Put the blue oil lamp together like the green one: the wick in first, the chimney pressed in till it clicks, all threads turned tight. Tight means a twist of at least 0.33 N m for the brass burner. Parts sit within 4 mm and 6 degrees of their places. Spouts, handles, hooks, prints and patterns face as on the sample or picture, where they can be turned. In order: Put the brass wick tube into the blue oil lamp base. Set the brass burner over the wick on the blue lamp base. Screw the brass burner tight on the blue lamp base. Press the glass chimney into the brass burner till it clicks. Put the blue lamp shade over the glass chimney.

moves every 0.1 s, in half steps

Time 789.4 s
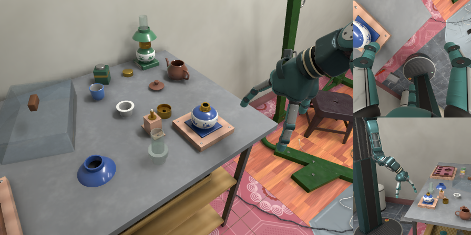C541 R560596363498599510580507440148t500416653i573542653m427542653e567545281

hold
R500496500503500500500t500506500i495497500m505497500
R500490500508500499500t500512500i490494500m510494500
R500480497518500500500i490494500m510494500
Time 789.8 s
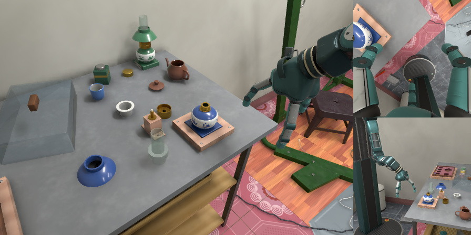C541 R560594363499599515580510441135t500424653i566538653m434538653e567546279

R500470497526500501500t500509500i491495500m509495500
R501466496528500500500t500506500i491495500m509495500
R501470496527500499500t500505500i491495500m509495500
R500482497521500500500t500505500i491495500m509495500
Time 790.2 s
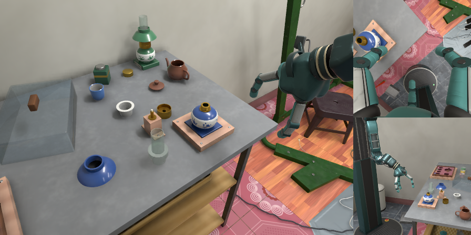C541 R560587362499594535580522444113t500432653i555532653m445532653e566548269

R498494499513500500500t500507500i491495500m509495500
R500502500506500500500t500508500i490495500m510495500
R500502503503500500500t500508500i490494500m510494500
Rt500508500i490494500m510494500
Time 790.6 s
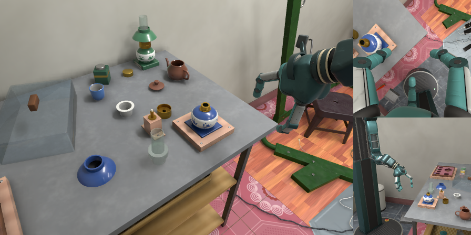C541 R560587363499592539580524445091t500441653i544526653m456526653e566549266

Rt500508500i490494500m510494500
Rt500508500i490494500m510494500
Rt500508500i489494500m511494500
Rt500511500i489494500m511494500 B502500504
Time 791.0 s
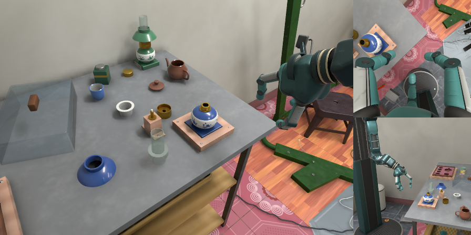C541 R560587363499592539580524445066t500451653i533519653m467519653e566549266

Rt500512500i489494500m511494500 B509500517
R500500500t500512500i490494500m510494500 B519501534
R496502505t500513500i495497500m505497500 B528501550
Rt500513499i496498499m504498499 B533502559
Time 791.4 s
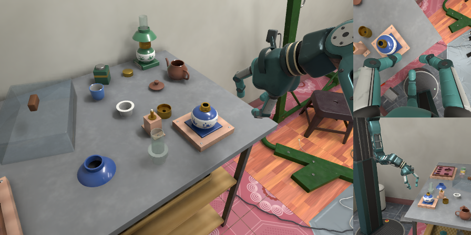C541 R543587369494592539585525454041t500467653i523513653m477513653e560549272

R494504506t500504499i495497498m505497498 B536502565
Rt500511495i483490492m517490492 B536502564
Rt500504500i499500500m501500500 B533502558
Rt500507499i494497498m506497498 B527501547
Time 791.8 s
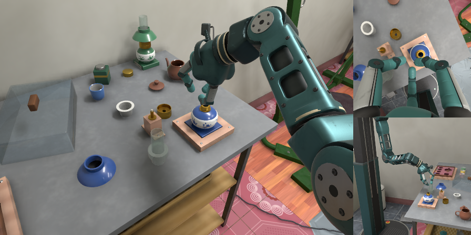C541 R511587377487592537593524471021t500476651i514508650m486508650e547549285

Rt500512496i489494494m511494494 B518501531
R503498498t500499501i506503502m494503502 B508500515
R506498499
hold
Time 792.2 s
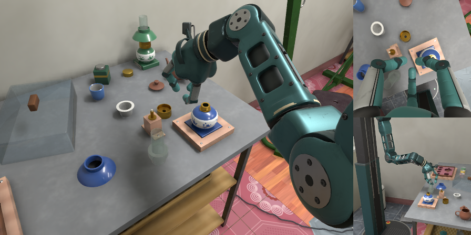C541 R505587378486592536594524475026t500477651i518510651m482510651e543549288

hold
hold
hold
hold
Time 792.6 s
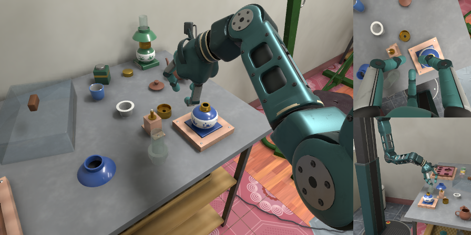C541 R505587378486592536594524475032t500475652i521512652m479512652e543549288

hold
hold
R487500498500496500500
R468504500502492499500
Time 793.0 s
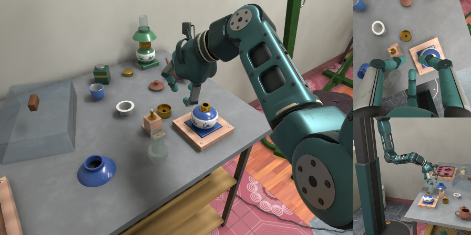C541 R503587377485592536594524477032t500475652i521512652m479512652e543549288

R443510501503486501500
R424514500503482501500
R426516499503480501500
R437516500504484502500
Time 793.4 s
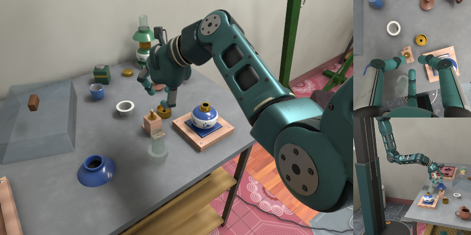C541 R488590377480591536596525490032t500475652i521512652m479512652e540548292

R460516498504490502500
R478514499
R493510500500498500500
hold
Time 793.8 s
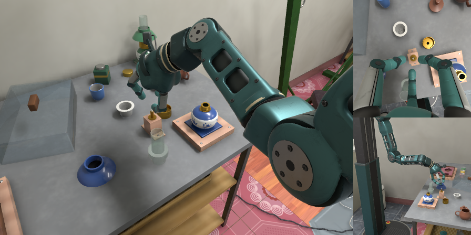C541 R484593377479591536597525494032t500475652i521512652m479512652e538548294

hold
hold
hold
R499504503497500499500t500504500i496498500m504498500
R497512506494500497500
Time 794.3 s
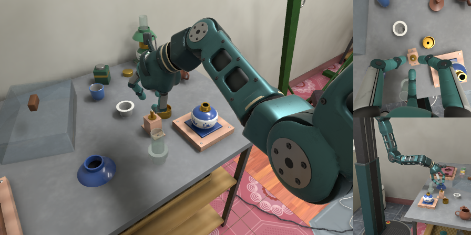C541 R484594378479591535597525493029t500477652i520511652m480511652e538547294

R496526509486500492500t500504500
R495536512482500489500t500502500i497498499m503498499
R496538509481500488500t500509496i488493494m512493494
R498536504482500489500t500501499i498499499m502499499
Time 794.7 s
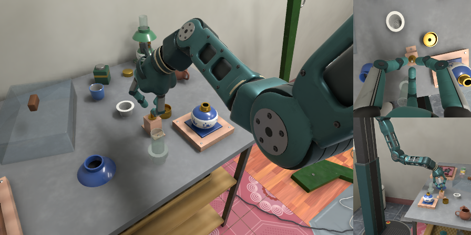C541 R483602379487597523598516490013t500483650i512507650m488507650e534544302

R499528503487500494500t500507497i492495496m508495496
R498522501493500495500t500497503i506503504m494503504
R498516501t500500501i499500500m501500500
R499512503t500496502i506503503m494503503
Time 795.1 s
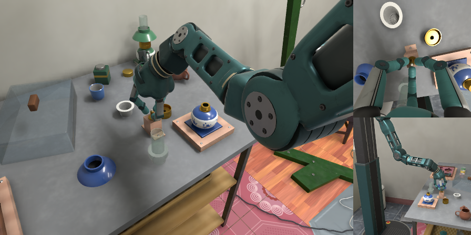C541 R483606379490598518599512490014t500483652i513507651m487507651e532542307

R499506503t500498501
hold
Ri502501501m498501501
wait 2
Rt500505500i496498500m504498500
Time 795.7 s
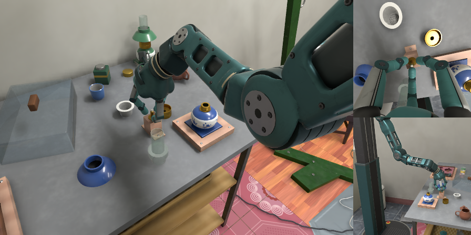C541 R483607380489598518599512490021t500481653i516509652m484509652e532542307

hold
Rt500505500
Rt500505500i496498500m504498500
Rt500505500i496498500m504498500
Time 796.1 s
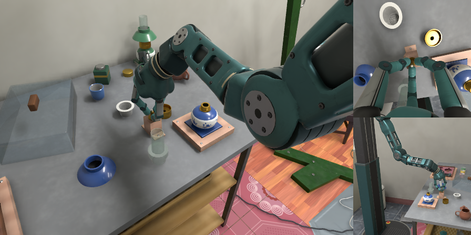C541 R483607380489598518599512490010t500488653i512507652m488507652e532542307

Rt500505500i496498500m504498500
Ri496497500m504497500
Rt500503498i497498498m503498498
Rt500507496i492496495m508496495
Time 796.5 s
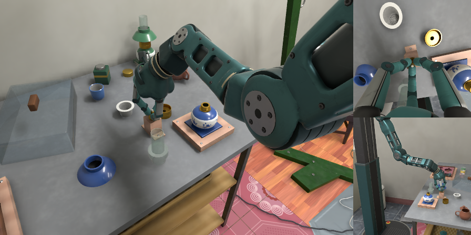C541 R483607380489598518599512490006t500490653i510506653m490506653e532542307

Rt500510494i488493492m512493492
R500494500
R500482500
R500468500
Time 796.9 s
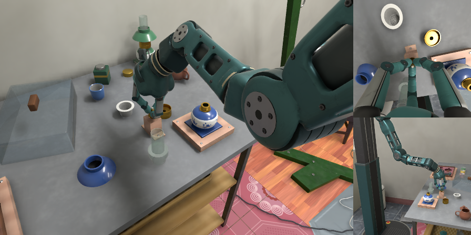C541 R483604380489598518599513490004t500491652i510506652m491505652e532542307

R500456500
R501450502
R503450501
R520450502497504499500
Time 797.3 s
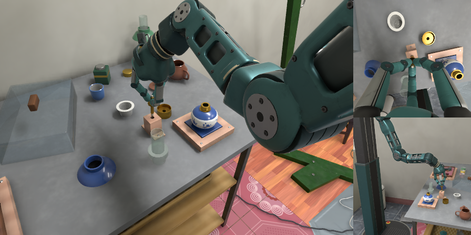C541 R484593380489598518599513489004t500491652i510505652m491505652e532543307

R546452503497508499500
R569456504497512499500
R585460503496516498500
R594466506496520498500
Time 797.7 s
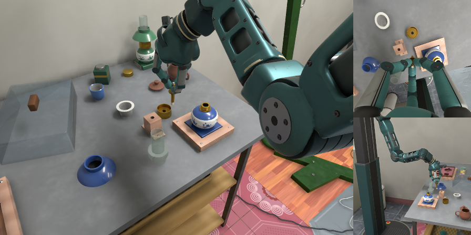C541 R500584381492598517597511479004t500491652i509505652m491505652e537544305

R595472507496520498500
R585478506495518499500
R570484505496516498500
R550494503498512497500
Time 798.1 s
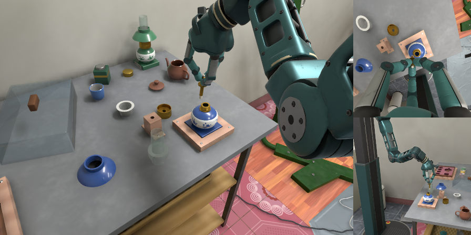C541 R517580382495599515594510466004t500491652i509505652m491505652e543545305

R532502502499506498500
R517504502500504500500
hold
R500500500499500498500
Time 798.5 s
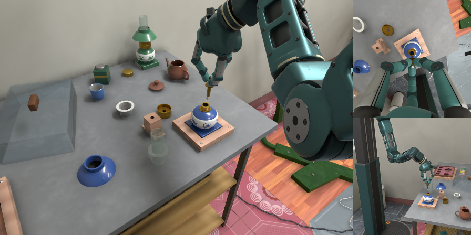C541 R520580382495599515593510464004t500491652i509505652m491505652e544545304

hold
hold
hold
R497510502
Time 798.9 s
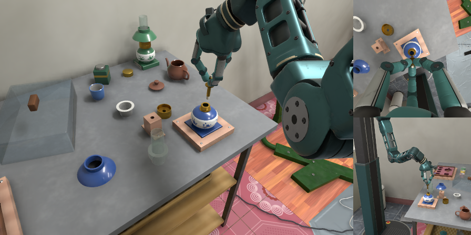C541 R520580382496599514593509464004t500491652i509505652m491505652e544545304

R493522504499500498500
R495530503
R498534504499498498500
R498540501
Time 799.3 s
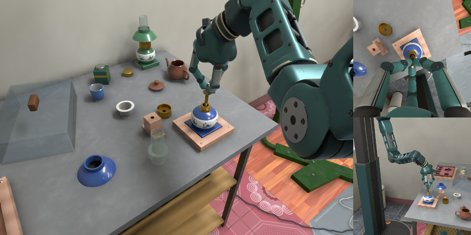C541 R519587383497599513593507465004t500491652i509505652m491505652e543545304

R500542500
R499540498
R500532500
R500524500
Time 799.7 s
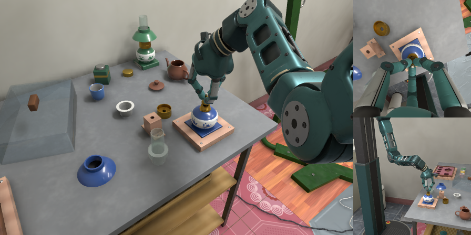C541 R519595383497599513593507465004t500491652i509505652m491505652e543545303

R500516500
R500508500
hold
hold
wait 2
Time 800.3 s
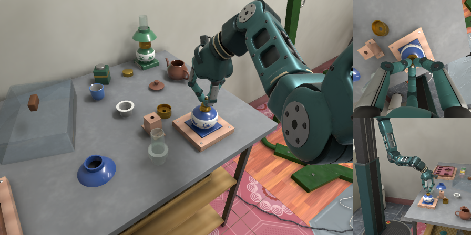C541 R519597383497599513593507465004t500491652i509505652m491505652e543545303

R500500500500502500500t500504498i494497497m506497497
Rt500501500i499500500m501500500
R499500498500502500500t500499500i501500500m499500500
R500498500500504500500t500498500i501501500m499501500
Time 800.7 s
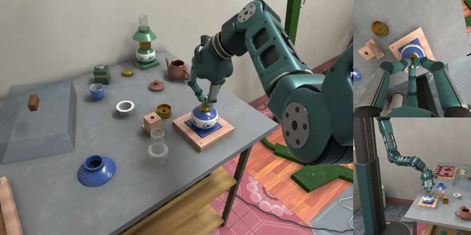C541 R519597383497599513593507463007t500489653i511506653m489506653e543545303

R500488500t500498499i502501499m498501499
R498476501t500497499i502501499m498501499
R490466503505500501500t500491500i507504500m493504500
R478462510511498503500t500486501i512507501m488507501
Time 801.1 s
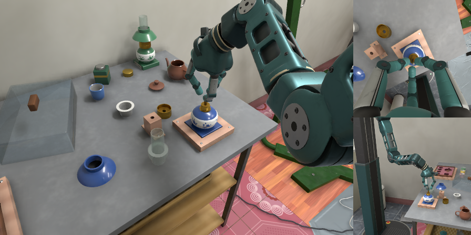C541 R518591383497599516592509463017t500483652i514508652m486508652e543545303

R454466520516496507500t500482501i516509501m484509501
R430472531521494508500t500482500i517510500m483510500
R420482537522492510500t500485500i514508500m486508500
R420492537523492512500
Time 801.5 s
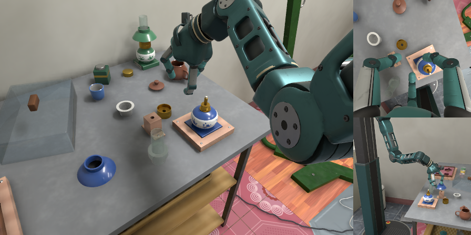C541 R503586391489595530593520469058t500463653i532519652m468519652e540545304

R431498533520494511500t500495500
R445502525515496510500
R465508516511498507500
R482510508507500505500
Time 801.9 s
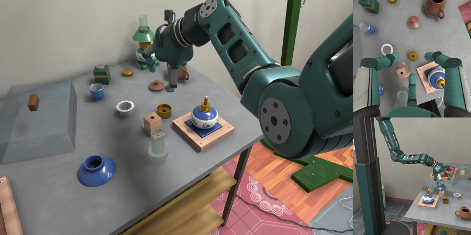C541 R492587396483590540592529474064t500459653i535520652m465520652e537544305

R492506502
hold
hold
R502502499
R502510499e502510499
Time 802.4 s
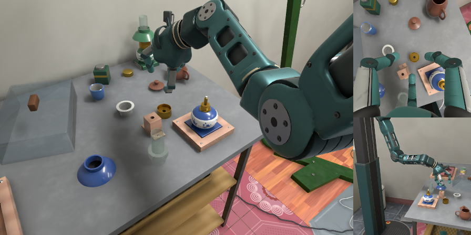C541 R491587396482590541592530474064t500459653i535520652m465520652e537544305

R500524500e500526500
R500540500e500538500
R500550500e500542500
R500552500e500542500
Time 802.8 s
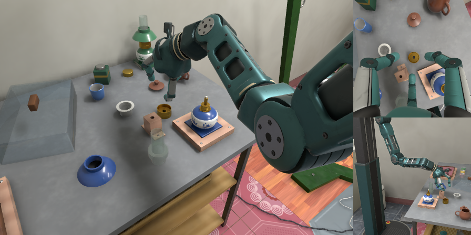C541 R491596396482590540592530474064t500459653i535520652m465520652e537551305

R500544500e500542500
R500538500e500542500
R500532500e500542500
R500520500e500532500
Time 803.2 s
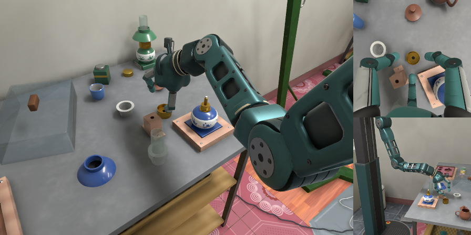C541 R491605396482590541592530474064t500459653i535520652m465520652e537560305

hold
hold
hold
hold
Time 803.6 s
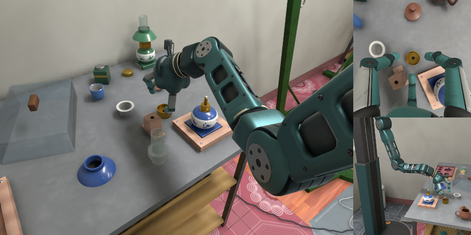C541 R491605396482590541592530474064t500459653i535520652m465520652e537562305

hold
R498504504496500498500t500502500i498499500m502499500
R497510506491500496500t500506499i494496499m506496499
R495518512482498492500t500502500i499499500m502499500
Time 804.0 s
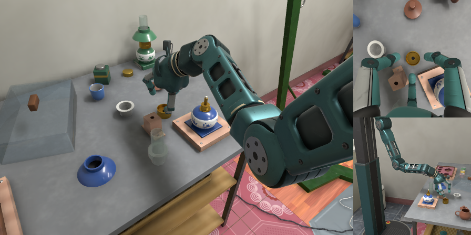C541 R491607397484592536593527473057t500463652i532519652m468518652e536561307

R495528515472500488500t500505499i494496499m506496499
R495532515469500486500t500499500i501501500m498501500
R494534510469500486500
R495532507471500487500
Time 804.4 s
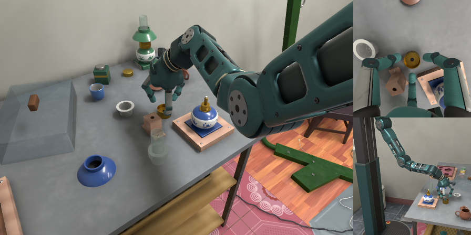C541 R490614399494599514594510469057t500463652i532518652m468519652e531553321

R496528505472500488500
R499524503479500492500
R501520502488500495500
R502518499494500497500
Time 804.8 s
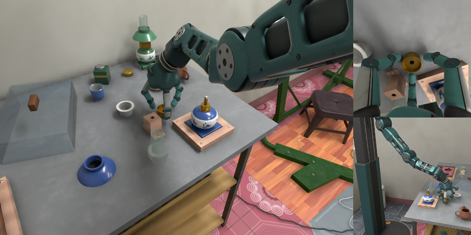C541 R490619399500600500595500468058t500463652i532519652m467519652e527541333

R501514497
R499510498
hold
hold
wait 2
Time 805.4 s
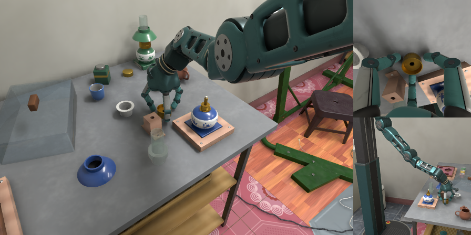C541 R490621399500600500595500468059t500463652i532519652m467519652e526539335

Rt500504500i497498500m504498500
hold
Rt500504500
Rt500504500i497498500m504498500
Rt500504500i497498500
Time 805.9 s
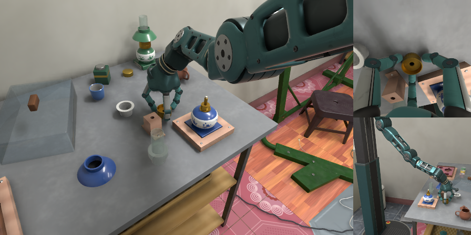C541 R490621399500600500595500468050t500467652i529517652m471517652e526539335

Rt500504500m503498500
Rt500504500i497498500m503498500
Rt500504500i497498500m503498500
Rt500499500i500500501m503498500
Rt500503499i496498499m503498499
Rt500510496i487492495m513493495
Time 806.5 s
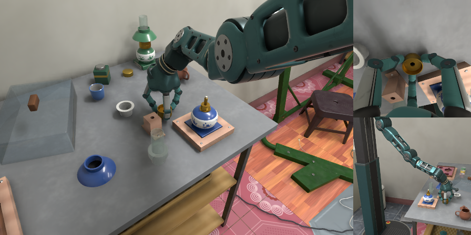C541 R490621399500600500595500468043t500471652i527516653m475515652e526539335

Rt500518493i478487489m520488490
Rt500519492i476486488m523487488
hold
Ri478487489m521488489
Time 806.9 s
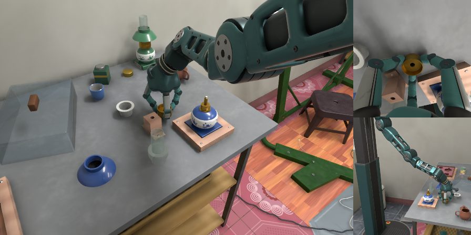C541 R490621399500600500595500468038t500473652i525514651m477514651e526539335

hold
hold
R500494500
R500482500e502488496
R500468500e501470497
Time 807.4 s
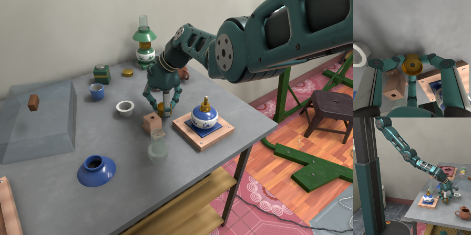C541 R490618399500600500595500468038t500473652i525514651m477514651e526538335

R500454500e501468495
R501454497e502472492
R502458499e501468495
R500464500e500462500
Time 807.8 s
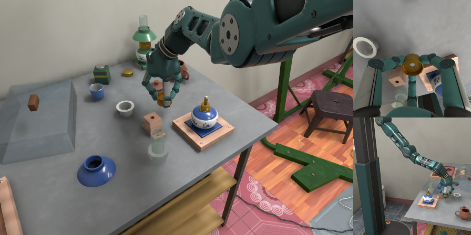C541 R490609399500600500595500468038t500473651i525514651m477513651e526531334

R500466500e500462500
R500466500e500462500
R500474500e499456505
R500488500e497466506
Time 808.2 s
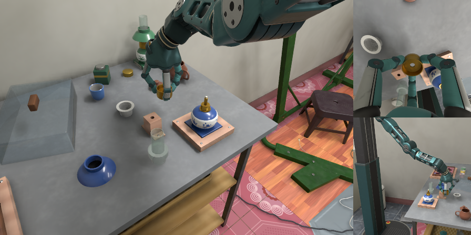C541 R490602399500600500595500468038t500473651i525514651m477513651e526523335

Re499486503
hold
hold
Ri479486489m520487490
R500498500i479486489m520487490
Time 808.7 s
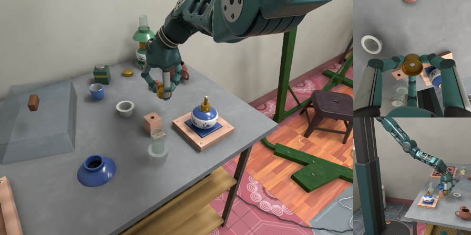C541 R490603399500600500595500468038t500473651i525514651m477513651e526521335

R502490499500496500500i479486489m520487490
R505478497500490500500i479486489m520487490
R517462490500480500500i479486489m520487490
R531448482500474500500i479486489m520487490
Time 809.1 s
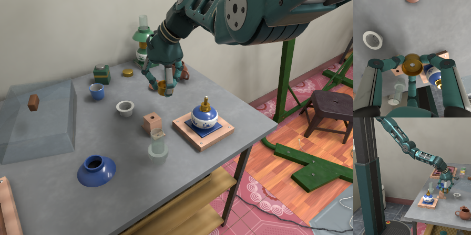C541 R492598398500600500597500476038t500473651i525514651m477513651e528524333

R547448470500470500500i479486489m520487490
R561452462500466500500i479486489m520487490
R572458456500466500500i479486489m520487490
R577466453497466499500i479486489m520487490
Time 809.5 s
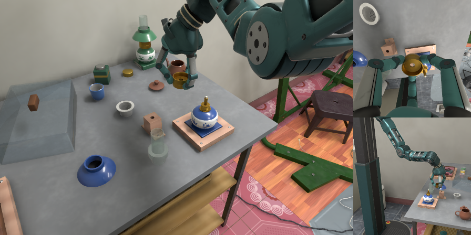C541 R504587390500600501600500500038t500473651i525514651m477513651e536532325

R578476452497468499500i479486489m520487490
R576486456497470499500i479485489m520487490
R566498462499476498500i479485489m520487490
R548508472500482500500i479485489m520487490
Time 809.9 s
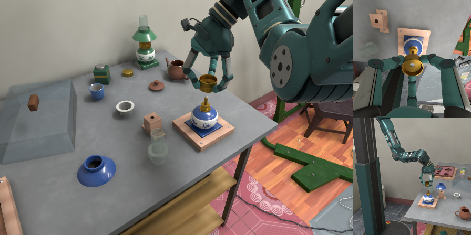C541 R521584381500600501598500522038t500473651i524514651m477513651e543537319

R527514482497486499500i479485489m520487490
R512512493497492499500i479485489m520487490
R503508498i479485489m520487490
Ri479485489m520487490
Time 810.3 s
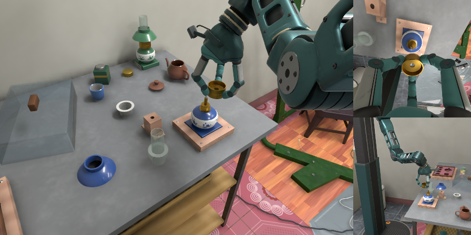C541 R524586378500600500596500528038t500473651i524514651m477513651e544538318

Ri479485489m520487490
Ri479485489m520487490
Ri479485489m520487490
Ri479485488m520487490
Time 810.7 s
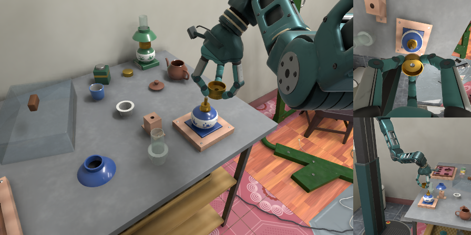C541 R524586378500600500596500528038t500473651i524514651m477514651e544538318

Ri479485488m520487490
Ri479485488m520487490
R498500501500498500500i479485489m520487490
R489504509t500518492i480485489m520487490
R480512517500496500500i480485489m520487490
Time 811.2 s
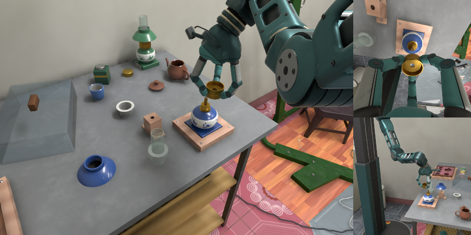C541 R523587380500600500596500529038t500473651i524514651m477514651e544537319

R477522520502494499500i480485489m520487490
R481530518i480485489m520487490
R488528512500498500500i480485489m520487490
R495520503i480485489m520487490
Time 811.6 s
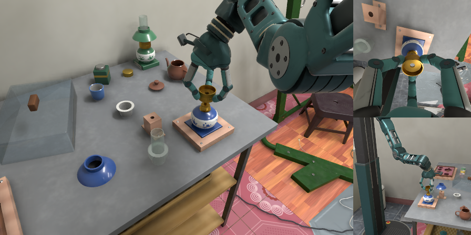C541 R519593383500600500595500532038t500473651i524514651m477514651e542535323

R502518499i480484489m520487490
R503518498i480484489m520487490
R502518499i480484489m520487490
R500518500i480484489m520486490
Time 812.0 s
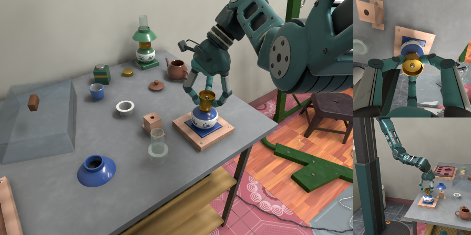C541 R520597383500600500595500532038t500473651i524514651m477514651e542535323

R500516500i480484489m520486490
R500514500i480484489m520486490
Ri480484489m520486490
Ri480484489m520486490
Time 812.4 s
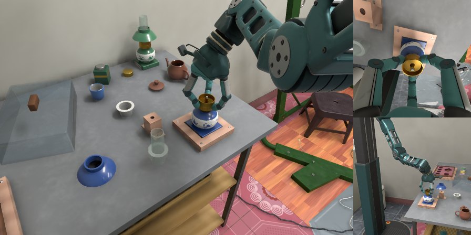C541 R520599383500600500595500532038t500473651i524514651m476514651e542535323

Ri480484489m520486490
Ri480484489m520486490
Ri480484489m520486490
Ri480484489m520486490
R500500500500504500500i480484489m520486490
R500500500501522502500i480484489m520486490
R500500500501544502500i480484489m520486490
R500502500500570500500i480484489m519486490
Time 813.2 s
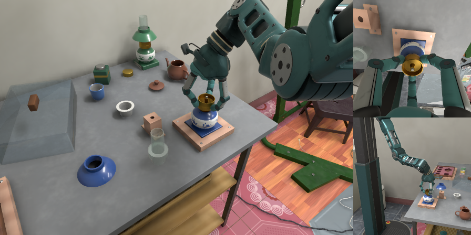C541 R520599383500600500599500516038t500473651i524514651m477514651e542537320

R500502500500588500500i480484489m519486490
R502502499502596499500i480484489m519486490
R502502499500598500500i480484489m519486490
R500502500500598500500i480484489m519486490
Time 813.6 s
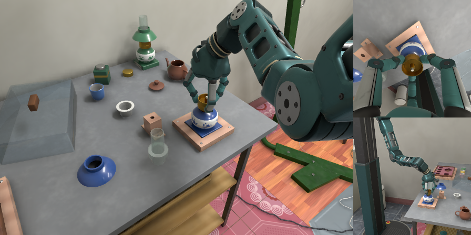C541 R519599383500600500586500448038t500473651i524514651m477514651e542543308

R500502500500594500500i480484489m519486490
R500502500503578501500i480484489m519486490
R500502500502558499500i480484489m519486490
R500502500500530500500i480483489m519486490
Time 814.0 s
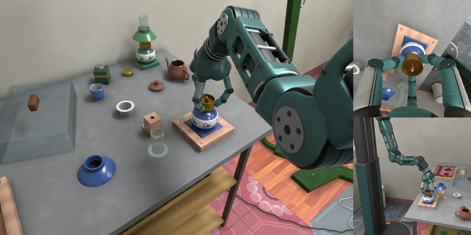C541 R519600383500600501542500409038t500473651i524514651m477514651e540545302

R500502500500510500500i480483489m519486490
Ri480483489m519486490
Ri480483489m519486490
Rt500513495i486488493m514490494
R500502500500498500500t500504499i496496499m504497499
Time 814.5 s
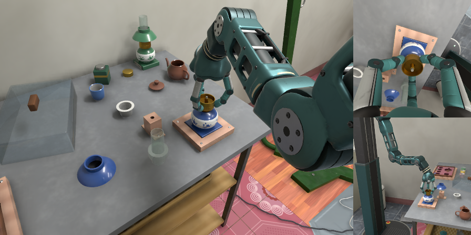C541 R519600383500600501538501408038t500473651i524514651m476514651e540545302

R500502500500496500500t500499500i501500500m499500500
R500502500500494500500t500499500m499501500
R500502500500484500500t500498500i501501500m499501500
R500502500497448499500t500498500i502501500m498501500
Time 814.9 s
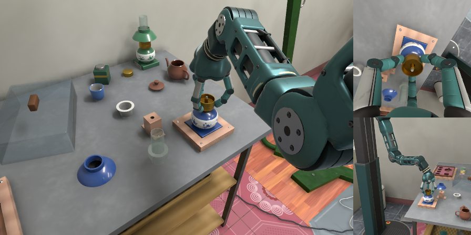C541 R519600383500600501544501410043t500471652i526515652m475515652e540545302

R500502500497414499500t500497500i503502500m497502500
R500500500500396500500t500497500
R501498502501392502500i501501500
R502498503501392502500t500498500i501501500m498501500
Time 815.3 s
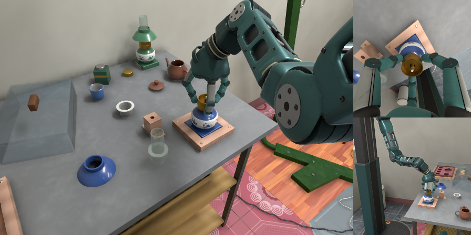C541 R519600382501600500593499462049t500467652i529517652m472516652e542542310

R501498502500392500500t500498500
R499500503500392500500i501501501m498501501
R499500503498392501500
R498498501498394501500
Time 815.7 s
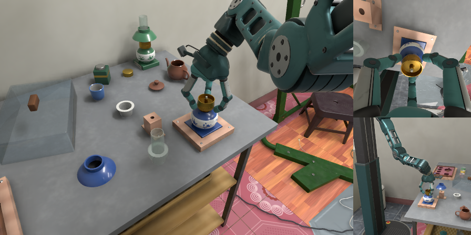C541 R520600383500600500591500542053t500465652i530517652m470517652e542533325

R500498500500394500500
R500498500500392500500
R497498499499392498500
R497500499499394498500
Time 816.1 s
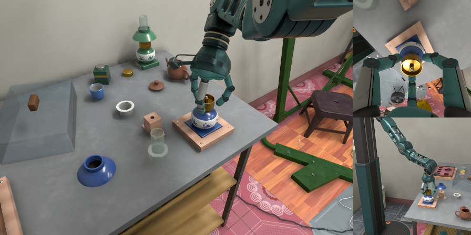C541 R520600383500600500532500595053t500465652i530517653m469518653e536520338

R497500499500392500500
R499498498500392500500
R501498497500392500500
R501500497499394498500
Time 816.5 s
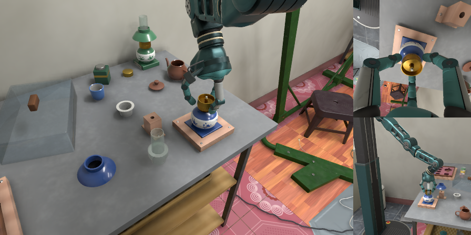C541 R520599383499600500452499588053t500465652i530517653m469518653e528517339

R500500500501394497500
R500500500502392499500
R501500497500392500500
R501500497499392498500
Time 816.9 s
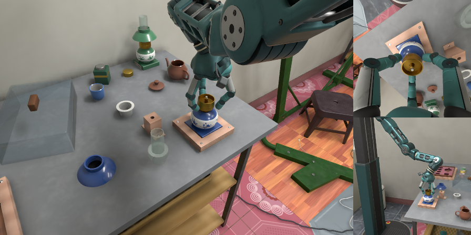C541 R519599383499600500403499526053t500465652i530517653m469518653e526529327

R501500497499392498500
R501500497500394500500
R502500499500394500500
R500500500502392499500
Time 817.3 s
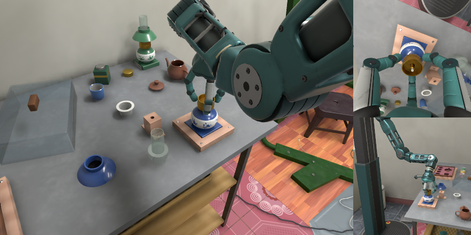C541 R520599383500600499415500447053t500465652i530517653m469518653e530539313

R502500499502392499500
R502500499500394500500
R502500499500396500500
R501500502501414502500
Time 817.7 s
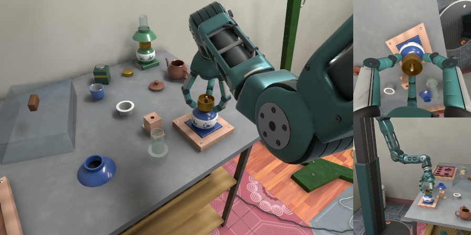C541 R520599383500600500479500402053t500465652i530517653m469518653e536544303

R501500502501438502500
R500500500502468499500
R502500499502490499500
R500500500500498500500
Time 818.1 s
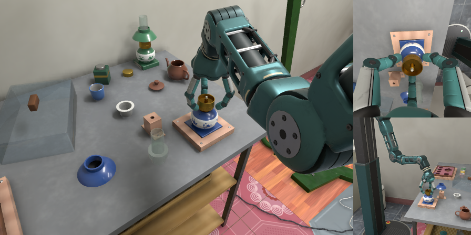C541 R520599383500600501508501400053t500465652i530517653m469518653e539545301

hold
Rt500502501i497498500m503498500
R502500499500502500500t500504501i495497500m505497500
R502500499500506500500t500504500
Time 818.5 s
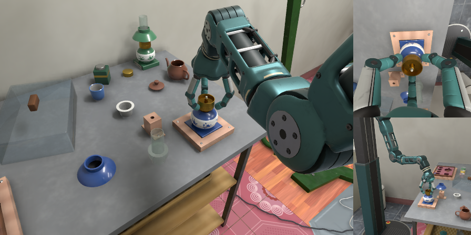C541 R520599383500600501507501400047t500468653i527516653m472516653e539545301

R500500500500510500500t500506500i495497500m505497500
R500500500500518500500t500506500i495497500m500500499
R499502498498552501500t500502500
R499502498498586501500t500505498i493496497m508495497
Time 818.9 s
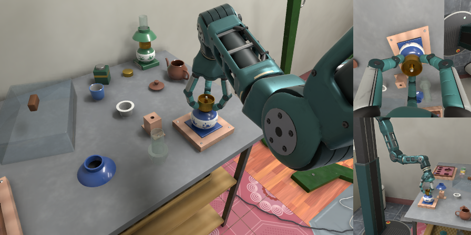C541 R520599383499600500478500402042t500471653i524514653m473516652e537545302

R498502501500602500500t500510496i487493494m517490494
R498502501500606500500t500516493i481490490m522487491
R498500501499608498500
R498500501499608498500m520489491
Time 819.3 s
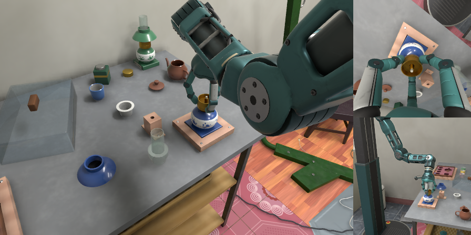C541 R520600383500600500415500448038t500472652i523513652m475514652e531540311

R498500501500606500500t500514494
R498500501500606500500i482490491
R501500502500606500500
R501500502500606500500
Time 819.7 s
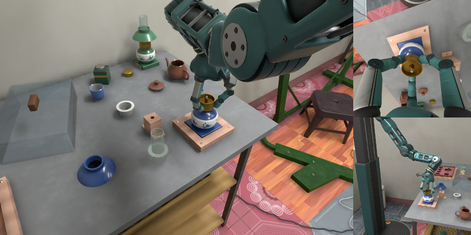C541 R520600383500600501403500525038t500472652i523513652m475514652e526531324

R501500502498606501500
R499500503499606503500
R501500502499608503500
R501500502499608503500
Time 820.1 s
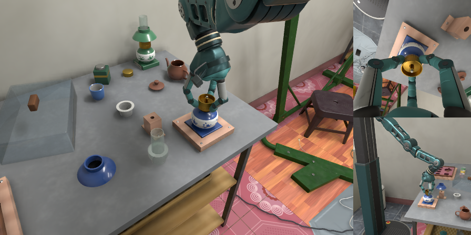C541 R520600383501600501451500587038t500472652i523513652m475514652e527518338

R501500502501608502500
R500500500501608502500
R500502500499608503500
R501500502500608504500
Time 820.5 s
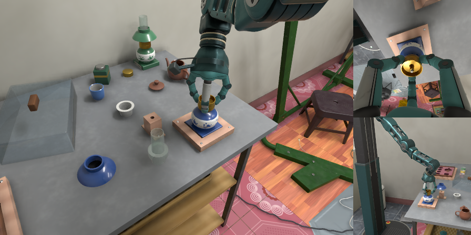C541 R520600383501600500529500596038t500472652i523513652m475514652e534518340

R501500502502608503500
R500502500501608502500
R500502500501608502500
R500502500504608502500
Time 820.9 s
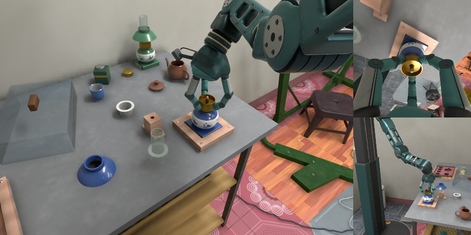C541 R520600383501600499589499546038t500472652i523513652m475514652e541530328

R500500500504608502500
R499500498502608503500
R499502498502608503500
R499502498503608501500i482491491
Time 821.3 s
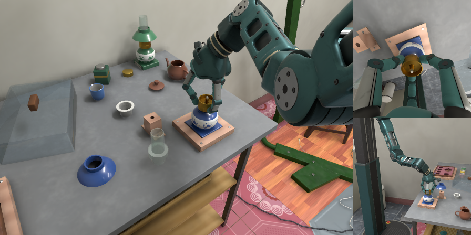C541 R520600383500600499595499467038t500472652i523513652m475514652e543540313

R499500498503608501500i482491492
R499500498503606501500i482491491
R498500501503592501500i482491491
R498500501503572501500i482491491
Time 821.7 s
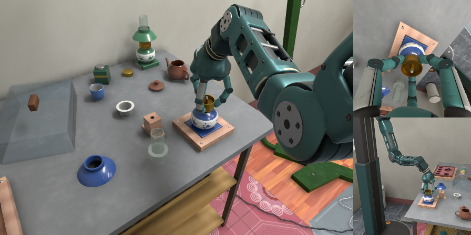C541 R520600383500600499549499413038t500472652i523513652m475514652e541545304

R500500500504542500500i482491492
Ri482491492m519488492
Ri482491492
Ri482491492m519488492
Rt500511496i486493494m514491494
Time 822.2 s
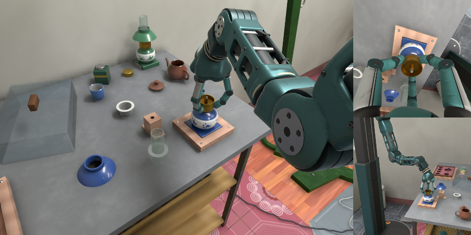C541 R520600383500600500539500408038t500472652i523513652m475514652e540545302

R500500500500498500500t500504499i495498499m505497499
Rt500499500i501500500m499500500
R500500500500494500500t500499500
R500500500500484500500t500498500i501501500m499501500
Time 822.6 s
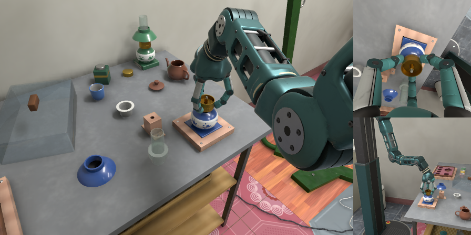C541 R520600383500600500542500409042t500470652i524514652m473515652e540545302

R500500500500452500500t500498500i502501500m498501500
R500500500500418500500t500495500i505503500m496502500
R501500502500398500500t500495500i506503500
R499498503500394500500t500496500
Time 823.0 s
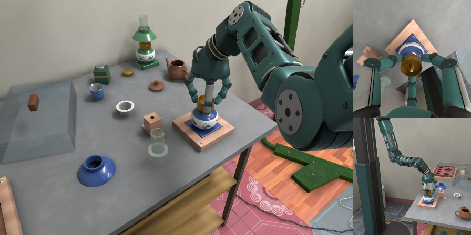C541 R520600383501600500587500451052t500465652i529517652m470517652e542543307

R499498503500392500500t500499500
R499498503500392500500
R501498502500392500500
R500500500498392501500
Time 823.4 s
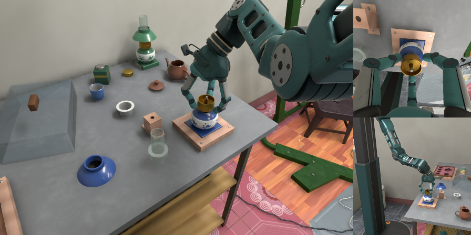C541 R520600383501600501595499531054t500465652i531518652m470518652e542536320

R498500501498394501500
R498498501500394500500
R500498500500392500500
R500498500499392498500
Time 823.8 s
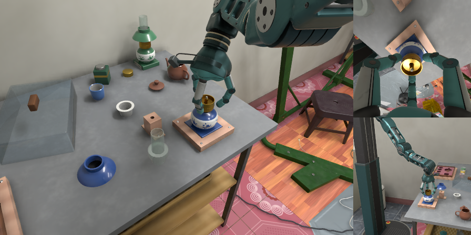C541 R520600383500600501543499590054t500465652i531518652m470518652e538524334

R498498501499394498500
R497498499500392500500
R499498498500392500500
R499500498499394498500
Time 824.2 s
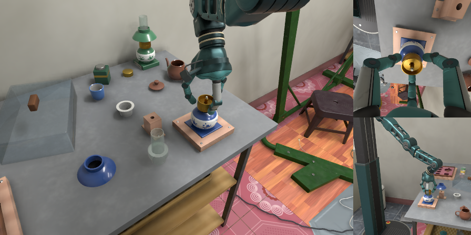C541 R520600383500600501464499593054t500465652i531518652m470518652e530515341

R499500498499392498500
R499500498500392500500
R499500498500392500500
R501500497502392499500
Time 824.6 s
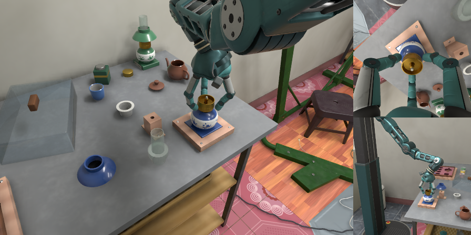C541 R519599383499600500407499537054t500465652i531518652m470518652e526525331

R501500497502394499500
R501500497499394498500
R500500500499392498500
R502500499500392500500
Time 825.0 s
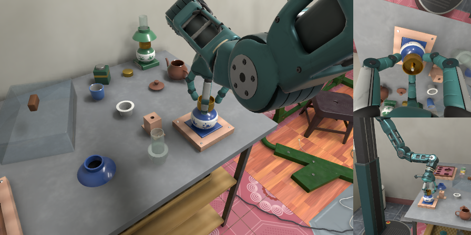C541 R519599383500600500409500458054t500465652i531518652m470518652e528536317

R501500497500392500500
R501500497500394500500
R502498499500394500500
R502498499503396501500
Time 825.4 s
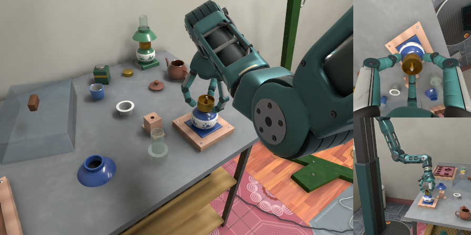C541 R519599383500600499468499405054t500465652i531518652m470518652e535543305

R501500502503412501500
R501500502502436499500
R501500502500464500500
hold
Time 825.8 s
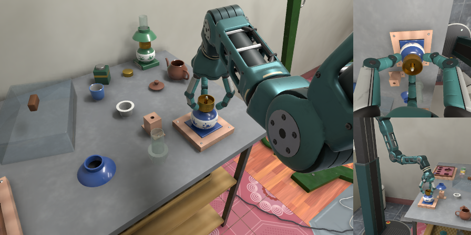C541 R520599383500600500508500400054t500465652i531518652m470518652e538545301

R500500500500498500500
hold
Rt500502500i498499500m502499500
R502500499500502500500t500505500i496497500m504498500
R502502499500504500500
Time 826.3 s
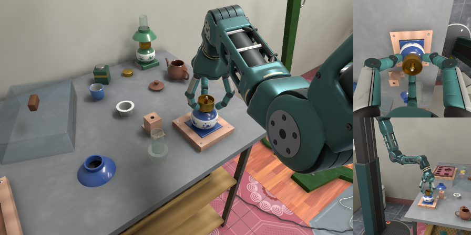C541 R520599383500600501507501400049t500468652i528516652m472516652e539545301

R500500500500508500500t500505500i496497500m504498500
R500500500500516500500t500505500i496497500m504498500
R499502498498548501500t500505500i496498500m504498500
R499502498498584501500t500499500i499499500m499500500
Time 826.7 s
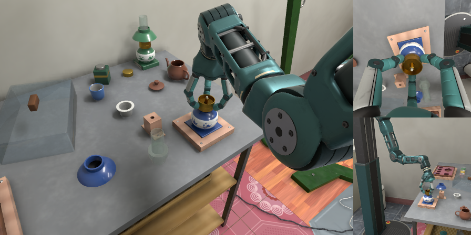C541 R520599383499600500480500402042t500471653i525515653m474515653e537545302

R500502500500602500500t500505498i493496497m507496497
R498502501500606500500t500511496i486492494m514492494
R498500501500608500500t500517493i481489491m520488491
R498498501499608498500i483490492
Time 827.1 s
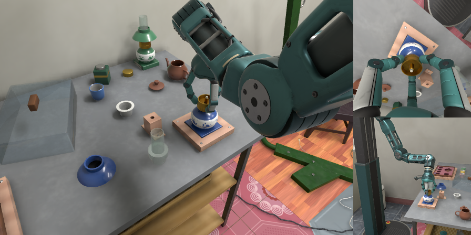C541 R520600383499600500416499446039t500472652i523513652m475514652e531541310

R498498501499606498500
R498498501500606500500
R501498502500606500500m518489492
R501498502500606500500
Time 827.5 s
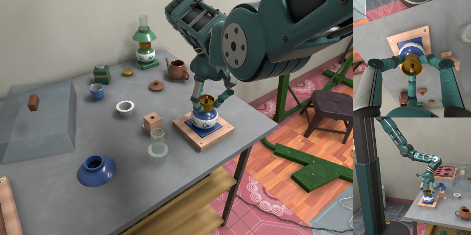C541 R520600383500600500403500524039t500472652i523513652m475514652e526531324

R501498502500606500500
R501498502500606500500
R501498502500606500500
R503498501500606500500
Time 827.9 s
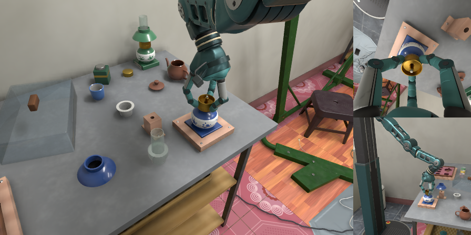C541 R519600383500600500449500586039t500472652i523513652m475514652e527518338

R502498499501606502500
R500500500501608502500
R501500502501608502500m518488491
R501500502501606502500m518488491
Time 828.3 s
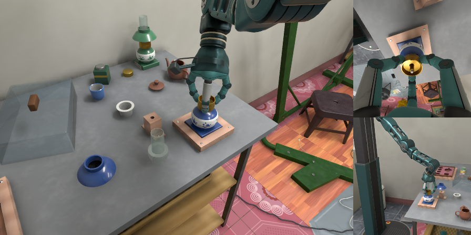C541 R520600383501600500527500596039t500472652i523513652m475514652e534518339

R500502500501606502500m518488491
R500502500501608502500m518488491
R502500499501608502500i484490492m518488491
R502500499503606501500i484490492m518488491
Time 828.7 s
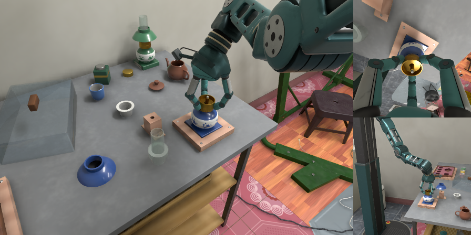C541 R520600383501600499588500547039t500472652i523513652m475514652e541530328

R500500500503606501500i484490492m518488491
R500500500503608501500i484490492m517488491
R500500500503608501500i484490492m517488491
R500500500503608501500i484490492m517488491
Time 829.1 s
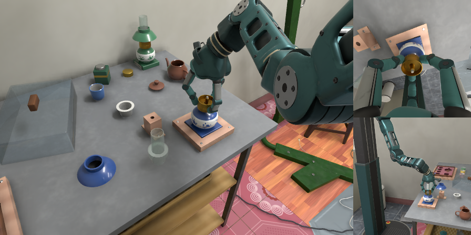C541 R520600383500600499595500469039t500472652i523513652m475514652e543540314

R502500499502608499500i484490492m517488492
R501498497503606498500i484490492m517488492
R500498500503592498500t500515494i484490492m517487492
R500498500504574500500i484489492m517487492
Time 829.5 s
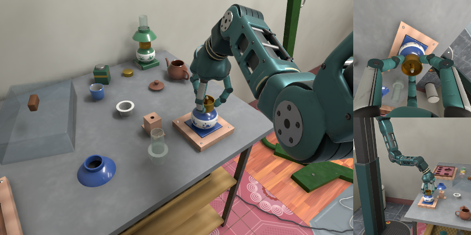C541 R520600383500600499551499414039t500472652i523513652m475514652e541545304

R501498502504544500500i484489492m517487492
R500498500502516499500i484489492m517487492
Ri484489492m517487492
Ri484489492m517487492
Ri484489492m517487492
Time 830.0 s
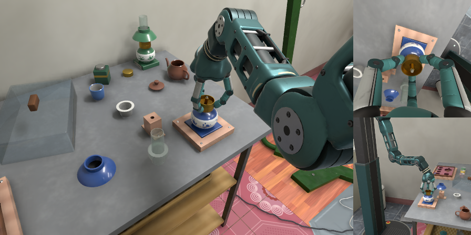C541 R520600383500600500539500408039t500472652i523513652m475514652e540545302

Ri484489492m517487492
Ri484489492m517487492
Ri484489493m517487492
R502496499i484489493m517487492
Ri484489493m517487492
R500498500500502500500i484489492m516486492
Ri484489492m516486492
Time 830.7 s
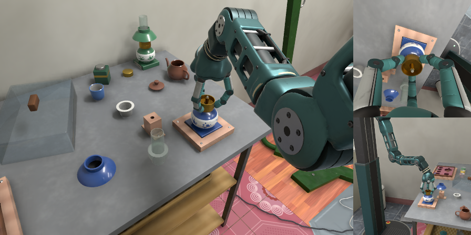C541 R520600383500600500539500408039t500472652i523513652m475514652e540545302

Rt500509497i491494496m509492496
R500498500500498500500t500501500i499499500m501499500
R500498500500496500500t500499500i501500500m499500500
R500498500500492500500t500499500i501501500m499501500
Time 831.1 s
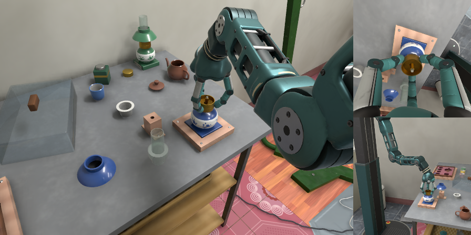C541 R520600383500600500540500408042t500471653i524514653m474515652e540545302

R500498500500474500500t500498500i502501500m499501500
R502498499500438500500t500498500i502501500m498501500
R502500499500410500500t500495500i505503500m496502500
R500502500500398500500t500495500
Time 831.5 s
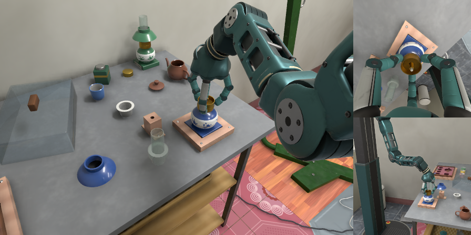C541 R520600383500600500574500432047t500467653i527516653m472516652e542544305

R500500500500396500500
R499498503500398500500t500499500
R499498503500398500500
R498500501498398501500t500501500
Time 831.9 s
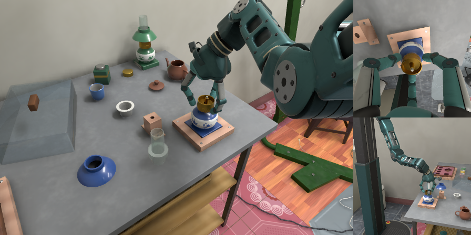C541 R520600383501600501600499504054t500464653i530518653m469518652e543538317

R500500500498400501500
R500498500500398500500
R500498500500398500500
R498498501500398500500
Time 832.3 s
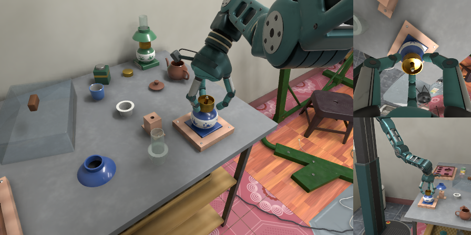C541 R520600383500600501569500573054t500465653i530518653m469518652e540528331

R498500501499400498500
R498500501499398498500
R497498499500398500500
R499498498500398500500
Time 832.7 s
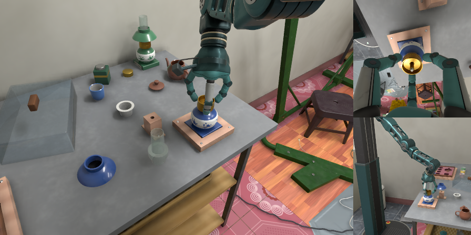C541 R520599383500600501499499600054t500465653i530518653m469518652e532516340

R499500498500400500500
R499500498499400498500
R499500498499398498500
R500500500500398500500
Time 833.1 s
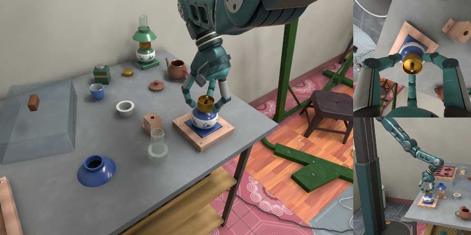C541 R520599383500600500429500571054t500465653i530518653m469518652e526520336

R502500499502400499500
R501498497502400499500
R501498497499398498500
R501500497499398498500
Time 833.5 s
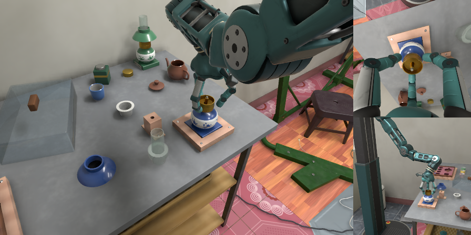C541 R520599383500600500400500502054t500465653i530518653m469518652e527532322

R499502498500398500500
R500500500500398500500
R502500499500400500500
R502500499500400500500
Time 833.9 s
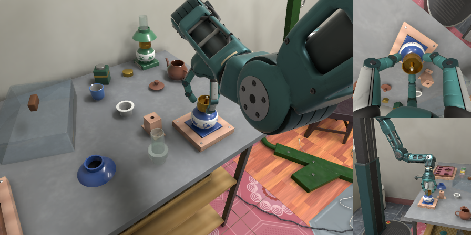C541 R520599383500600499427500431054t500465653i530518653m469518652e532541310

R502500499502408499500
R502500499503426501500
R500500500501450502500
R500500500500476500500
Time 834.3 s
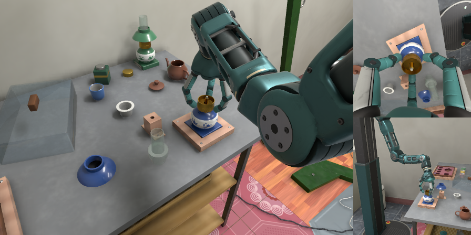C541 R520599383500600500475500403054t500465653i530518653m469518652e536544303

hold
hold
hold
hold
hold
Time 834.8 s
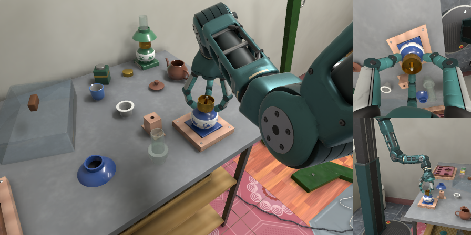C541 R520599383500600500478500403054t500465653i530518653m469518652e537545303

R500502500
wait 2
R500500500
hold
Rt500505500i495497500m504498500
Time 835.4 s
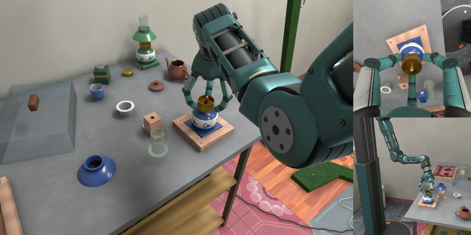C541 R520599383500600500477500403054t500465653i530518653m469518652e537545303

R499500498500502500500
R499500498500506500500t500506500m504498500
R500500500500510500500t500505500i495497500m504498500
R500500500500530500500t500501500i495497500m504498500
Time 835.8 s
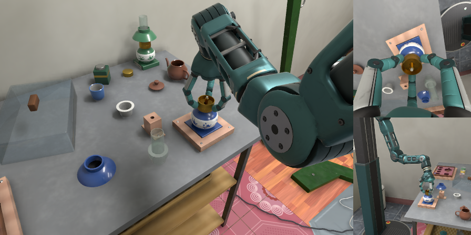C541 R520599383500600500470500404043t500470653i525515653m473516653e536544303

R500502500500566500500i498499500m501500500
R500502500500592500500t500511496i488493495m512493495
R500502500500602500500t500523490i476486486m525485487
R498500501500602500500t500531484i467481477m535479477
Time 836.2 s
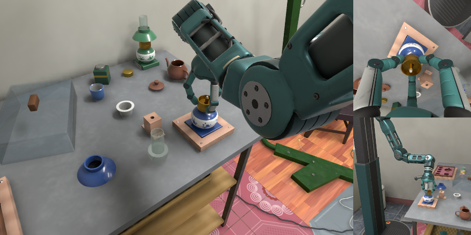C541 R520600382500600500417500445038t500472652i522513652m475515652e531541310

R499498503500602500500
R499498503500602500500i469482479
R500498500500602500500t500528486i469482480m533480479
R500498500500604500500
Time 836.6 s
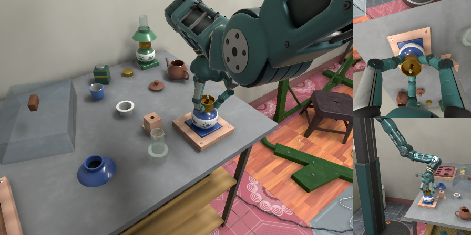C541 R520600382500600501402500519037t500473652i521512651m475514652e526532323

R501498502498604501500
R501498502498602501500
R501498502500602500500
R501498502500602500500
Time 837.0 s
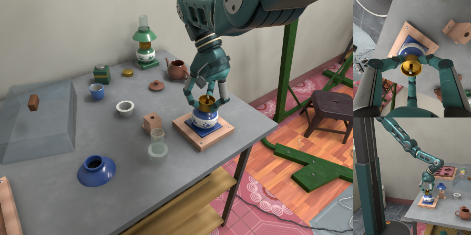C541 R520600383500600500443500582037t500472652i521512651m475514652e526519337

R503498501500602500500
R503498501501604502500
R501500502503604501500
R502500499500602500500
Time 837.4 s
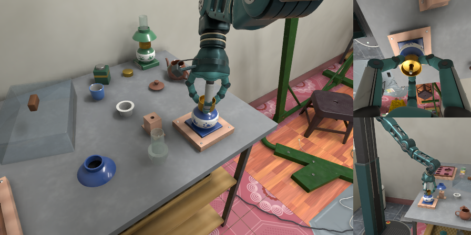C541 R520600383501600500517500599037t500472652i521512651m475514652e533517340

R502500499501602502500
R501502502503596501500
R502502499500584500500
R502500499500576500500
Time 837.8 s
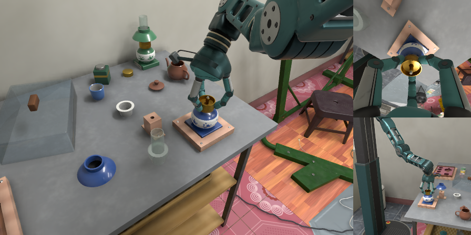C541 R520600383500600499575501566037t500472652i521512651m475514652e539527332

R502500499503570501500
R502502499503570501500
R502500499502570499500
R502500499502570499500
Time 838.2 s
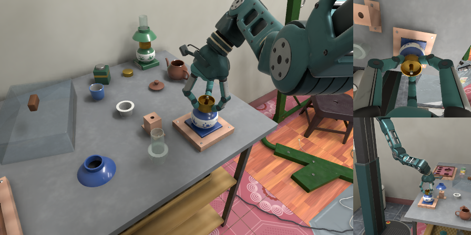C541 R520600383500600500598500521037t500473652i522512651m475514652e542535322

R502500499502572499500
R502500499502564499500i470482481m534480478
R499500498500480500500
R500500500500456500500
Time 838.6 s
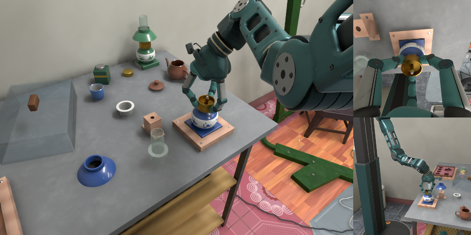C541 R519600383499600500599501511037t500473652i522513651m476514652e543538318

R501500502
hold
hold
hold
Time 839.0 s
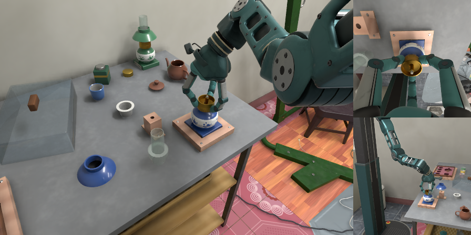C541 R520600383499600500599501510037t500473652i522513651m476514652e543537319

R501500497500514500500t500530485i467481478m535479476
R501500497500530500500t500531484i466480477m536479475
R502498499499536498500
R502498499499536498500
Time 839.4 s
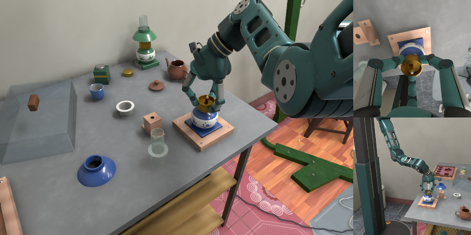C541 R520600383500600500600500490037t500473652i522513651m475514652e543539316

R499498498500532500500
R499498498500526500500
hold
Ri469482479m538477474
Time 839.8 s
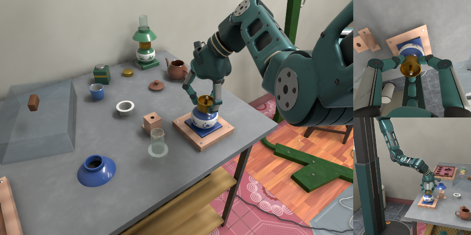C541 R520600383499600500598501479037t500473652i520511651m473515652e543540313

hold
hold
R499498498500500500500
hold
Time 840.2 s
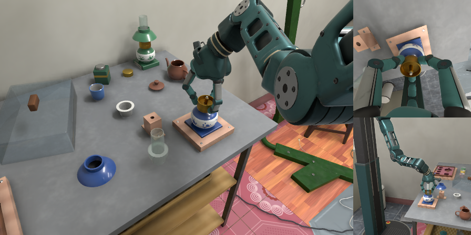C541 R520600383500600500598500481037t500473652i520511651m473515652e543540314

hold
Rm538477473
R499500498500500500500
Ri470483479m538476473
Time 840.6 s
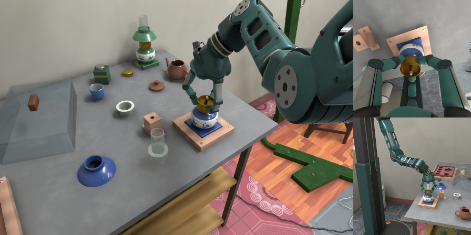C541 R520600383499600500598501482037t500473652i520511651m473515652e543540314

Rm538476473
Ri470483480m538476473
Rt500522490i478488488m529482484
R500498496500510500500t500507498i493496497m509494497
R500498496500516500500t500499500i501500500m500500501
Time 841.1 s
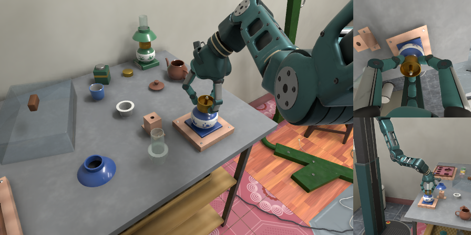C541 R520600383499600500598501479039t500472652i520511651m472516653e543540314

R500500496500514500500t500499500m499500500
R500496496500508500500t500498500i501501500m499500500
R498484497t500498499i501501499m499501499
R497468499500502500500t500494500i507504500m496503499
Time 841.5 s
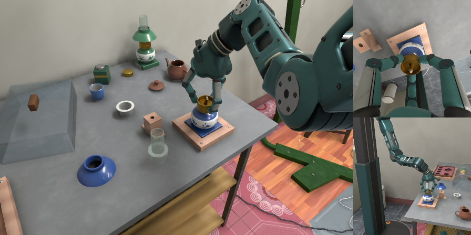C541 R520598383499600500597501474045t500469652i523513652m471517653e543541312

R495452496503500501500t500493500i510506500
R487442486508498502500i510506500m498501500
R468452461516490504500t500498500i505503500
R448468438522484506500i501501500
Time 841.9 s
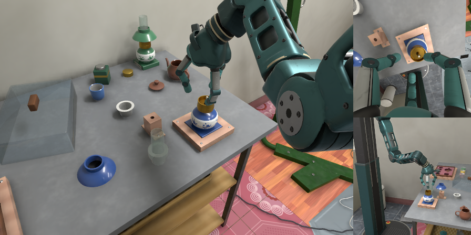C541 R515587377497600509598505479058t500463652i533519652m468518652e542544306

R435482424526478508500
R430492420524476509500
R430502420522474510500
R433508425520474511500
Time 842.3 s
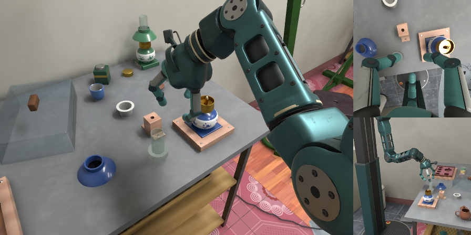C541 R499586360487596526599514499057t500463652i532519652m468518652e543549286

R444512435515476510500
R455514450509480508500
R470514469505488504500
R485512483501494502500
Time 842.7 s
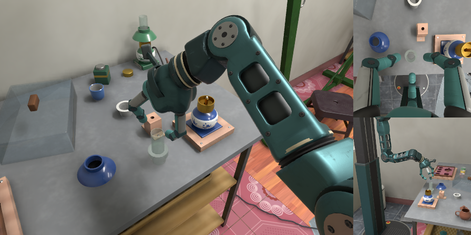C541 R490588351479593530598517513057t500463652i532518652m468518652e545550276

R493508492
hold
R500500500501500502500
hold
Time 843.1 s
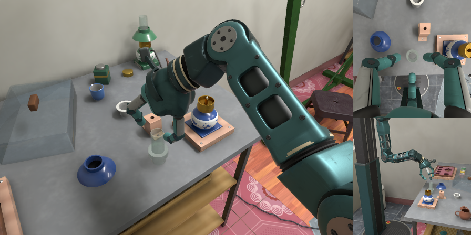C541 R490589350478593530597518513057t500463652i532518652m468518652e545550275

hold
hold
R501500502
Rt500499501i501500501
R499504503496500498500t500504501i497498501m504498501
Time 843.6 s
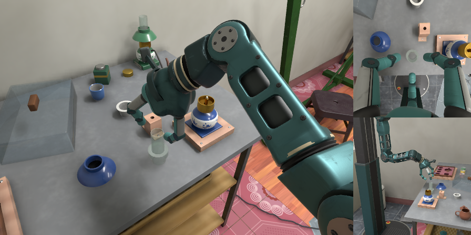C541 R490589350478593530597518513057t500463652i532519652m468518652e545550275

R498508504495500496500t500504500m504498500
R493520508489500493500t500506500i496498500m504498500
R493538511481500488500t500502499
R492548514478500483500t500507498i492495497m508495497
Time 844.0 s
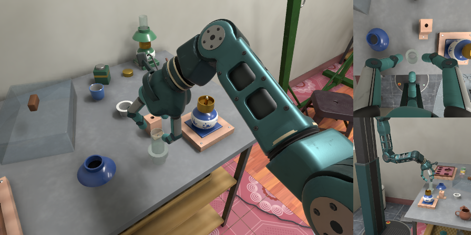C541 R489594352484596522598514512049t500468652i529517653m472516653e543550281

R493552511476500482500t500501500i498499500m501499500
R495548507477500484500t500504499i495497498m505497498
R498542504480500486500t500498501i502501501m497502501
R498534501484500488500m498501501
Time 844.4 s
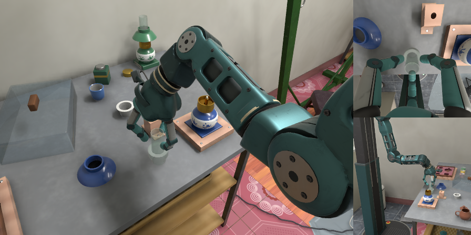C541 R488605353497600505599503510040t500471652i525514651m476514651e537548292

R500526500489500493500
R500520500
R500516500
R500510500500500500500
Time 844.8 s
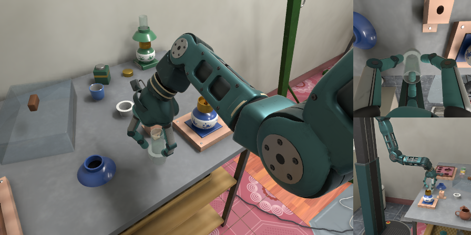C541 R488610353500600500599500510044t500469652i526515652m474515652e535547296

hold
hold
R500500500
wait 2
Rt500503500i498499500m503498500
Rt500505500i497498500m504498500
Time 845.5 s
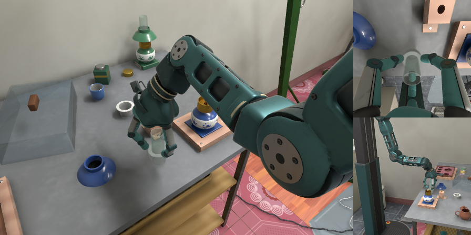C541 R488610353500600500599500510042t500471652i526515652m475515652e535547296

Rm504497500
Rt500505500i497498500m504497500
Rt500504500i497498500m504497500
Rt500504500i497498500m504497500
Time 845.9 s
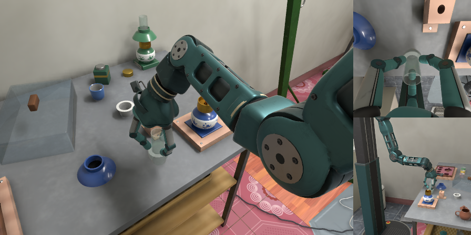C541 R488610353500600500599500510032t500476652i522513652m479512653e535547296

Rt500505500i497498500m504497500
Rt500499500i497498500m501500500
Rt500501500i499500500m502499499
Rt500513494i484491492m517490491
Rt500525487i472484482m530482480
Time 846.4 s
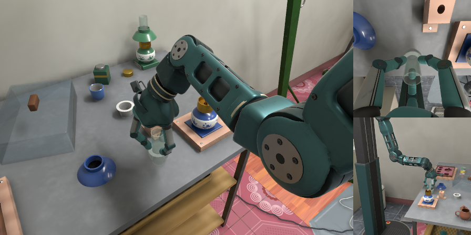C541 R488610353500600500599500510027t500479652i520511652m482511652e535547296

Rt500531481i464479472m537478470
R500496500t500527484i468482477m533481475
R501484502t500521490i475485485m527485483
R506468506500502500500
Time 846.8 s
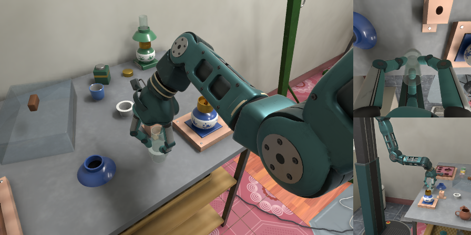C541 R488608353500600500599500510025t500480652i519511651m482510652e535547296

R520446518500508500500
R535428533500514500500t500523488i473484483m528484481
R548422546500518500500t500525486i470483480m531482478
R555424554499522498500t500528483i467481476m534480474
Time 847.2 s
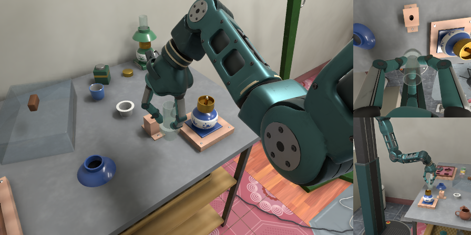C541 R497592361500600500600500499025t500480652i519511651m482510652e537546299

R559426558499524498500t500529482i466480474m536479472
R562430559500522500500
R564438562500522500500
R564446562499522498500
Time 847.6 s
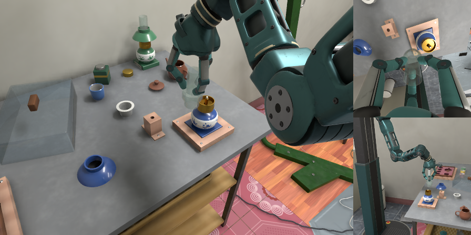C541 R511578374500600500598500481025t500480651i519511651m482510652e539543308

R558464556499520498500
R549484543502516499500
R530504527
R512514512500504500500
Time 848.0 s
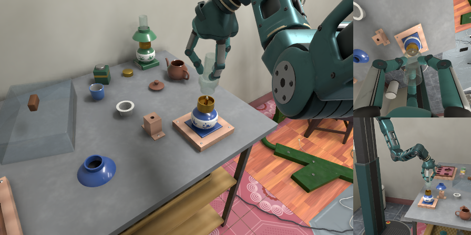C541 R519576383500600500596500472025t500480651i519511651m482510652e542539315

R504510502t500526485i469482478m533481476
Rt500520490i475485485m526485483
hold
hold
hold
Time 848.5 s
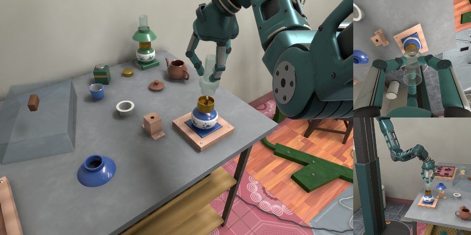C541 R520576383500600500596500471026t500480652i519511651m482510652e542539315

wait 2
R498500501
hold
R498498501
hold
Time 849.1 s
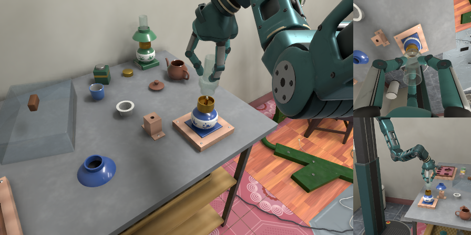C541 R519576383500600500596500471026t500480652i519511651m482510652e542539315

hold
R500500500
R499508498
R498518497500498500500
R498524497
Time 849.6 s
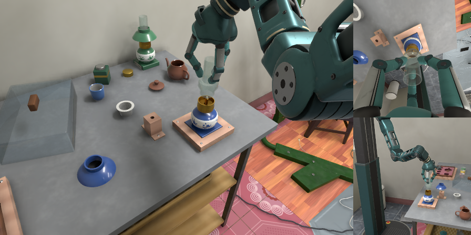C541 R519578383500600500596500472026t500480652i519511651m482510652e542540315

R499524498
R500520500502500499500
R500516500
R500512500
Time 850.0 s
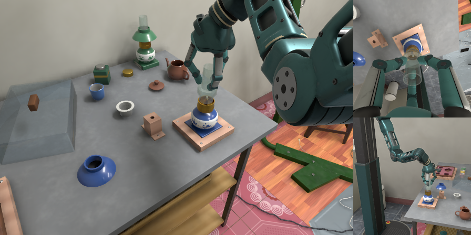C541 R519583383500600500596500472026t500480652i519511651m482510652e542540313

R500510500
hold
hold
hold
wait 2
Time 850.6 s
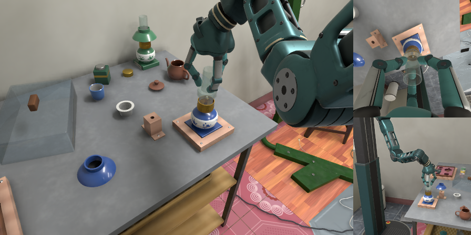C541 R519584383500600500596500472026t500480652i519511651m482510652e542540313

R500506500
R500512500
R499514498
R501516497t500522488i473484483m528483481
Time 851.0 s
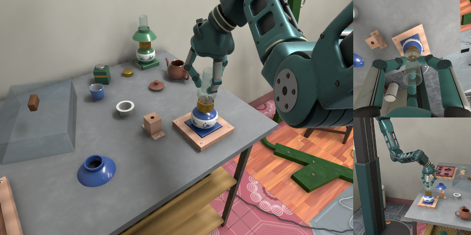C541 R519585383500600501596500472025t500480652i519511651m482510652e542540313

R499522498t500525486i470482479m531482478
R499528498497500499500t500528484i467481476m534480475
R499530498t500529483i466480474m535479473
R499534498
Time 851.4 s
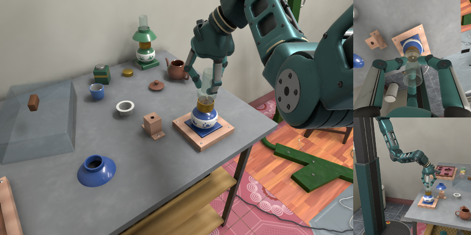C541 R519586383499600501596501472025t500480651i519511650m482510651e542540313

Ri466480475m536479473
R499534498
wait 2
R499522498t500515493i481489490m520488489
R499512498t500501500i499500500m501500500
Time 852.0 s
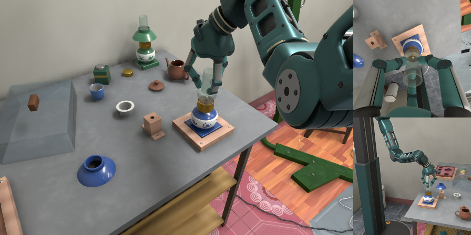C541 R519586383500600501596501472026t500480651i520511651m482510651e542540313

R499508498496502498500t500499500i501500500m499500500
R499502498497504499500t500499500m499500500
R501490497t500498500i501500500m499500500
R501472497500502500500t500498500i501501500m499501500
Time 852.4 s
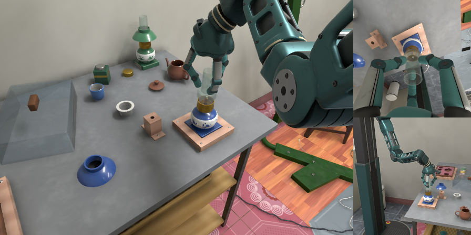C541 R519584383500600500596500470031t500477652i522513651m480512652e542541313

R499442498t500490500i508505500m491505500
R497420499503500501500t500484500i515509501m486508500
R489416493509496504500t500485500i513508501m487508500
R476428482516492504500t500491501i507504501
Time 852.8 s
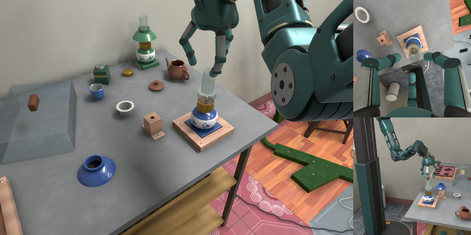C541 R517568382498600505596503472060t500462652i534520652m468519652e542540315

R451458468522486506500
R430486455523480507500
R420514447521476508500
R418530446518476508500m499500501
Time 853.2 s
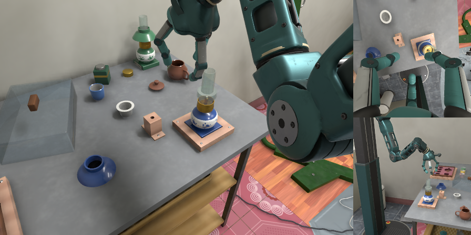C541 R502566372491597521599512488063t500460653i535520652m465520652e539544304

R420540450517476509500
R423546452514476508500
R425552451512476509500
R426554453510476508500
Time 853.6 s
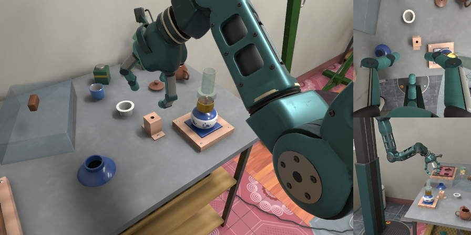C541 R485577361481594529598517508064t500460653i535520652m465520653e539548291

R426554453507476508500
R427556455506476506500
R428560456503478505500
R429560458503480505500
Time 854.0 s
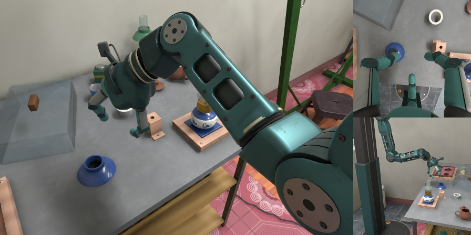C541 R468589351473592528595520525064t500460653i535520652m465520653e538549286

R432560459502480503500
R435558459500480504500
R446552467499484503500
R459544473500488500500
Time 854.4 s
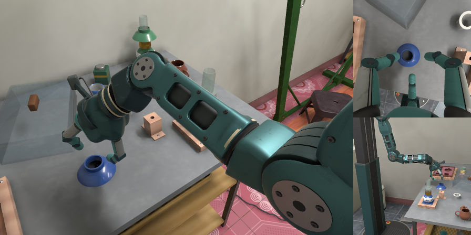C541 R455602343468592525590521537064t500460653i535520652m465520653e534548287

R471530482501492502500
R485518490499496503500
R495510496
hold
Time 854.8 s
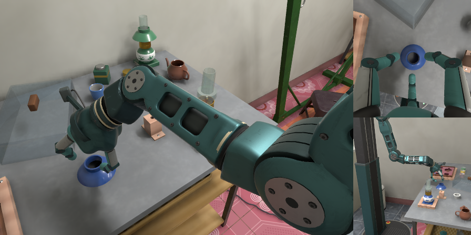C541 R452605341467591524589522540064t500460653i535520652m465520653e533548288

hold
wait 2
R499502503498500497500t500502500i498499500m502499500
R497506506495500491500t500507498i492496498m509495497
R492512510488500484500t500502499i498499499m503498499
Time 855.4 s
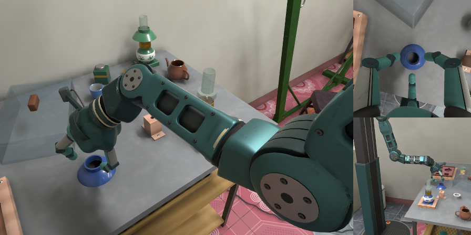C541 R452606342469593522590520539059t500462652i533519652m467519652e531547289

R488518512484500477500i500500501m501500500
R489522509480500474500t500498501i503501501
R491524508480500474500
R495522507483502475500
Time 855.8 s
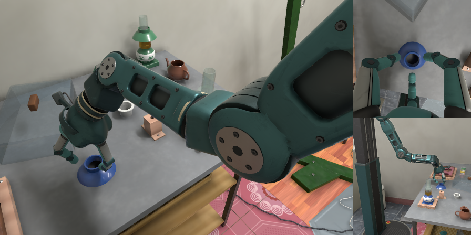C541 R450611343487599509592509537058t500462652i533519652m468519652e520542299

R498520504485502479500
R498518501488500484500
R498514501492500491500
R498514501
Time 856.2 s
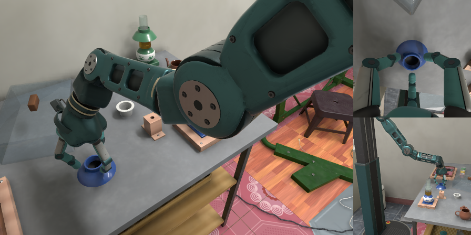C541 R450615344500600500593500536058t500462653i533519652m468519652e511535307

R500514500499500498500
hold
hold
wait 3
Rt500505500i496498500m504498500
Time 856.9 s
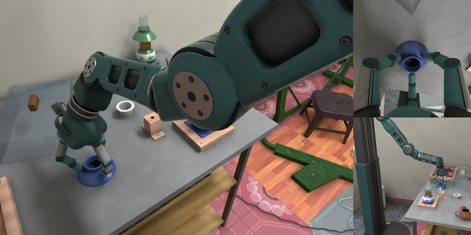C541 R450617344501600500593500536058t500462653i533519652m468519652e510534308

hold
Rt500505500i496498500m504498500
Rt500505500i496498500m504498500
Rt500505500i496498500m504498500
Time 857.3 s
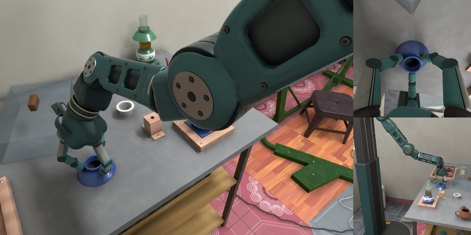C541 R450617344501600500593500536048t500468652i529517652m472516652e510534308

Rt500505500i496498500m504498500
Rt500505500i496498500m504498500
Rt500503499i497498499m503498499
Rt500507497i491495496m508495496
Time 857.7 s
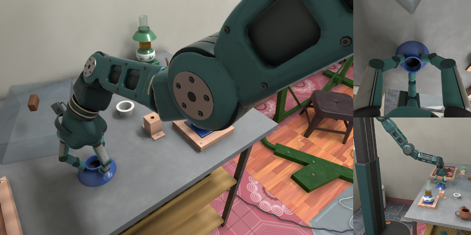C541 R450617344501600500593500536042t500472653i527515653m474515653e510534308

Rt500507497i490494496m509495496
R501494502t500510497i487493496m511494496
R501482502t500510497i486492495m512493496
R511462507501502502500t500511496i485491494m513493495
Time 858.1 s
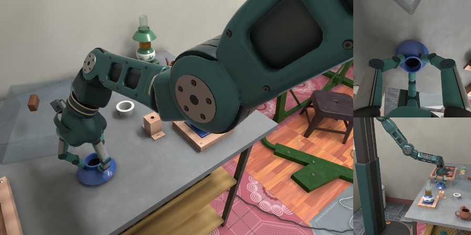C541 R450614344500600500593500536041t500473652i527515653m475514652e511535307

R531440517500508500500t500512496i484491493m514492495
R547426526500512500500t500513495i483490492m515492494
R558422531500516500500t500514495m516491493
R564424534500518500500
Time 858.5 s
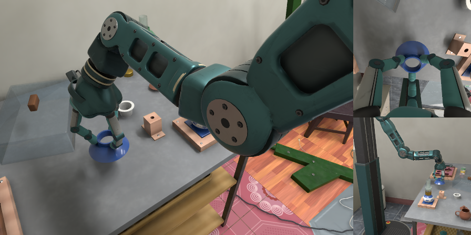C541 R461598350500600500596500527039t500473652i524514652m476514652e520540304

R566424538499518498500
R569426539499518498500
R570428540500520500500
R570430540500522500500
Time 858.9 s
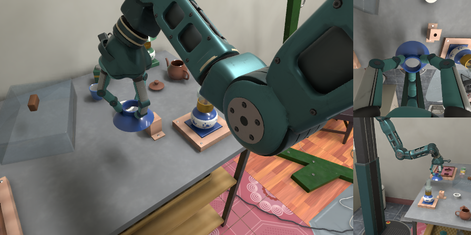C541 R476582358499600500599501512039t500473652i524514652m476514652e526542305

R573432541499522498500
R574432543499522498500
R574434543499522498500
R575440544501522497500
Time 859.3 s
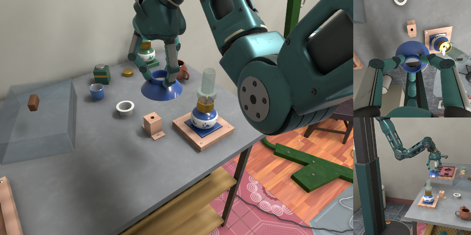C541 R492567368500600500600500495039t500473652i524514652m476514652e531540311

R577442545501524497500
R580448546500524500500
R584456546500524500500
R581476543500524500500
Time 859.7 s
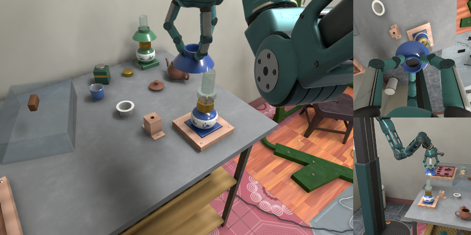C541 R510557378499600500597501477039t500473652i524514652m476514652e537537319

R569504539499520498500
R547532528499514498500
R522554515
R506554503502502499500
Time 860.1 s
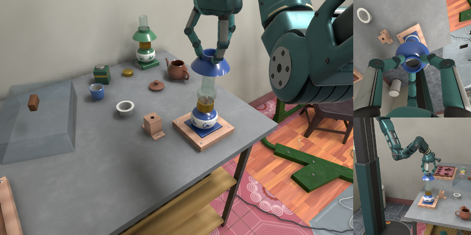C541 R519565383500600499595500468039t500473652i524514652m476514652e542537320

R502538499
R499520498
R499508498
R500502500
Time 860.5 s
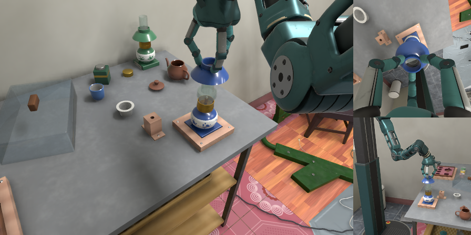C541 R519569383500600500595500468039t500473652i524514652m476514652e542538317

hold
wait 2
R498504501
R498508504m516489493
R498510501
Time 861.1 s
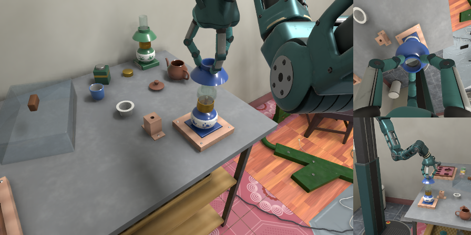C541 R519570383500600500595500468039t500473652i524514652m476514652e542538317

R500510500
R500510500m516489493
R500508500m516489493
R500506500m516489493
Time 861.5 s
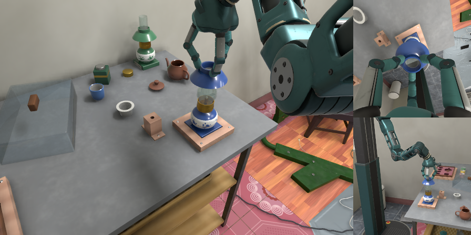C541 R519572383500600500595500468039t500473652i524514652m476514652e542539316

Rm516489493
Rm516489493
Rt500514494m516489493
Rm516489493
Rm516489493
R500502500m516489493
R500512500m516489493
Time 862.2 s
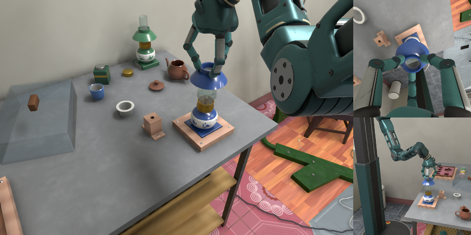C541 R519573383500600500595500468039t500473652i524514652m476514652e542539316

R499524498m516489493
R499536498m516489493
R502542499m516489493
R502538499m515489493
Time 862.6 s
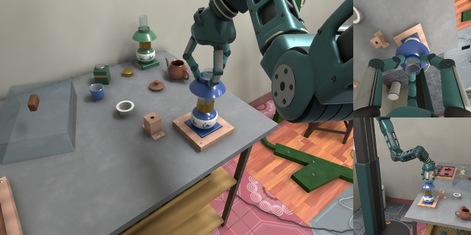C541 R519580383500600500595500468039t500473652i524514652m476514652e542540314

R500530500m515489493
R500524500i485491494m515489493
R500516500m515489493
R500508500m515489493
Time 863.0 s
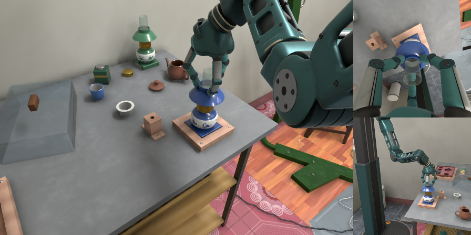C541 R519585383500600500595500468039t500473652i524514652m476514652e542541313

Rm515489493
Rm515489493
Rm515489493
Rm515489493
Rm515489493
Rt500510496i488493495m512491495
Rt500504499i496498499m504497499
R500500500500498500500t500499500i501500500m499500500
Rt500499500i501501500m499501500
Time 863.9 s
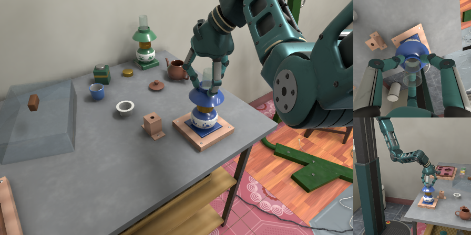C541 R519586383500600500595500469041t500472653i525515652m475515652e542541313

R500498500500496500500t500498500i501501500m498501500
R500486500t500498500i502501500m498501500
R500468500t500494500i505503500m495503500
R500442500t500489500i510505500m491505500
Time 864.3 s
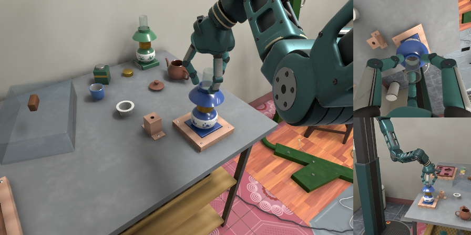C541 R519582383500600500596500470047t500469653i528516652m472516652e542540314

R501422497503500501500t500488500i510506500m490506500
R505422481514500504500t500491500i507504500m493504500
R511436459525500506500
R515452438530500508500
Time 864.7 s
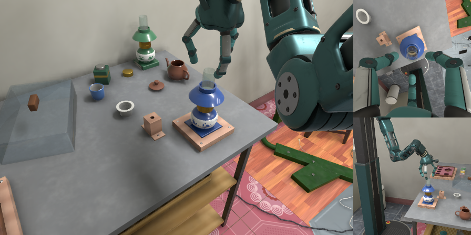C541 R520567379497599511595506471068t500457653i537521652m463521652e543542310

R516462428533500509500
R516472433530500508500
R514484445524500505500
R509498464515500503500
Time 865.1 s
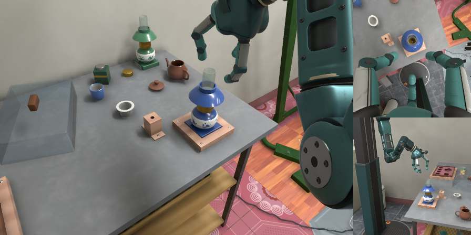C541 R524560366492594533595517473069t500457653i537521652m463521652e546549290

R503506482508500502500
R502506492
R501502497
R500500500500500500500
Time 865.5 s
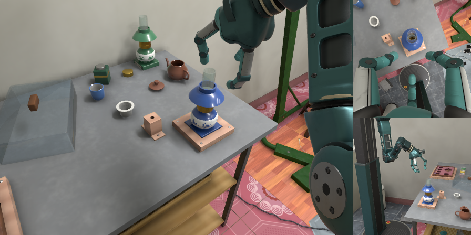C541 R524561363491593536595519474069t500457653i537521652m463521652e546550284

hold
hold
hold
hold
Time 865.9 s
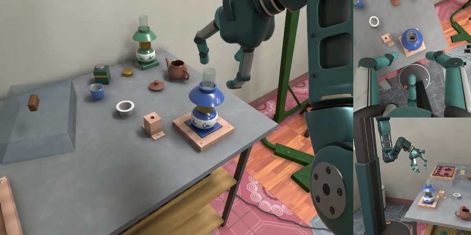C541 R524561363491593536595519474069t500457653i537521652m463521652e546550284

hold
hold
hold
hold
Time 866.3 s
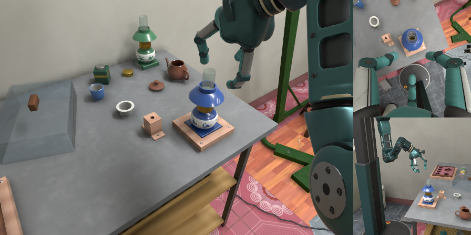C541 R524561363491593536595519474069t500457653i537521652m463521652e546550284

done
